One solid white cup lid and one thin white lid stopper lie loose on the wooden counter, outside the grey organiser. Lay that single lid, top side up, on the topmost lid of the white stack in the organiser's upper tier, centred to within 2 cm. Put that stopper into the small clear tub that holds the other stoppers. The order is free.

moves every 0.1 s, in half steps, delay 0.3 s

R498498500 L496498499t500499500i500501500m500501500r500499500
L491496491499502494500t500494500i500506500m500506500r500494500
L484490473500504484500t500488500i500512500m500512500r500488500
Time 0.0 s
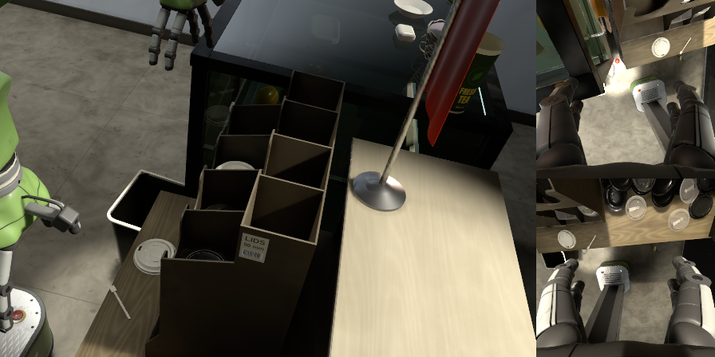C542 R448637350507600504474506404126t518426647i518574647m482574647r482426647e378606375 L478635489504599488454491412126t518574647i518426647m482426647r482574647e404601493

L474490458500504476500t500489500i500511500m500511500r500489500
R494498501 L468492445499506469500t500491500i500510500m500510500r500490500
L467508434499506467500t500494500i500504500m500504500r500496500
L471528427501508470500t500499500i500501500m500501500r500499500
L481554428503508482500t500494502i500518501m500518501r500482501
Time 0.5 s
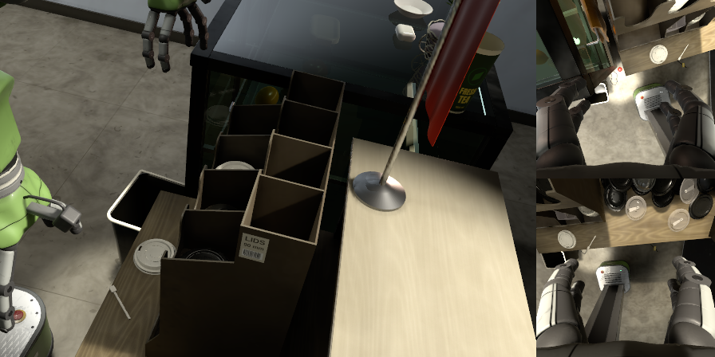C542 R448637350507600504474506404126t518426647i518574647m482574647r482426647e378605375 L475633482517598488451497413107t518562647i518438647m482438647r482562647e398607491

R500500500 L492574434506508503500t500503500i500502500m500502500r500498500
L501588441506508513500t500499500i500502500m500502500r500498500
L506594448506508515500t500501499i500493499m500493499r500507499
L505594452504506513500t500499499
L503594454504504511500
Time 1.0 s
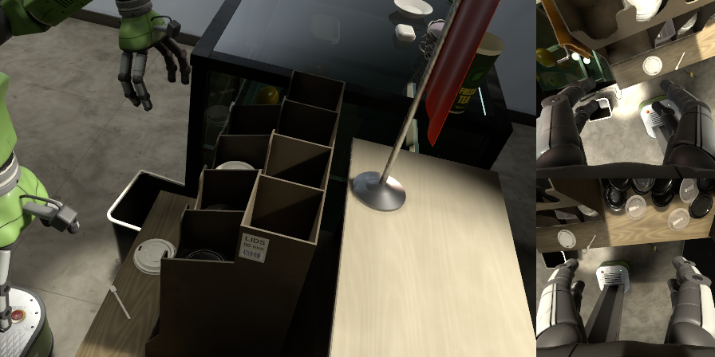C542 R447637350507600504474506404126t518426647i518574647m482574647r482426647e378606375 L470646464529595489445507417093t518557648i518448648m482448648r482552648e388627484

L503594454504504511500
L503594452504506511500
L505594452504506511500
L505596452504506511500
L505596452505506509500
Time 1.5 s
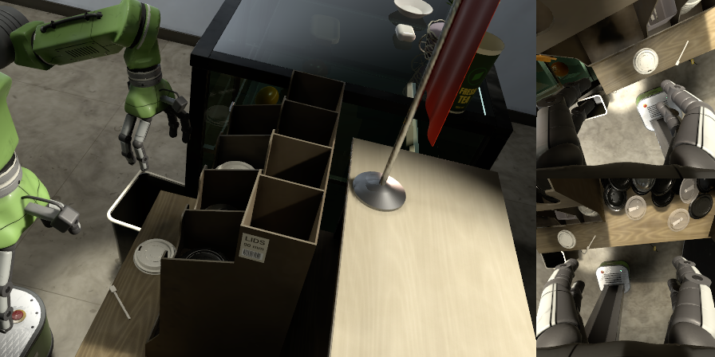C542 R447637350507600504474506404126t518426647i518574647m482574647r482426647e378606375 L472672451517598493441504420097t518557647i518444647m482444647r482556647e392635479

L505594452505504509500
L505588454505504509500
L504578460503504509500
L503566468503504507500
L502554472501504504500
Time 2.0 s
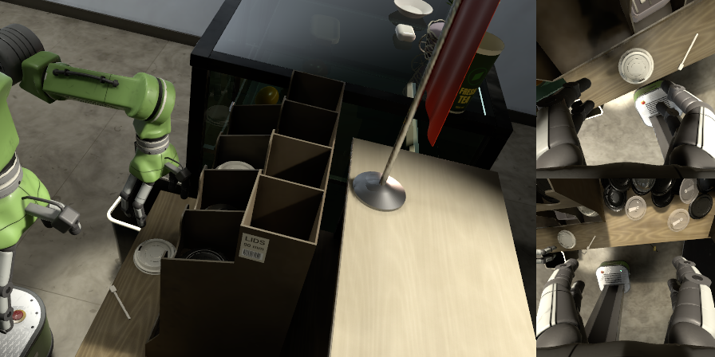C542 R448637350507600504474506404126t518426647i518574647m482574647r482426647e378606375 L474698437506600498436502423097t518557647i518444647m482444647r482556647e398640471

L501534482500502502500
L499512494
hold
hold
L497498504500500500500
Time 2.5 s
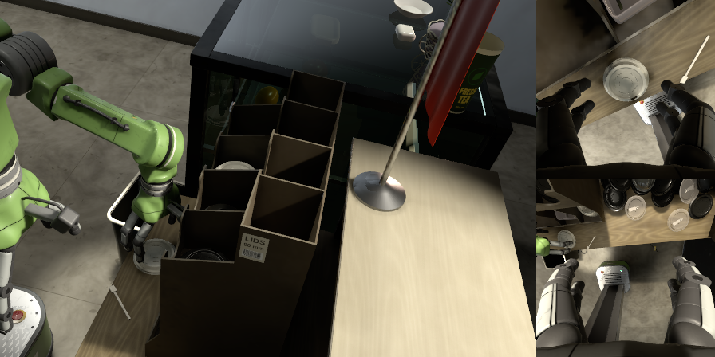C542 R448637350507600504474506404126t518426647i518574647m482574647r482426647e378606375 L474713430500600500434500425097t518557647i518444647m482444647r482556647e406639464

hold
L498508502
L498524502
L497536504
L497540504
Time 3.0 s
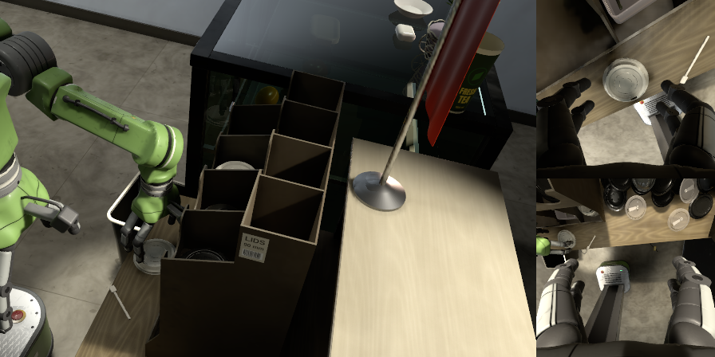C542 R448637350507600504474506404126t518426647i518574647m482574647r482426647e378606375 L474713430500600500434500425097t518557647i518444647m482444647r482556647e406639464

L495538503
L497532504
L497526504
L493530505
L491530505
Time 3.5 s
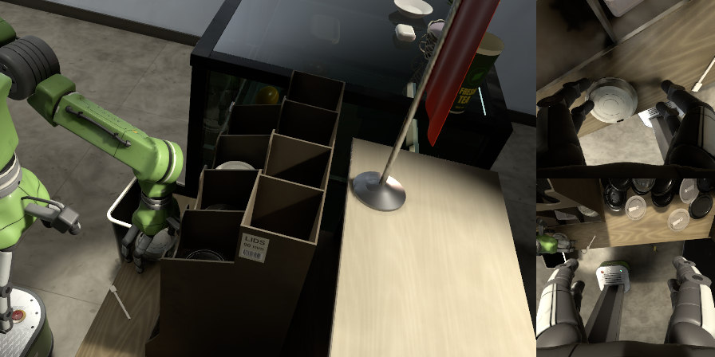C542 R448637350507600504474506404126t518426647i518574647m482574647r482426647e378606375 L475722430500600500434500425097t518557647i518444647m482443646r482556647e407640464

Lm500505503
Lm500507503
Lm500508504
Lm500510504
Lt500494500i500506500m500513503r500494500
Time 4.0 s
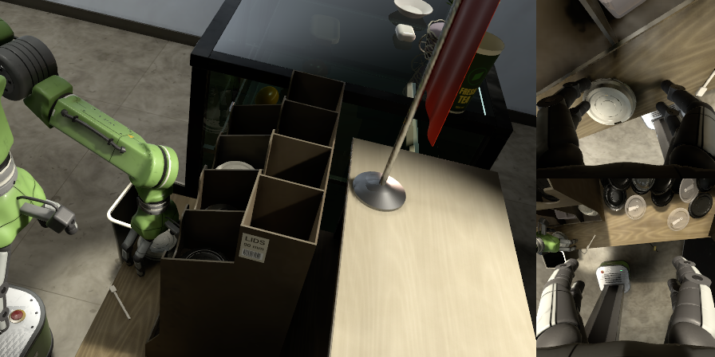C542 R447637350507600504474506404126t518426647i518574647m482574647r482426647e378606375 L475723430503600503434505425097t518557647i518444647m482438644r482556647e408640462

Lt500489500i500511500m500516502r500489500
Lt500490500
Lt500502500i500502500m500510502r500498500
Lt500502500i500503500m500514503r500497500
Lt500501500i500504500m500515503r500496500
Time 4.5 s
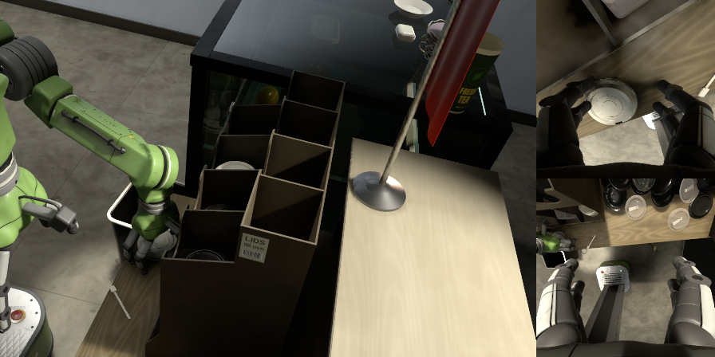C542 R447637350507600504474506404126t518426647i518574647m482574647r482426647e378606375 L475724430503600504434505425082t518549647i518451647m482440644r482549647e408640462

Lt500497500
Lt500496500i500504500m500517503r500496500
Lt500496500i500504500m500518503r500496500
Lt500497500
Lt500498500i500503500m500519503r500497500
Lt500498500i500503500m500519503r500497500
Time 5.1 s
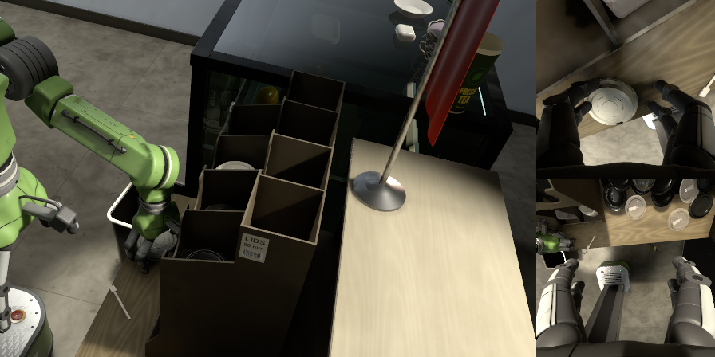C542 R447637350507600504474506404126t518426647i518574647m482574647r482426647e378606375 L475724430503600504434505425075t518548647i518457647m482441644r482543647e408640462

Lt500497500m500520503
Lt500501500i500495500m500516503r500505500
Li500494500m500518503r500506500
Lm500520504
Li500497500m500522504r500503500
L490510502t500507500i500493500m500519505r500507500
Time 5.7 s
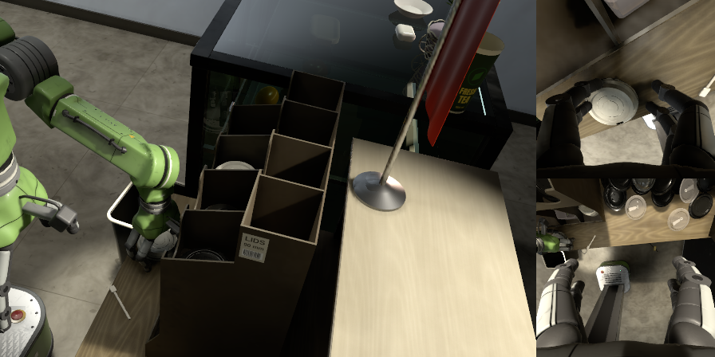C542 R447637350507600504474506404126t518426647i518574647m482574647r482426647e378606375 L475724430503600504434505425069t518544647i518459647m482441644r482541647e408640462

L490488502t500512500i500488500m500514505r500512500
L490468513i500489500r500511500
L494454529
L493460544m500494499
L492480551m500490498
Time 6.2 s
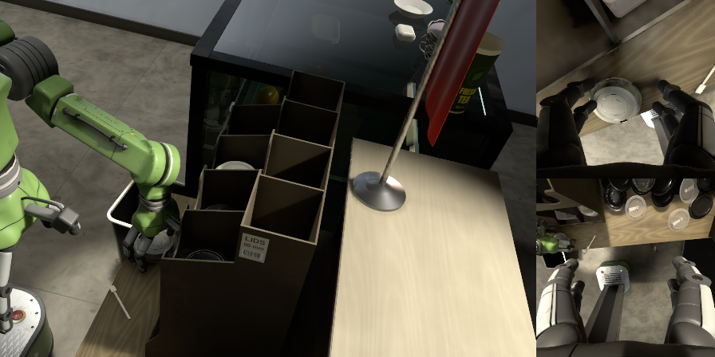C542 R448637350507600504474506404126t518426647i518574647m482574647r482426647e378606375 L474722430501600503434503425090t518554647i518447647m482451648r482553647e407640463

L494494540m500490498
hold
L499500504m500497499
hold
hold
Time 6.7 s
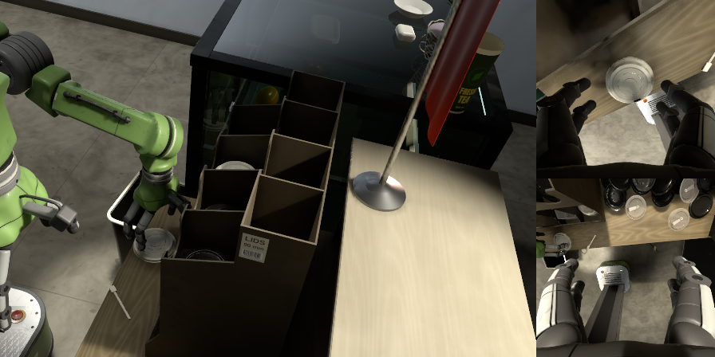C542 R447637350507600504474506404126t518426647i518574647m482574647r482426647e377605375 L473715440500600500434500425098t518557647i518443647m482445647r482557647e403642470

hold
hold
L495498503
hold
L498498502
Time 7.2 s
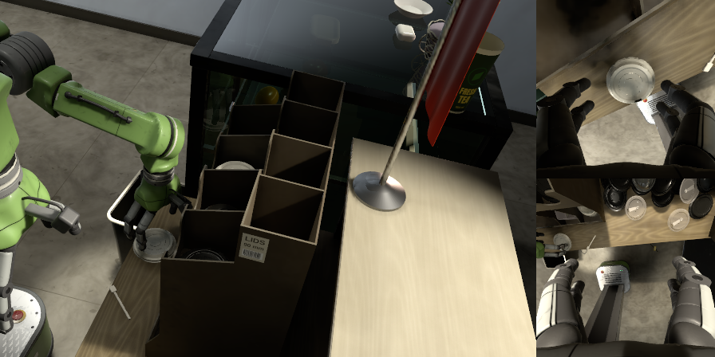C542 R448637350507600504474506404126t518426647i518574647m482574647r482426647e378606375 L474716440500600500434500425098t518557647i518443647m482443646r482557647e403642470

hold
hold
L493518495
L492534489
L491542491
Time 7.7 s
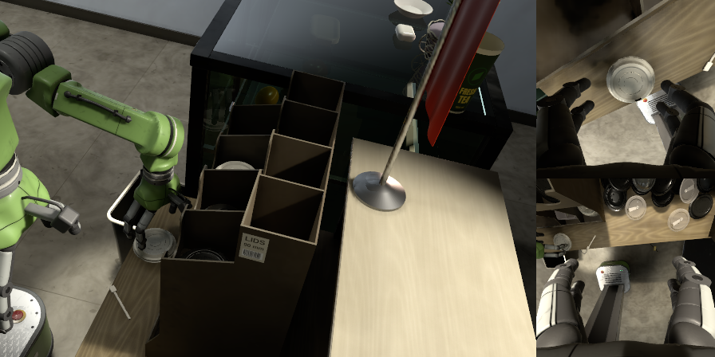C542 R448637350507600504474506404126t518426647i518574647m482574647r482426647e378606375 L474715440500600500434500425098t518557647i518443647m482443646r482557647e402642470

L497536495
L496532499
L498520502
L498512502
L498504502
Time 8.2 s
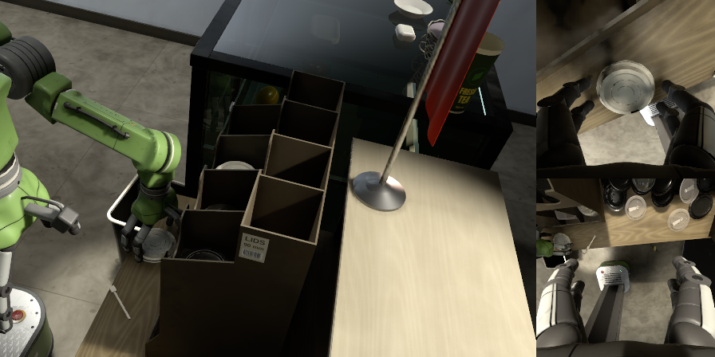C542 R448637350507600504474506404126t518426647i518574647m482574647r482426647e378606375 L472724438500600500434500425098t518557647i518443647m482443646r482557647e403644468

hold
hold
Lt500497500i500502500m500503500r500497500
Lt500491500i500508500m500509500r500492500
Lt500489500i500512500m500511500r500488500
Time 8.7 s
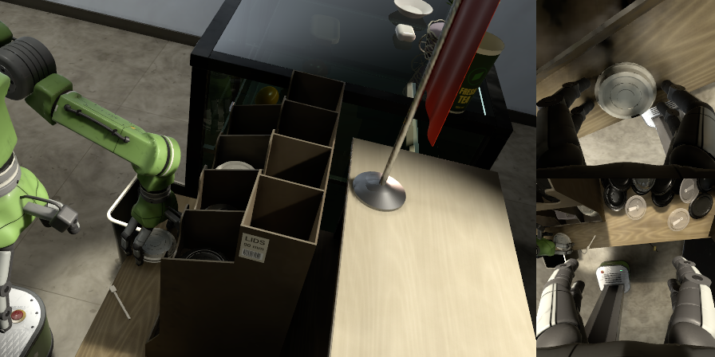C542 R447637350507600504474506404126t518426647i518574647m482574647r482426647e378606375 L473726438500600500434500425098t518557647i518443647m482443646r482557647e404644468

Lt500499500i500504501m500505501r500495501
L495504503t500499500i500505501m500505501r500494501
Lm500505501
Li500505500m500506500r500494500
Lt500497500i500506500m500506500r500493500
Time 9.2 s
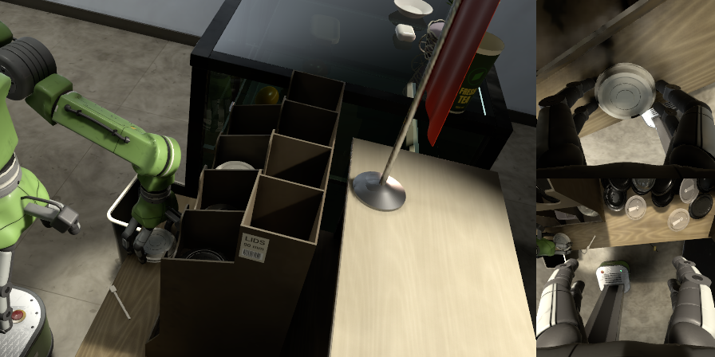C542 R447637350507600504474506404126t518426647i518574647m482574647r482426647e378606375 L473726438500600500434500425085t518550647i518449647m482450647r482552647e404644468

Lt500496500m500507500
Lt500495500m500507500r500494500
hold
Lt500496500i500505500
L495500503
L495496503
L498484502
L498468502
L497452504
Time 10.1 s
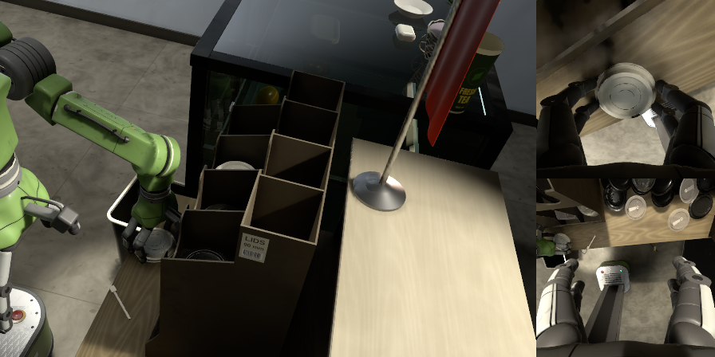C542 R448637350507600504474506404126t518426647i518574647m482574647r482426647e378606375 L472726438500600500434500425080t519548647i518452647m482452647r482549646e404644468

L497440504500502500500e495492503
L497440504501512496500
L498444502503522492500
L498444502503528490500
L497438504504532488500
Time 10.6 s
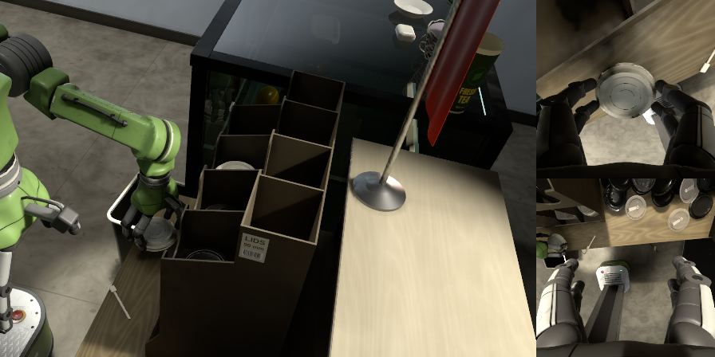C542 R447637350507600504474506404126t518426647i518574647m482574647r482426647e378606375 L473715438501600500433501426080t519548647i518452647m482452647r482549646e402643469

L495430503506536489500
L495422503506536489500
L497416504504534486500
L499412504504534486500
L501408504506536489500
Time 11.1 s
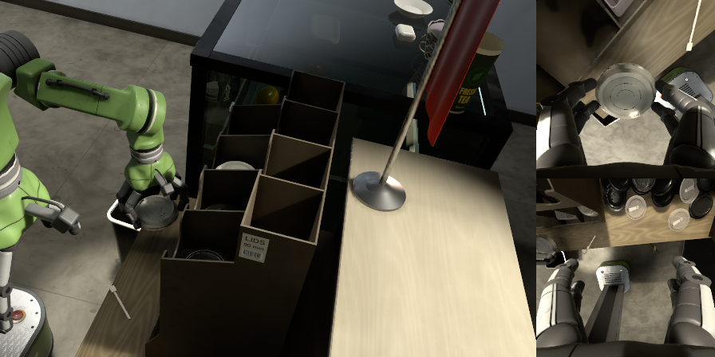C542 R448637350507600504474506404126t518426647i518574647m482574647r482426647e378606375 L473698439512599502415511449080t519548647i518452647m482452647r482549646e396643470

L501404504506536489500
L501400504504534488500e502478498
L502396502504534488500e507474497
L504394503506534487500e513470496
L508398503506534487500
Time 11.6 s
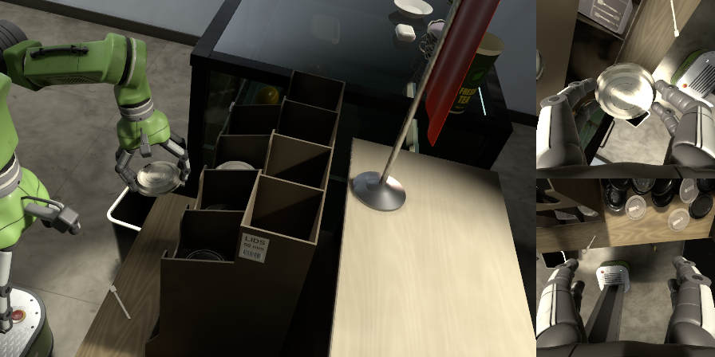C542 R448637350507600504474506404126t518426647i518574647m482574647r482426647e378606375 L473676439523597500405522476080t519548647i518452647m482452647r482549646e392639471

L514412502504534488500
L524428500503532490500
L550442493504522501500
L573454487504512511500
L581474486504504517500
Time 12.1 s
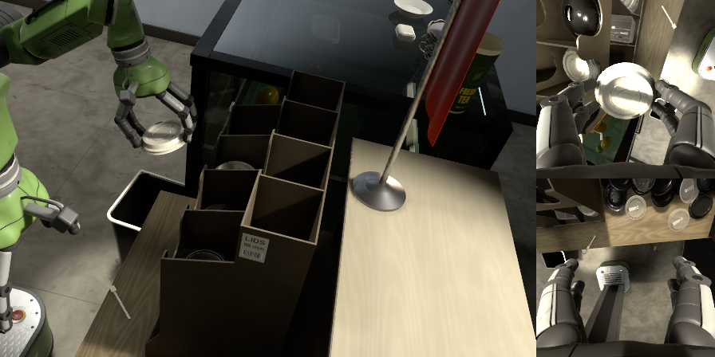C542 R447637350507600504474506404126t518426647i518574647m482574647r482426647e378606375 L476648439534594494407535511080t519548647i518452647m482452647r482549646e395631471

L579494486502500516500
L565502488502500512500
L548502493501500508500
L523502497
hold
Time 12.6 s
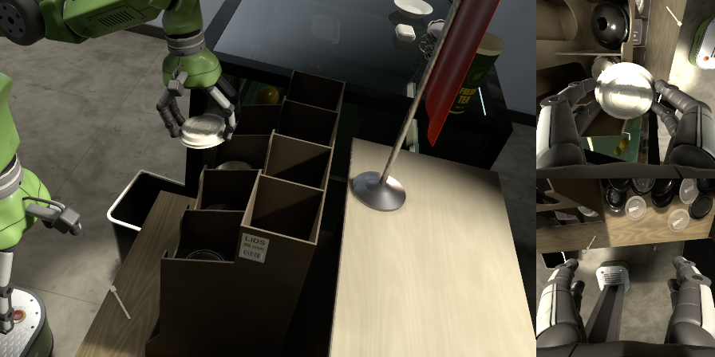C542 R448637350507600504474506404126t518426647i518574647m482574647r482426647e378606375 L496641436522597495405523520080t519548647i518452647m482452647r482549646e413612466

hold
hold
hold
hold
L500500502
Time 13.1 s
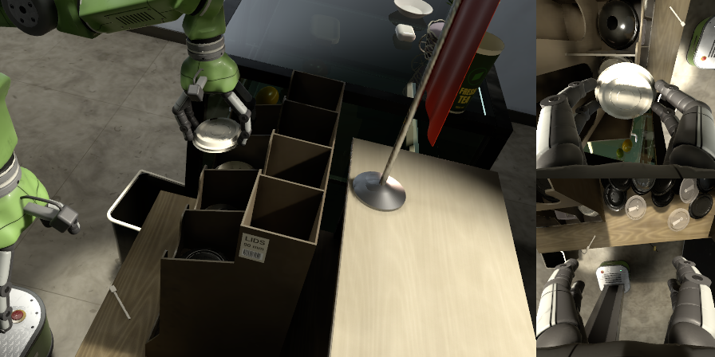C542 R447637350507600504474506404126t518426647i518574647m482574647r482426647e377606375 L500641435520598495404521520080t519548647i518452647m482452647r482549646e419606464

L500500502
hold
hold
L510502500
L525506496502500502500
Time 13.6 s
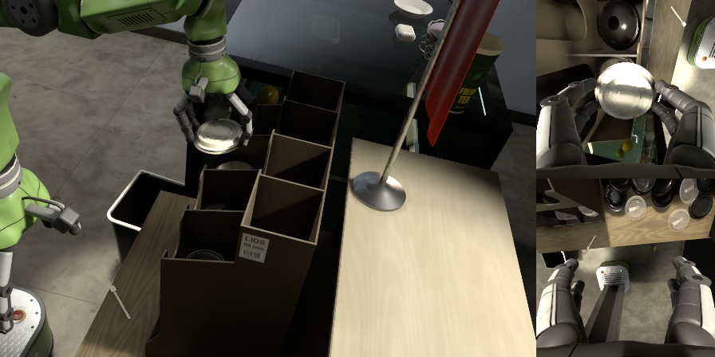C542 R448637350507600504474506404126t518426647i518574647m482574647r482426647e377606375 L501642434520598495404521520080t519548647i518452647m482452647r482549646e420606464

L535510493
L537516494
L527526496500500500500
L512532500
L502538502500500500500
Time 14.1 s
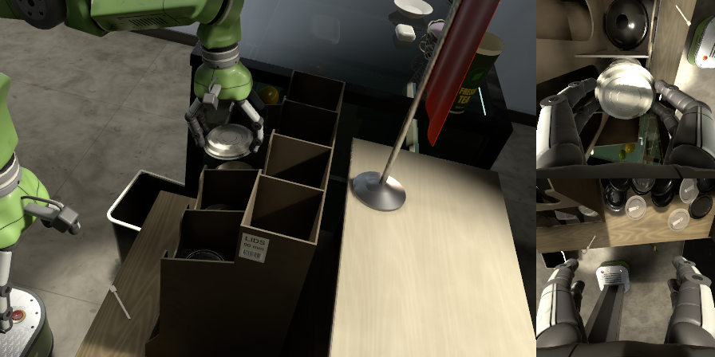C542 R448637350507600504474506404126t518426647i518574647m482574647r482426647e378606375 L507644433519598496404519520080t519548647i518452647m482452647r482549646e424601463

L497540504e504520501
L495538503e504522501
L496536501500500502500
L498528502
L496520501
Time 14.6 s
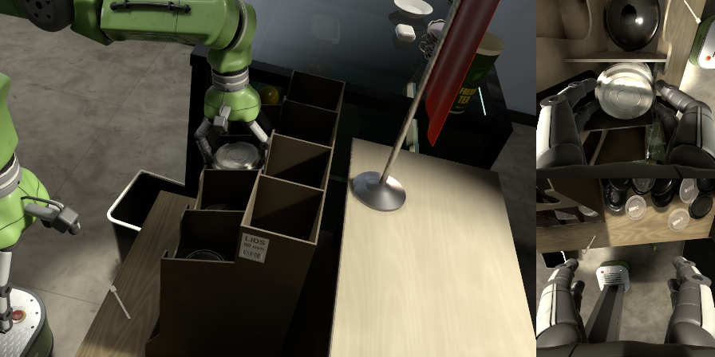C542 R447637350507600504474506404126t518426647i518574647m482574647r482426647e377606375 L510654433518598497404518520080t519548647i518452647m482452647r482549646e427602462

L493510503
hold
hold
L495498503
Lt500497500i500503500m500506500r500497501
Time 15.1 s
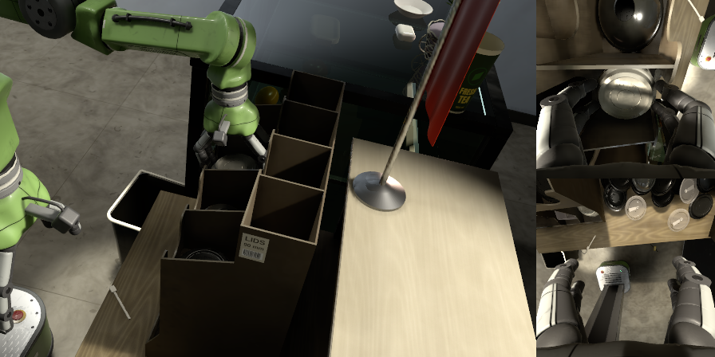C542 R448637350507600504474506404126t518426647i518574647m482574647r482426647e377606375 L510659432517599497404517520080t519548647i518452647m482452647r482549646e427605462

Lt500499500i500501500m500502500r500499500
Lt500501500i500499500m500499500r500501500
Lt500501500i500498500m500498500
Lt500502500i500498500m500498500r500502500
Lt500503500i500497500m500497500r500503500
Li500497500m500497500r500503500
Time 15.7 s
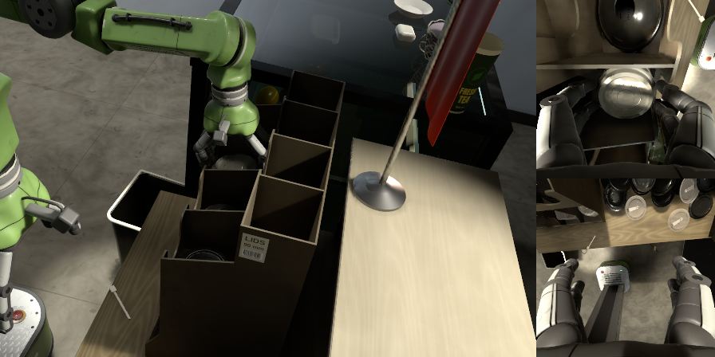C542 R448637350507600504474506404126t518426647i518574647m482574647r482426647e377606375 L510659433517599497404517520082t519549647i518451647m482451647r482550646e427605462

Lt500502500i500497500
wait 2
L495496503
L493482503
L493466503
Re506498499 L491454503498500498500e500488500
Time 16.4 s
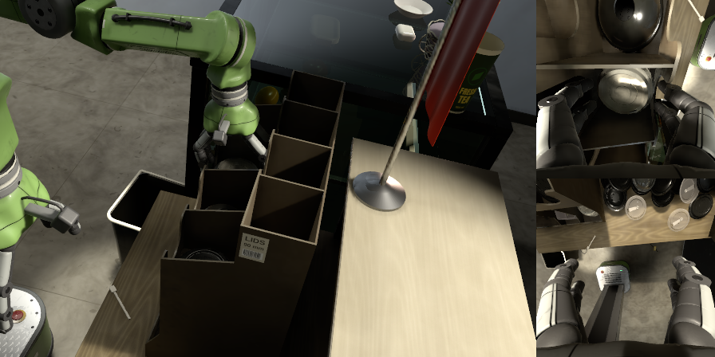C542 R448637350507600504474506404126t518426647i518574647m482574647r482426647e377606375 L510659433517599497404517520089t519553647i518447647m482448647r482553647e427605462

L491446503e498484500
L491442505e500474498
L491442503500500498500
L493464503
hold
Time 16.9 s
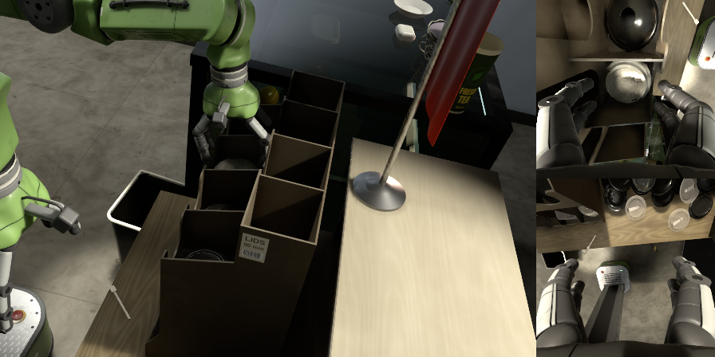C542 R448637350507600504474506404126t518426647i518574647m482574647r482426647e377605375 L509649433518598496404518520089t519553647i518447647m482447647r482553647e427602462

hold
hold
hold
hold
L493496503
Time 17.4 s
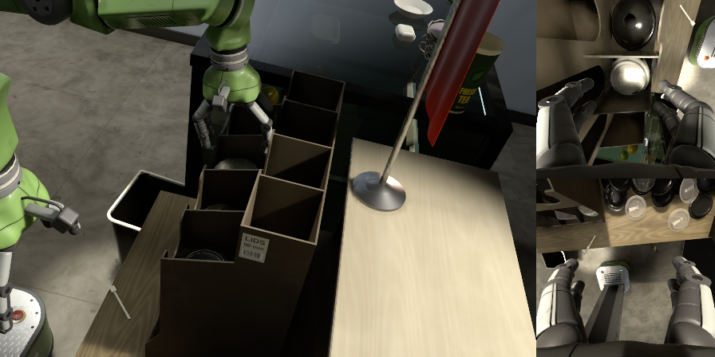C542 R448637350507600504474506404126t518426647i518574647m482574647r482426647e377605375 L509643433519598496404519520089t519553647i518447647m482447647r482553647e426599462

L491496505
hold
hold
hold
L471496506499498496500t500493500i500504500m500505500r500495500
L444494512498498490500t500488500i500510500m500511500r500489500
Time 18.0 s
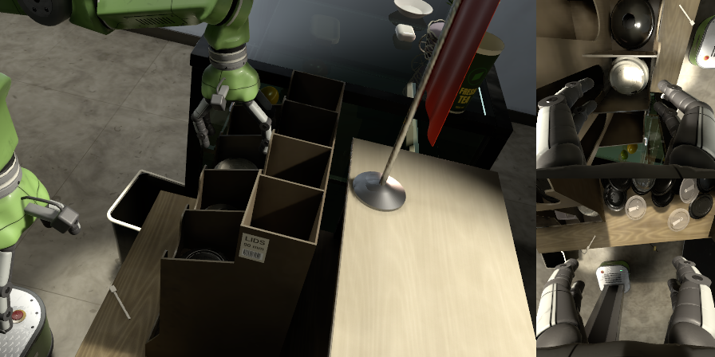C542 R448637350507600504474506404126t518426647i518574647m482574647r482426647e377605375 L509643433519598496404519520089t519553647i518447647m482447647r482553647e426599462

L420492518496500483500t500488500i500511500m500512500r500488500
L406488522495500481500i500512500m500512500r500488500
L396494521495500479500i500512500m500512500r500488500
L392502518495500477500t500497500i500512500m500512500r500488500
L400518509495498481500t500492500i500512500m500512500r500488500
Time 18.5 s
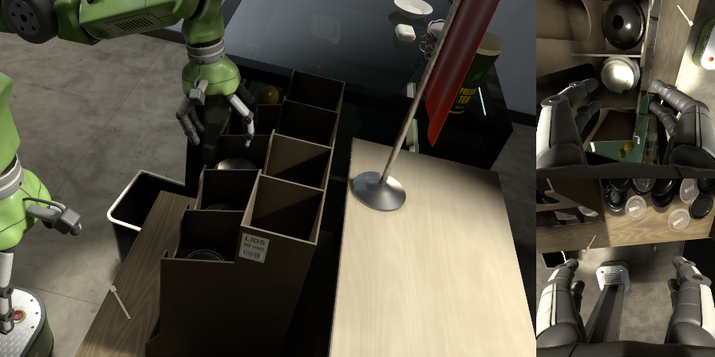C542 R448637350507600504474506404126t518426647i518574647m482574647r482426647e377605375 L500642435526596495406527519071t519542647i518455647m482456647r482544646e417612465

L413534499490496486500t500488500i500512500m500512500r500488500
L436544492483492495500t500488500i500511500m500505500r500494500
L457548489473486504500t500488500i500506500m500505500r500495500
L472554484469484507500t500495500i500504500m500504500r500496500
L475562478468484509500i500503499m500503499r500498499
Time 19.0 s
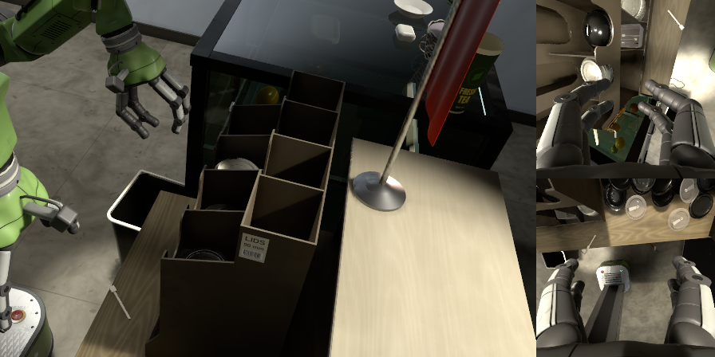C542 R447637350507600504474506404126t518426647i518574647m482574647r482426647e378605375 L474644437544589489412546515043t519532647i518473647m482474647r482526647e390634472

L477570476468484509500t500492497i500513496m500513496r500488496
L478576472467484507500t500498499i500503499m500503499r500498499
L478580470467484507500t500493498i500508497m500509498r500491498
L478580470467484507500t500502501i500494502m500495502r500505502
L478580470467484507500
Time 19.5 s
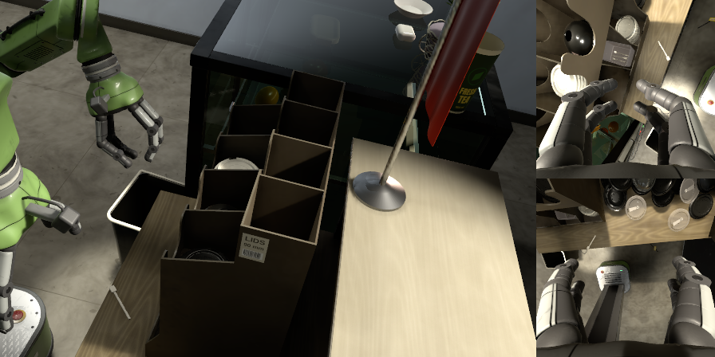C542 R448637350507600504474506404126t518426647i518574647m482574647r482426647e378605375 L466660432542586472410542491021t519520646i518483646m482482645r482519645e379645478

L478580470467484507500i500493502
L480580471467484507500t500502501
L480580471467484507500
L478580468469484507500
L478578468469486507500
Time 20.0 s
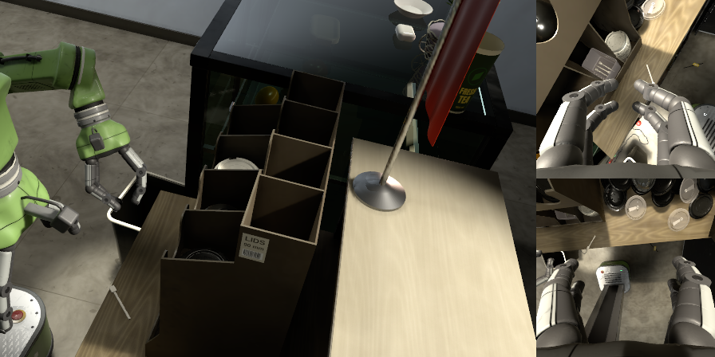C542 R448637350507600504474506404126t518426647i518574647m482574647r482426647e378605375 L461681422543577453410529466022t519519646i518481646m482481646r482519646e367656484

L480572473471486506500
L482566475473486504500
L483554479477490505500
L486542484481492503500
L493526491488494500500
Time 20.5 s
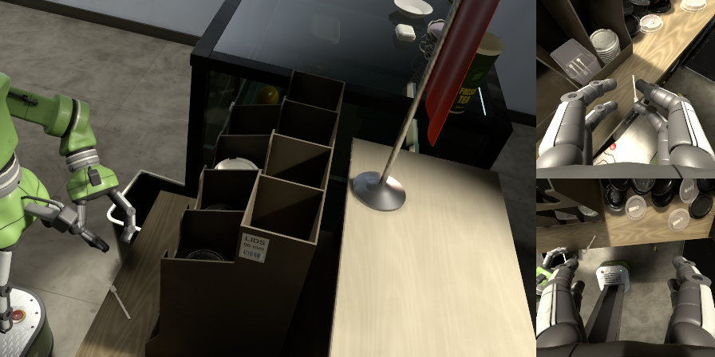C542 R448637350507600504474506404126t518426647i518574647m482574647r482426647e378605375 L456702414545565439415510448024t519520647i518480646m482481646r482520646e359663487

hold
hold
hold
hold
hold
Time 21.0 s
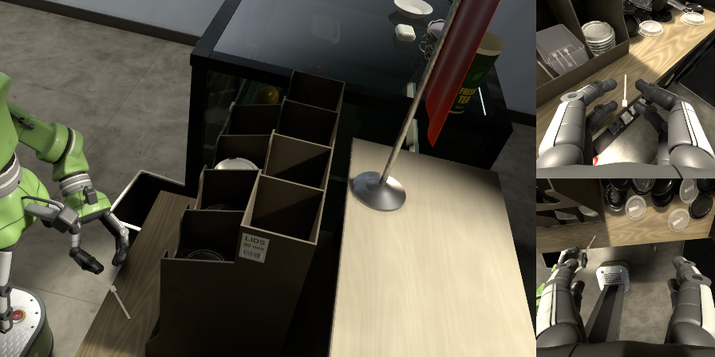C542 R448637350507600504474506404126t518426647i518574647m482574647r482426647e378605375 L454712410548557434419500441024t519520647i518480646m482481646r482520646e356666489

L498498500
L500498498
L500498498
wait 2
L503516496
L508532489
L510542487
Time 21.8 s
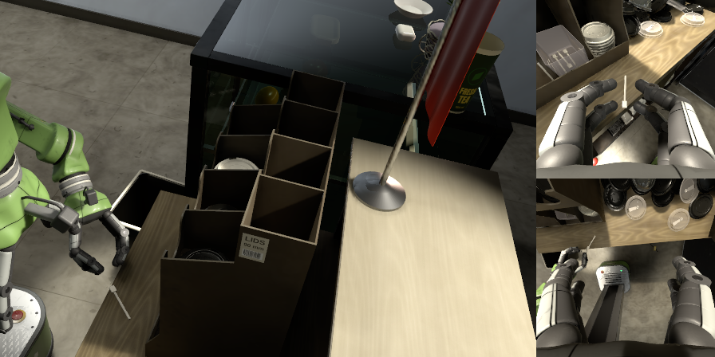C542 R448637350507600504474506404126t518426647i518574647m482574647r482426647e378605375 L454711409548557434419500441024t519520647i518480646m482481646r482520646e356666488

L510542487
L507534491
L505522493
L503512496
hold
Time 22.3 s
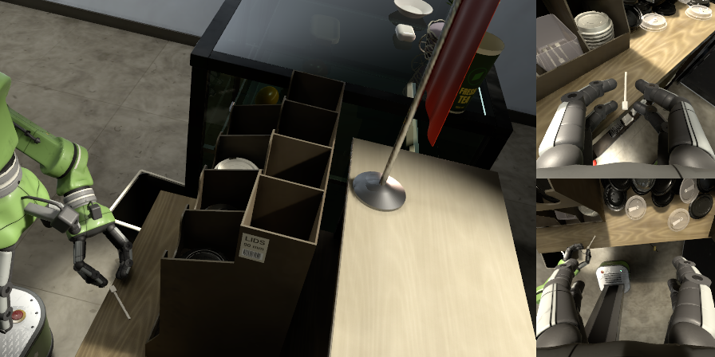C542 R448637350507600504474506404126t518426647i518574647m482574647r482426647e378605375 L456720407548557434419500441024t519520647i518480646m482481646r482520646e360667486

hold
hold
L498500502t500497500i500502500m500502500r500498500
Lt500495500i500505500m500504500r500496500
Lt500495500
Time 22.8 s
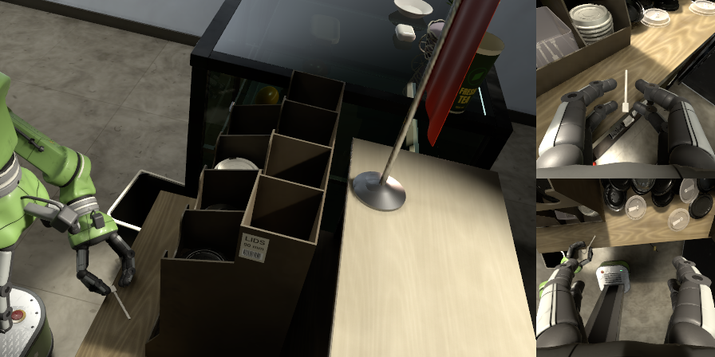C542 R447637350507600504474506404126t518426647i518574647m482574647r482426647e378605375 L457723405549557434419501441024t519520647i518480646m482481646r482520646e362668485

Lt500495500i500505500m500505500r500496500
Lt500495500i500505500m500505500r500501500
Lt500495500i500505500m500505500r500501500
Lt500495500i500505500m500506500
Lt500495500i500505500m500506500
Lt500495500i500505500m500506500
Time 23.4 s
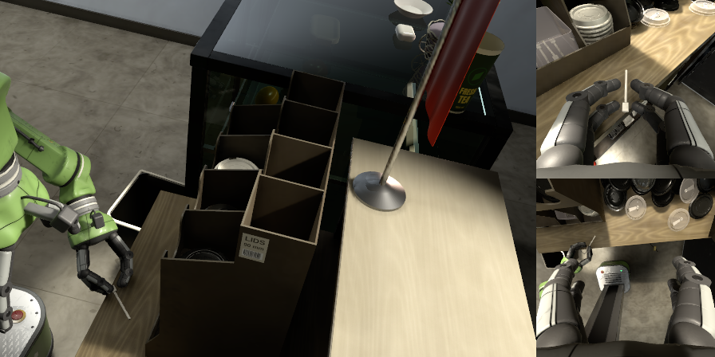C542 R447637350507600504474506404126t518426647i518574647m482574647r482426647e378605375 L457723406549557434419501441011t519513647i518486647m482484647r482517647e362668485

Lt500496500i500505500m500506499
Li500504500m500507499
Lt500496499i500505498m500506498r500495499
Lt500495498i500507497m500506498r500493499
Lr500493498
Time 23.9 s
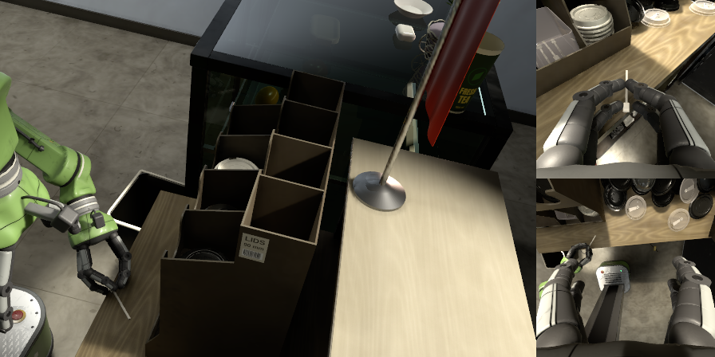C542 R448637350507600504474506404126t518426647i518574647m482574647r482426647e378605375 L457723406549557434419501441000t519506647i518492647m482490647r482519647e362668485

Lm500504498
hold
hold
L500494502t500496498
L500488502i500506498m500503499
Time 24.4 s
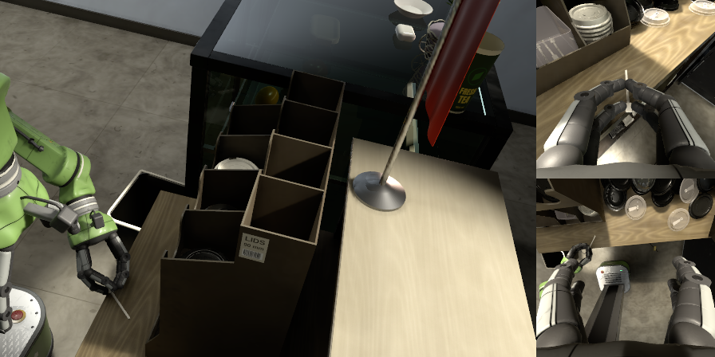C542 R447637350507600504474506404126t518426647i518574647m482574647r482426647e378605375 L457723405548557434419500441000t519505647i518493647m482495646r482517646e362668485

L500480500i500506497
L500470500
L504456503
L509448505i500505498
L511454506509504497500t500497498r500499500
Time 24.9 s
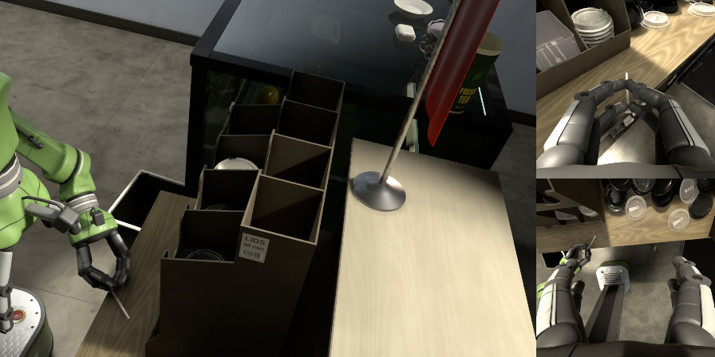C542 R448637350507600504474506404126t518426647i518574647m482574647r482426647e378605375 L457720406548557434419500441000t519505647i518493647m482497645r482512645e362667485

L512466504518506491500
L510478503524508487500
L506482503529510484500
L506482501531510482500
L508482503531510484500
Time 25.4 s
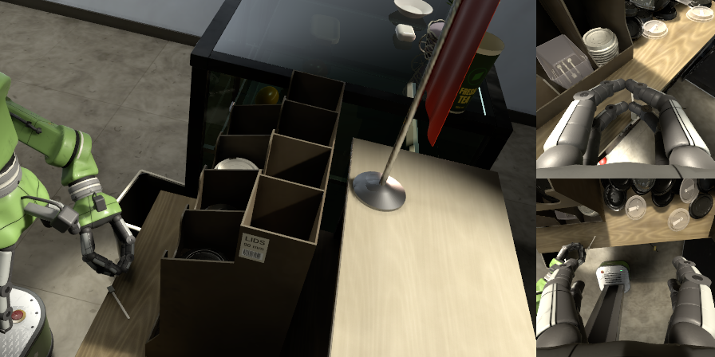C542 R448637350507600504474506404126t518426647i518574647m482574647r482426647e378605375 L460710406549561437418509444000t519505647i518493647m482497645r482512645e362665485

L510482503531510484500
L512480504531510484500
L514480504531510484500i500504498
L514480504531510482500
L513482506531510482500t500497499
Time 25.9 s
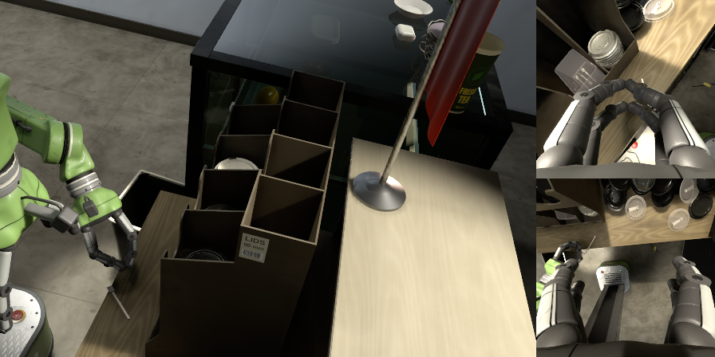C542 R447637350507600504474506404126t518426647i518574647m482574647r482426647e378605375 L462706407553568449416533457000t519506647i518493647m482497645r482512645e365663482

L513480506531508484500t500498499
L514480504531508484500
L512482504531510484500t500498498i500504498
L513480506531510482500
L513482506531510484500
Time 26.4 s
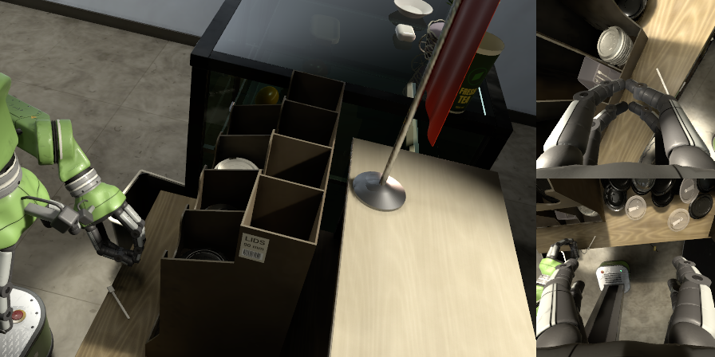C542 R448637350507600504474506404126t518426647i518574647m482574647r482426647e378605375 L467701409560572466420557479000t519506647i518493647m482497645r482512645e368661478

L512482504529508484500
L510484503526508486500t500497499
L508488503522508489500
L507490505518506491500
L503494505
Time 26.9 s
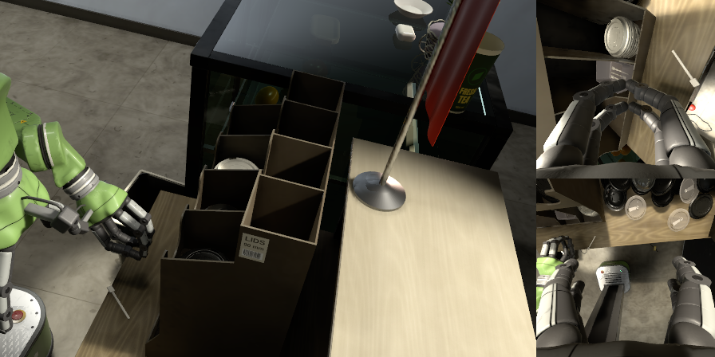C542 R448637350507600504474506404126t518426647i518574647m482574647r482426647e378605375 L471696410568570481429570504000t519506646i518493646m482497645r482512645e371659474

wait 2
L498498502500500500500
L496500501t500498499
L492504501491496505500t500502499i500498499m500496500r500501500
L488508502482494509500t500511500i500490500m500489501r500505501
L485510504476492511500t500515501i500485501m500484502r500508502
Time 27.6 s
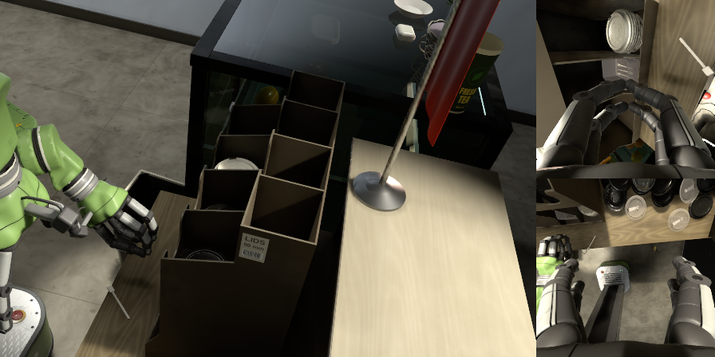C542 R448637350507600504474506404126t518426647i518574647m482574647r482426647e378605375 L473694411572568485433573514000t519506646i518493646m482497645r482512645e371659472

L481514503472490514500m500486501r500507501
L480514501469490516500m500492501
L480514501467490515500i500498500
L479516503467488515500
L479516503467488515500t500499500
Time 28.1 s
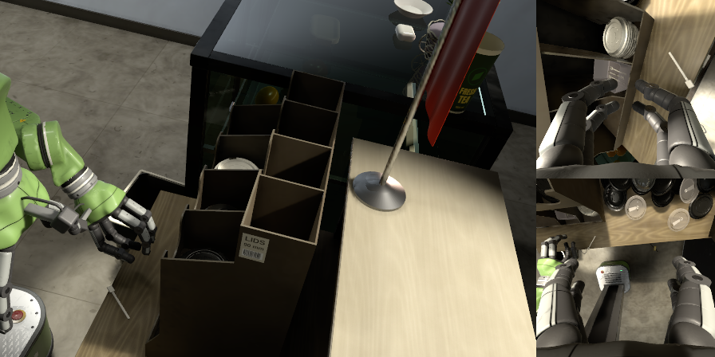C542 R448637350507600504474506404126t518426647i518574647m482574647r482426647e378605375 L469698410566572477426567495025t519521647i518480647m482482646r482519647e370660475

L477516503467490515500
L477516503469490516500i500501500
L477518503469488518500t500499500
L478518501467488515500
L480516501467490515500
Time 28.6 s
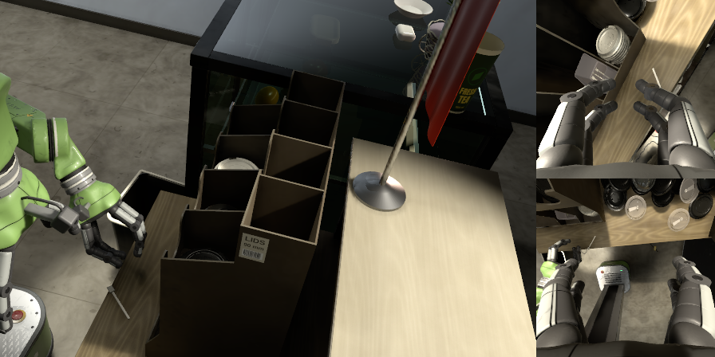C542 R448637350507600504474506404126t518426647i518574647m482574647r482426647e378605375 L463702410559571462419550470026t519521647i518479647m482480647r482520646e365661480

L477516503467490515500
L479516503467490515500
L478520501469490516500
L480516501472490514500
L482514501474490512500
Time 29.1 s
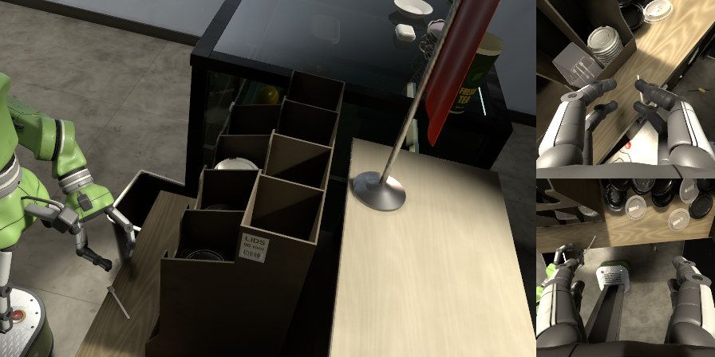C542 R448637350507600504474506404126t518426647i518574647m482574647r482426647e378605375 L458707410553566447418526449024t519520647i518480647m482480647r482520646e360663485

L486512502478494511500
L488508500483496507500
L492506501491496505500
hold
hold
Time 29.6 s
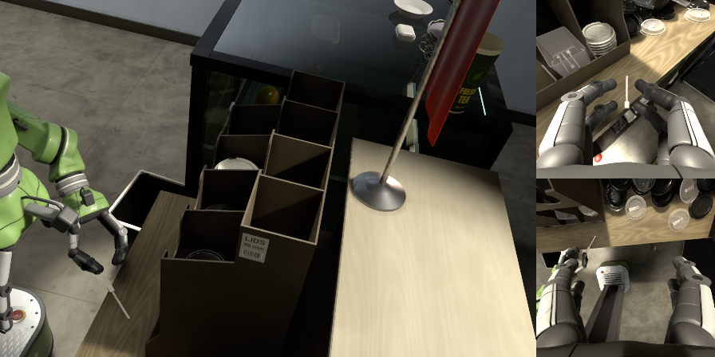C542 R448637350507600504474506404126t518426647i518574647m482574647r482426647e378605375 L453711409550558436420503440024t519520647i518480647m482480647r482520646e356665488

hold
L505516497500502500500
L511532492500504500500
L514540490500504500500
L511538492500504500500
L509532493
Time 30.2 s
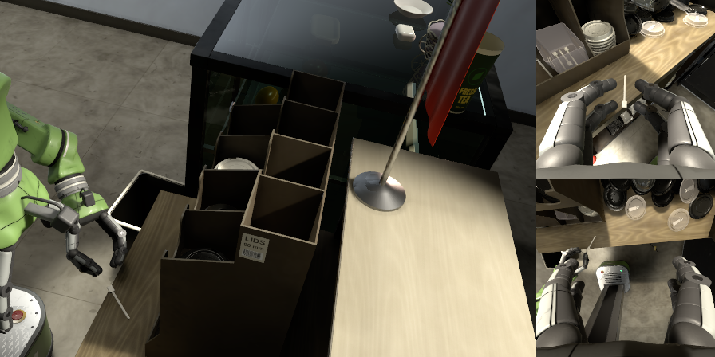C542 R447637350507600504474506404126t518426647i518574647m482574647r482426647e378605375 L453713409550558435421500439024t519520647i518480647m482480647r482520646e356666488

L507522495498502498500
L506512501500506498500
L509502507500510500500
L513498510500512500500
L513500510500512500500
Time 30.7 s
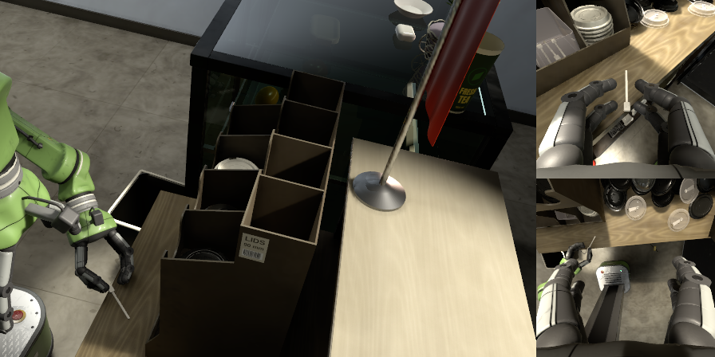C542 R448637350507600504474506404126t518426647i518574647m482574647r482426647e378605375 L456721406548558434419500441024t519520647i518480647m482480647r482520646e361667485

L507500507
hold
hold
Lt500497500i500503500m500503500r500497500
Lt500495500i500505500m500505500r500495500
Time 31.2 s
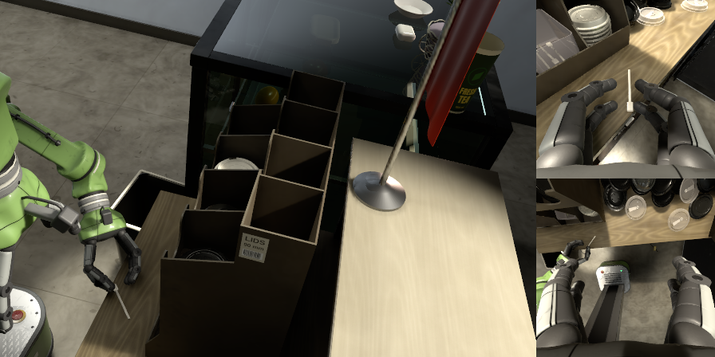C542 R448637350507600504474506404126t518426647i518574647m482574647r482426647e378605375 L459723408542557430414500449024t519520647i518480647m482481647r482520646e365667484

L500498502t500495500i500505500m500506500
Lt500495500i500506500m500506500r500495500
Lt500495500i500506500m500506500r500495500
Lt500495500i500506500m500506500r500495500
Lt500495500i500506500m500506500r500495500
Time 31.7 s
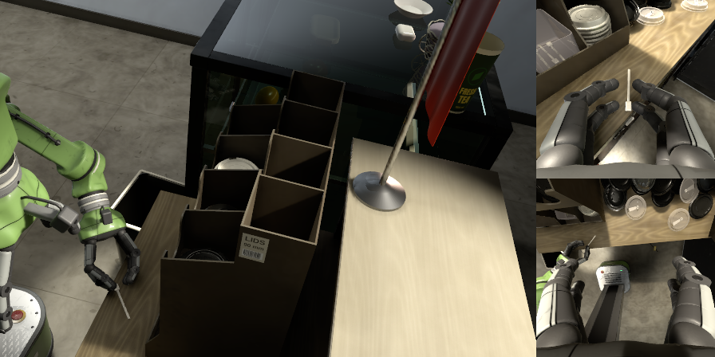C542 R447637350507600504474506404126t518426647i518574647m482574647r482426647e378605375 L459723408542557430414500449016t519516647i518484647m482484647r482517646e365667484

Lt500495500i500506500m500506500r500495500
Lt500495500i500506500m500501499r500500499
Lt500498498i500504497m500507496r500494497
Lt500496497i500507496m500510495r500491496
Lt500498498i500503497m500506497r500494498
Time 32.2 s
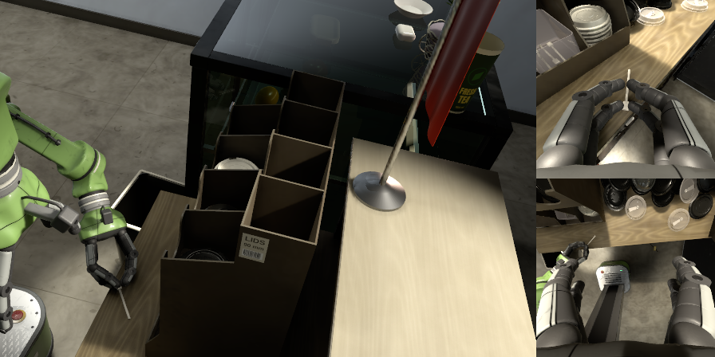C542 R448637350507600504474506404126t518426647i518574647m482574647r482426647e378605375 L459722408542557430414500449000t519508647i518492647m482490648r482511647e365667484

Li500503498m500504499
hold
hold
hold
hold
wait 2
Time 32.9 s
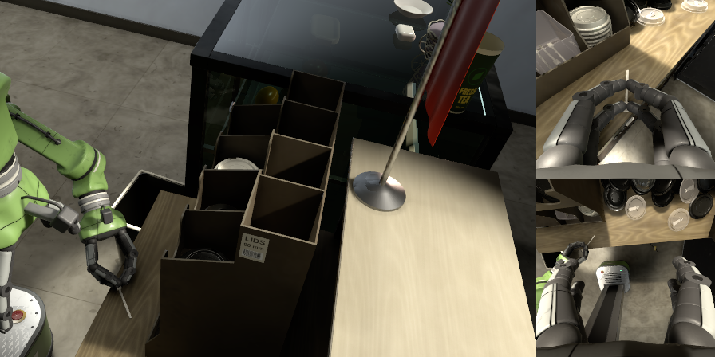C542 R448637350507600504474506404126t518426647i518574647m482574647r482426647e378605375 L459722408542557430414500449000t519507646i518494646m482494646r482509646e365667484

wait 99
L498488500t500499499i500503499m500502499r500497499
L498476498t500504500i500497500m500497500r500501500
L502470488500502500500t500509501i500491501m500491501r500507501
L503474482500504500500t500510501i500489501m500488501r500509501
L502482486
hold
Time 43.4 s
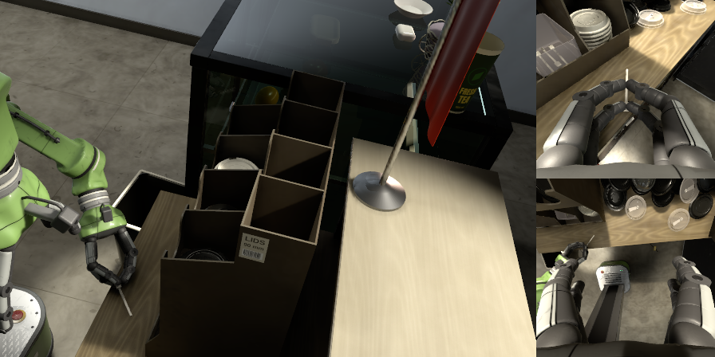C542 R448637350507600504474506404126t518426647i518574647m482574647r482426647e378605375 L459721408542557430414500449000t519507646i518494646m482494646r482509646e365667485

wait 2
Lt500501500i500499500r500501500
Lt500508502i500492502m500492502r500508502
Lt500526505i500474505m500474505r500526505
Lt500542503i500456503m500456503r500544503
Lt500541498i500454497m500454497r500546497
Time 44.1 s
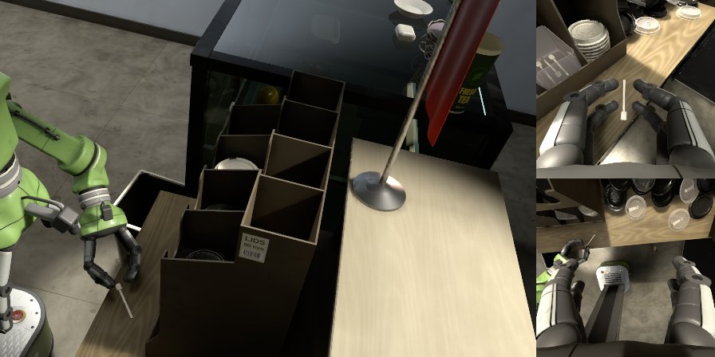C542 R448637350507600504474506404126t518426647i518574647m482574647r482426647e378605375 L460717405541558429413500450019t519518647i518482647m482482647r482518647e366666484

Lt500531495i500468495r500531495
hold
Lm500494498
Li500499499r500502499
Lt500496500i500503500m500502500r500498500
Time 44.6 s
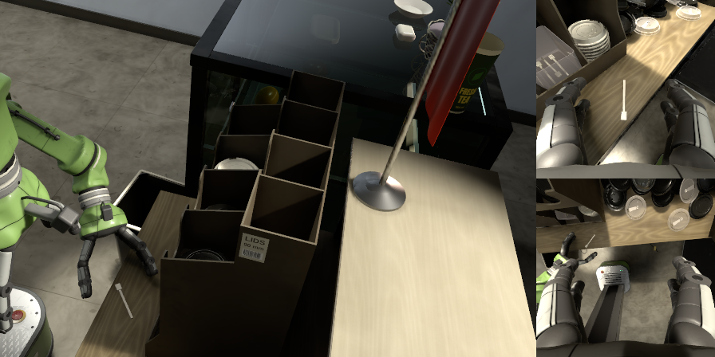C542 R448637350507600504474506404126t518426647i518574647m482574647r482426647e378605375 L460717405541558429413500450112t519564649i518436650m482436650r482564650e366666484

Lt500490500i500508500m500509500r500492500
Lt500488500i500511500m500512500r500489500
Lt500490499i500510499m500511499r500490499
Lt500493499i500510499m500511499r500490499
Lt500494500i500510500m500511500r500490500
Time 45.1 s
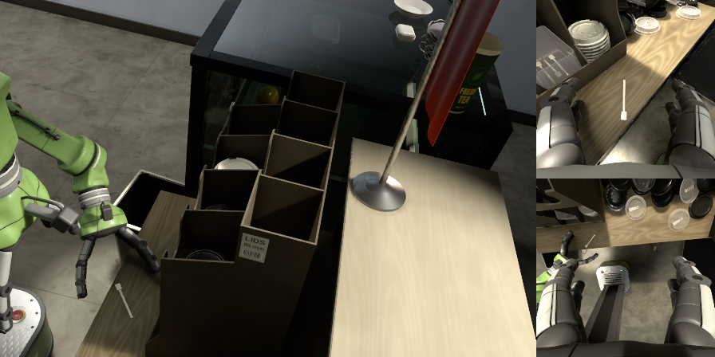C542 R448637350507600504474506404126t518426647i518574647m482574647r482426647e378605375 L460717405541558429413500450123t519570647i518430647m482430647r482570647e366666484

Lt500495500i500512500m500512500r500489500
Lt500494500i500512500m500513498r500488500
Lt500493500i500511496m500512493r500489496
Lt500492500i500512490m500513487r500488491
Lt500491499i500513485m500512487r500487485
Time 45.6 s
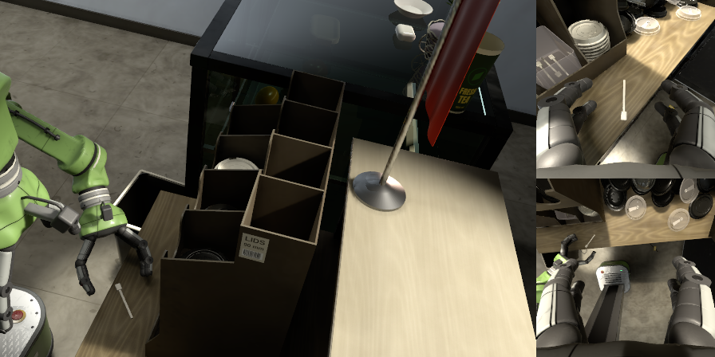C542 R448637350507600504474506404126t518426647i518574647m482574647r482426647e378605375 L460717405541558429413500450093t519556647i518448647m482449647r482553647e366666484

Lt500491495i500511488m500511491r500489488
Lt500491491i500510493m500510496r500490493
Lt500491488i500510498m500509499r500490498
Lt500489489i500511500m500505500r500489499
Lt500490493i500505500m500505500r500494500
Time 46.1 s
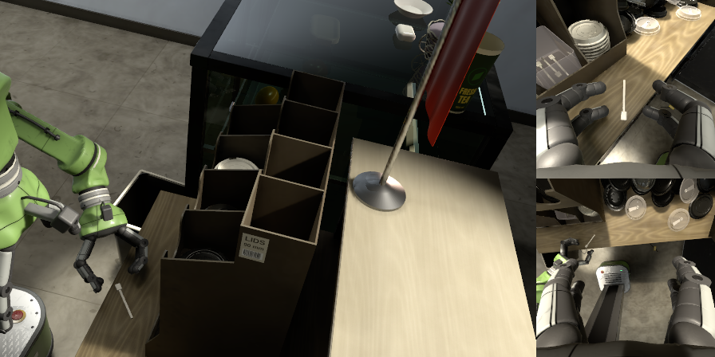C542 R448637350507600504474506404126t518426647i518574647m482574647r482426647e378605375 L460717405541558429413500450058t519543645i518469633m482470632r482532633e366666484

Lt500492497i500505500m500505500r500495500
Lt500492499
Lt500494500
Lt500495500
Lt500496500
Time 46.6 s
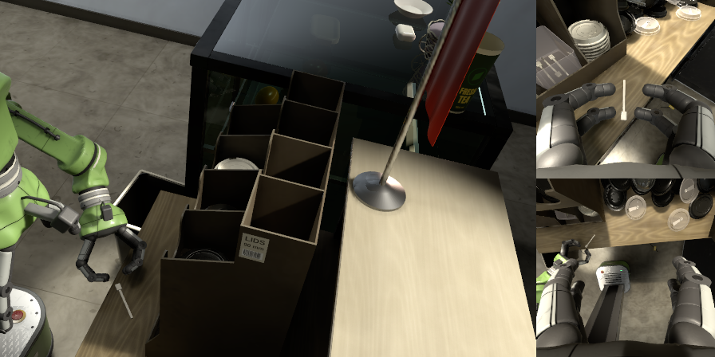C542 R448637350507600504474506404126t518426647i518574647m482574647r482426647e378605375 L460717405541558429413500450031t519527631i518480631m482480631r482520631e366666484

Lt500499499i500503499m500503499r500497499
Lt500496497i500508496m500508496r500492496
Lt500498500i500499500m500499500r500501500
Li500497501m500497501r500503501
Li500496502r500504502
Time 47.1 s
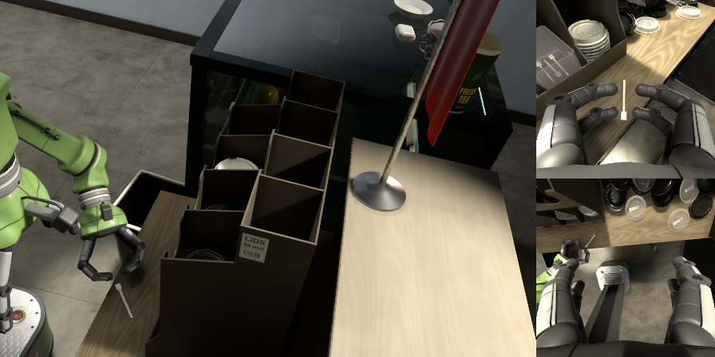C542 R448637350507600504474506404126t518426647i518574647m482574647r482426647e378605375 L460717405541558429413500450021t519519631i518482631m482482631r482518631e366666484

hold
hold
hold
L503512494
L508526489
L510532485
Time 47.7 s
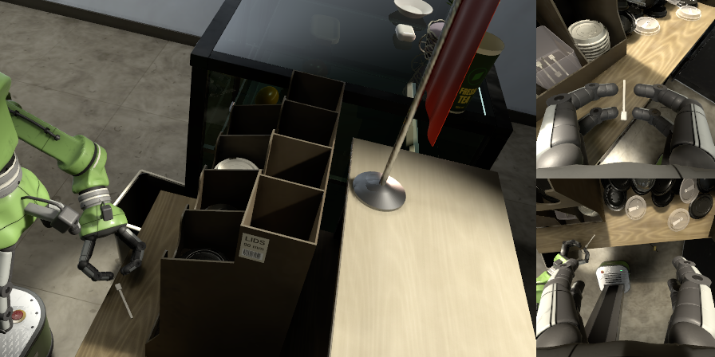C542 R448637350507600504474506404126t518426647i518574647m482574647r482426647e378605375 L460717405541558429413500450018t519517630i518483631m482483630r482517631e366666484

L508530487
L505524491
L503518494
L501508496
hold
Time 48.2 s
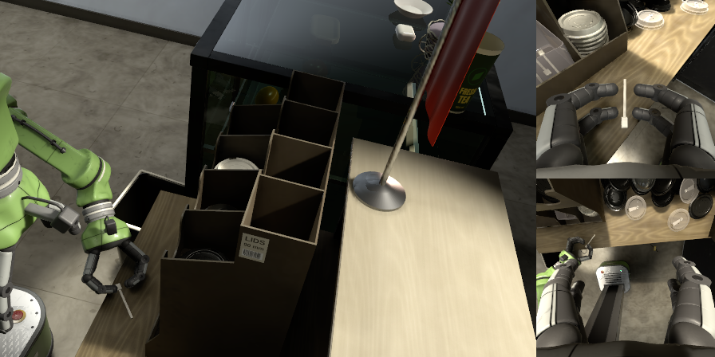C542 R448637350507600504474506404126t518426647i518574647m482574647r482426647e378605375 L462724401541558429413500450018t519517630i518483631m482483630r482517631e370666481

L498500502
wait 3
Lt500494500i500505500m500505500r500495500
hold
Lt500495500i500505500m500505500
Lt500497500i500505500m500505500r500495500
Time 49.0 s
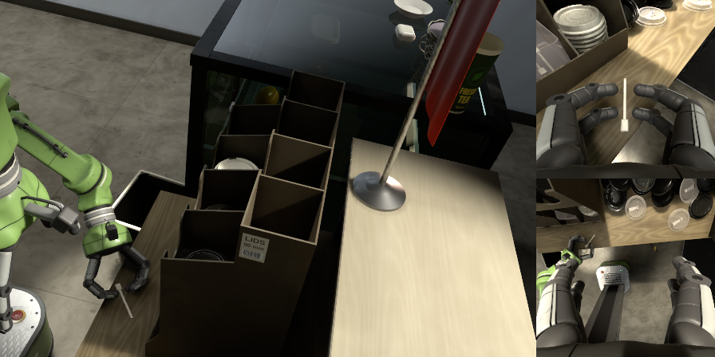C542 R448637350507600504474506404126t518426647i518574647m482574647r482426647e378605375 L463725401541558429413500450018t519517630i518483631m482483630r482517630e372666480

Lt500497500i500505500m500505500r500495500
Lt500497500i500505500m500505500r500495500
Lt500496500i500505500m500505500r500495500
Lt500496500i500504500m500505500r500495500
Lt500498500i500501500m500501500r500498500
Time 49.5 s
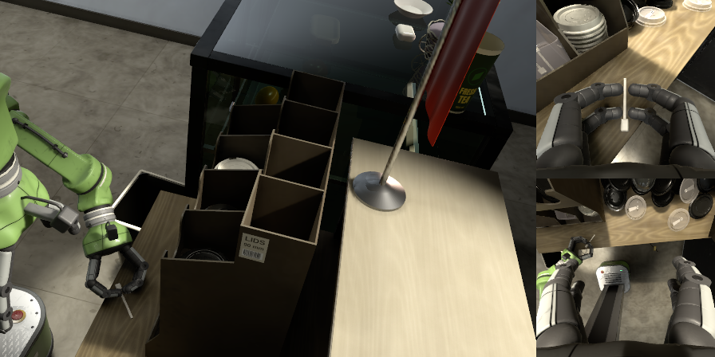C542 R448637350507600504474506404126t518426647i518574647m482574647r482426647e378605375 L463725401541558429413500450004t519510631i518490631m482490630r482511630e372666480

Lt500500499i500503498m500503498r500497498
Lt500500498
hold
hold
L500496502
L500490500
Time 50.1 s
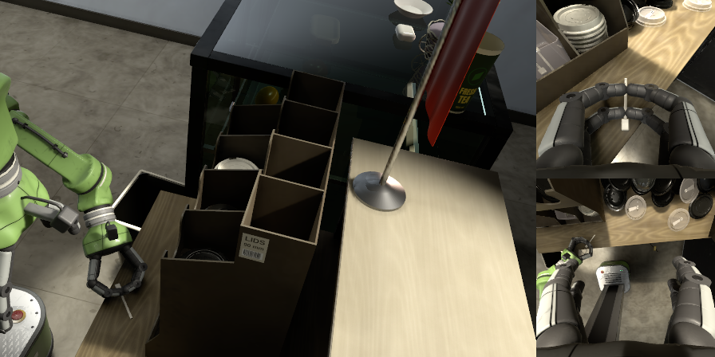C542 R448637350507600504474506404126t518426647i518574647m482574647r482426647e378605375 L463725401541558429413500450000t519508630i518494630m482492631r482508631e372666480

L500482500
L498478500
L498472502
L498470502
L498480502
hold
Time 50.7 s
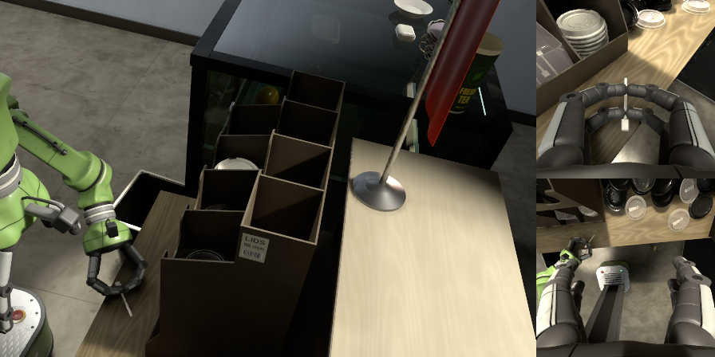C542 R448637350507600504474506404126t518426647i518574647m482574647r482426647e378605375 L463723401541558429413500450000t519508630i518494630m482492631r482508631e371666480

hold
hold
L505476505
L511456510
L511460510509502493500
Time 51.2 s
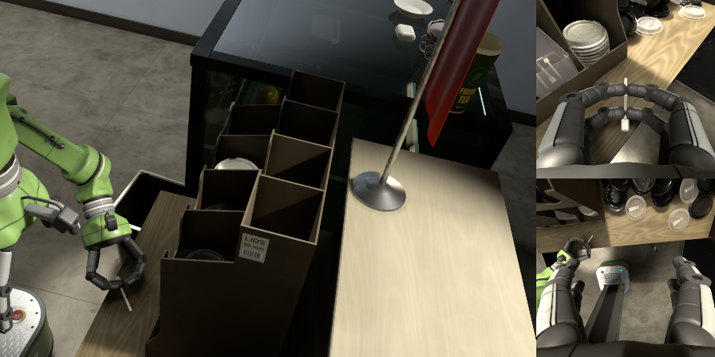C542 R448637350507600504474506404126t518426647i518574647m482574647r482426647e378605375 L463719401541558429413500450000t519508630i518494630m482492631r482508631e371666481

L507476507520504487500
L505482505529506484500
L506484503531508482500
L506484503533508481500
L507482505533508481500
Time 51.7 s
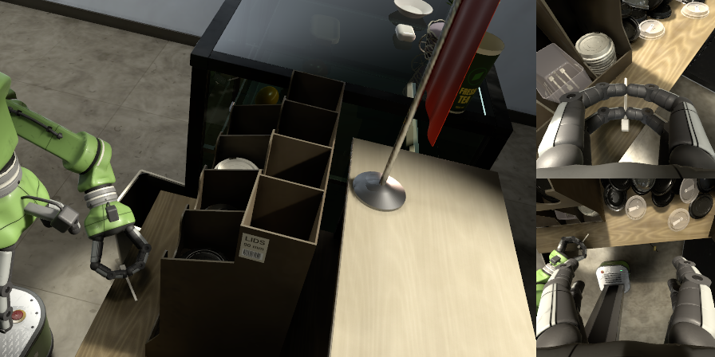C542 R448637350507600504474506404126t518426647i518574647m482574647r482426647e378605375 L465711402543562434413510452000t519508630i518494630m482492631r482508631e371664481

L509480507534508479500
L511480510533508481500
L511478510533508481500
L511478508533508481500
L511482508533508481500
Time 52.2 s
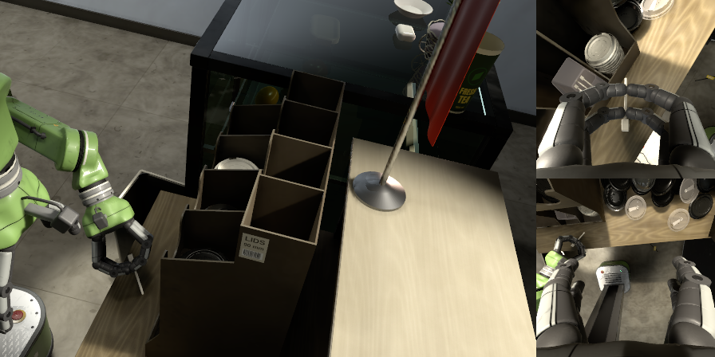C542 R448637350507600504474506404126t518426647i518574647m482574647r482426647e378605375 L468708404551571451414539467000t519508630i518494630m482492631r482508631e372662478

L511482508531508480500
L511482508531508480500
L511484508533508481500
L511488506533508481500
L512488504531506480500
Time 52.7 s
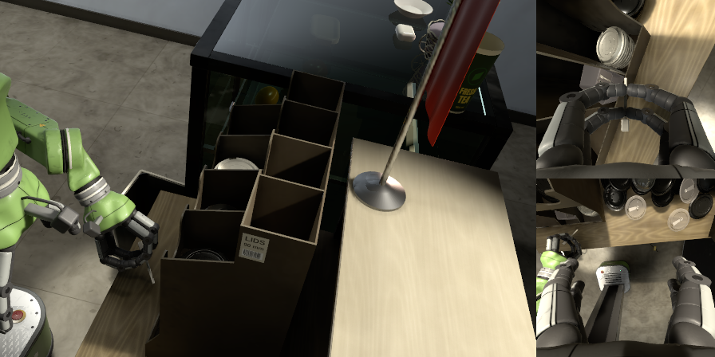C542 R448637350507600504474506404126t518426647i518574647m482574647r482426647e378605375 L472703406561573469421560488000t519508630i518494630m482492631r482508631e373660474

L517490505525506484500
L524494504518504489500
L542498500511502496500
L557502497
L562510493500500502500
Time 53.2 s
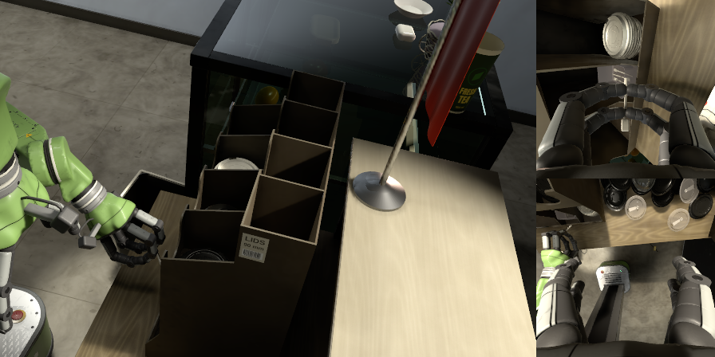C542 R447637350507600504474506404126t518426647i518574647m482574647r482426647e378605375 L477700408571569484432572512000t519508630i518494630m482492631r482508631e374659470

L558516491
L554516492
L548516491
L539512494
L529510496
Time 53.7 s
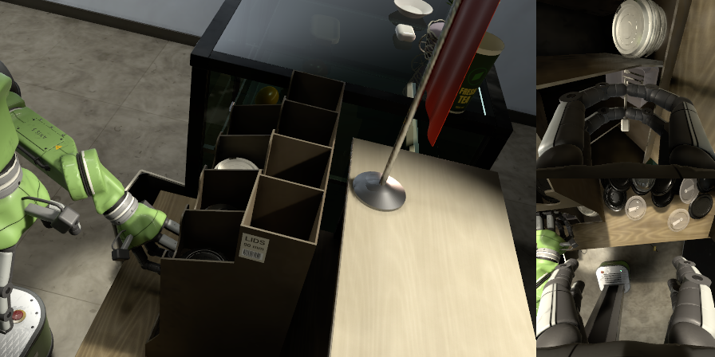C542 R448637350507600504474506404126t518426647i518574647m482574647r482426647e378605375 L490702406571569486432572514000t519508630i518494630m482492631r482508631e386654464

L516504498
L504500501
hold
hold
hold
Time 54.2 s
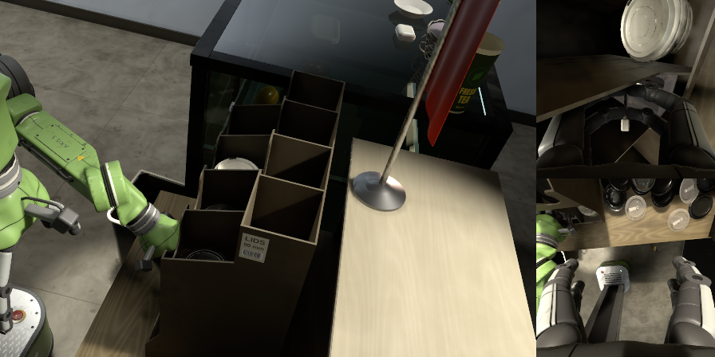C542 R448637350507600504474506404126t518426647i518574647m482574647r482426647e377605375 L500705404571569486432572514000t519508630i518494630m482492631r482508631e394649459

hold
hold
L497498504
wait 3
Lt500502500i500499499m500500499r500500499
Lt500506501i500493500m500495500r500505500
Lt500509501i500489500m500491500r500509500
hold
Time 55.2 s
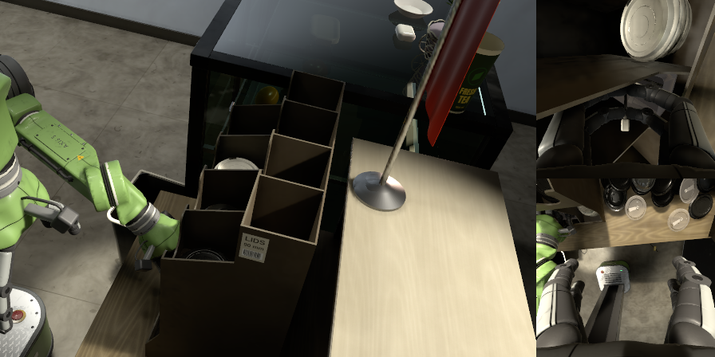C542 R448637350507600504474506404126t518426647i518574647m482574647r482426647e378605375 L500705404571569485432572514000t519508630i518494630m482492631r482508631e394650459

hold
hold
Lm500499500
hold
hold
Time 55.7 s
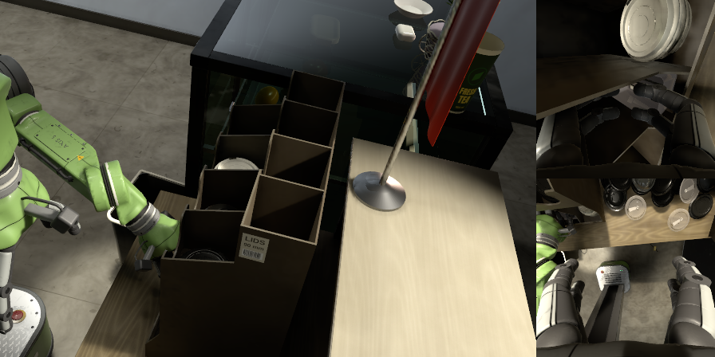C542 R448637350507600504474506404126t518426647i518574647m482574647r482426647e378605375 L500706404571569486432572514017t519517631i518484630m482484631r482516630e394650459

hold
L485494506
L468488509
L454482511
L446478512
L435476514
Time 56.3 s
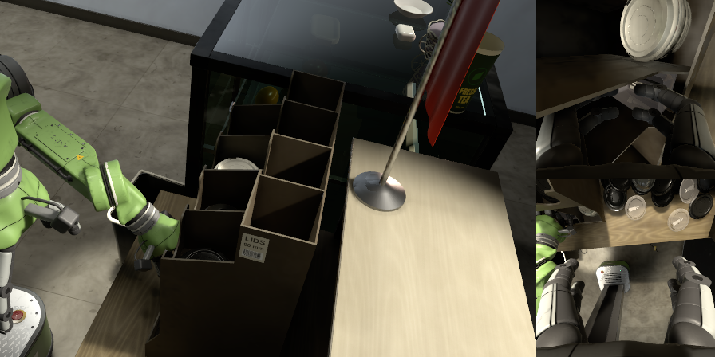C542 R448637350507600504474506404126t518426647i518574647m482574647r482426647e378605375 L499705404571569485432572514018t519517631i518483630m482483631r482517630e393650460

L429478517500500498500
L429480517
L437482515500500498500
L460486508
hold
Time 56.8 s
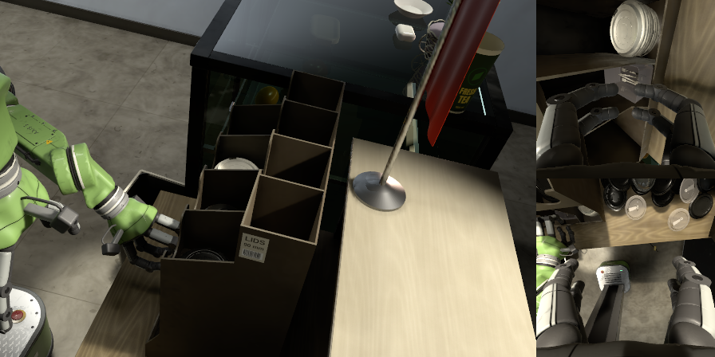C542 R447637350507600504474506404126t518426647i518574647m482574647r482426647e378605375 L484700408571569485433572514018t519517631i518483630m482483631r482517630e380656467

hold
L500502502
L495498505t500502499i500497500m500497500r500503500
L482486524498504498500t500508499i500492500m500492500r500508500e481514521
L469474542497508493500t500513500i500487500m500487500r500513500
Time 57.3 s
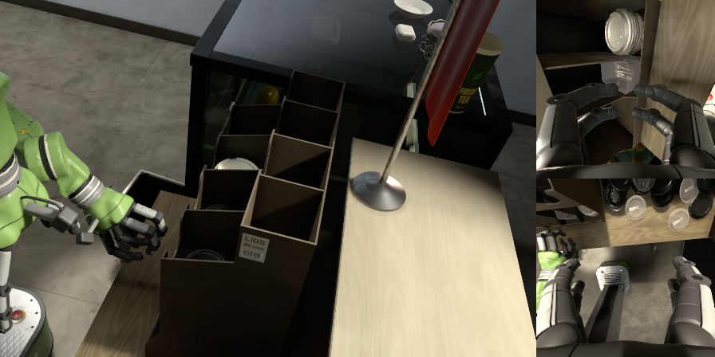C542 R447637350507600504474506404126t518426647i518574647m482574647r482426647e378605375 L475697409572568485433573514018t519517631i518483630m482483631r482517630e374658471

L458466560497510491500t500515505i500483506m500483506r500516506
L455458568497512491500t500512507i500487507r500513507
L453458572497514491500r500508505
L453458572498514490500
L456460566497514491500
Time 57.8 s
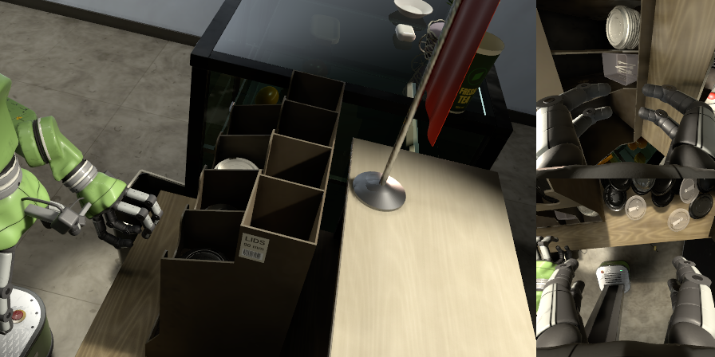C542 R448637350507600504474506404126t518426647i518574647m482574647r482426647e378605375 L470693417573566481437576516043t519530632i518471632m482471632r482529632e366662479

L461466557497512491500
L468472548499508494500
L474480537499506496500
L485488520
L495496507
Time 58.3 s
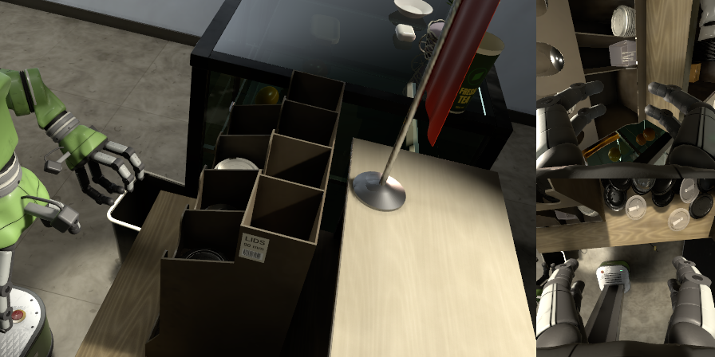C542 R447637350507600504474506404126t518426647i518574647m482574647r482426647e378605375 L459683433574560470444580521058t519537638i518463637m482464637r482537637e348662493

L500498502500500498500
hold
hold
hold
hold
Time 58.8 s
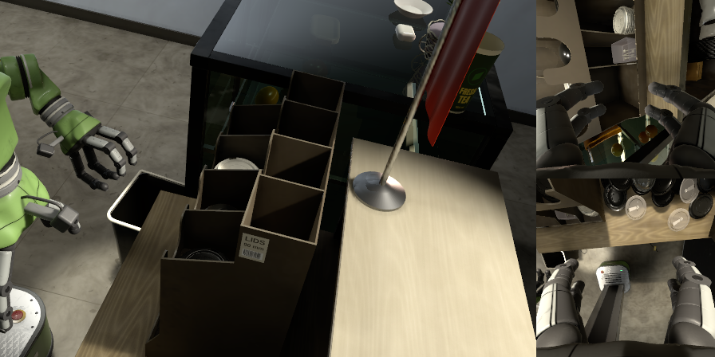C542 R447637350507600504474506404126t518426647i518574647m482574647r482426647e378605375 L455679439575558467447582523058t519537637i518463637m482464637r482537637e343661496

hold
hold
hold
hold
hold
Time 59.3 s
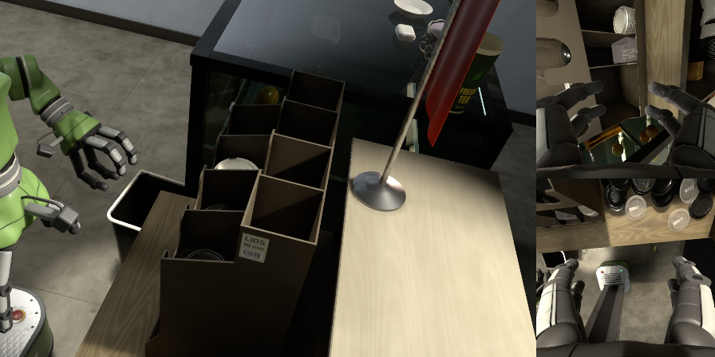C542 R447637350507600504474506404126t518426647i518574647m482574647r482426647e378605375 L455679439575557467448582523058t519537637i518463637m482464637r482537637e342661496

hold
hold
hold
hold
hold
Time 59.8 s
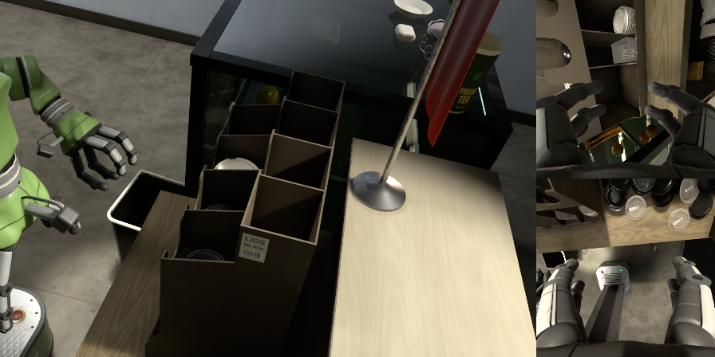C542 R448637350507600504474506404126t518426647i518574647m482574647r482426647e378605375 L455679439575557467448582523058t519537637i518463637m482464637r482537637e342661496

done
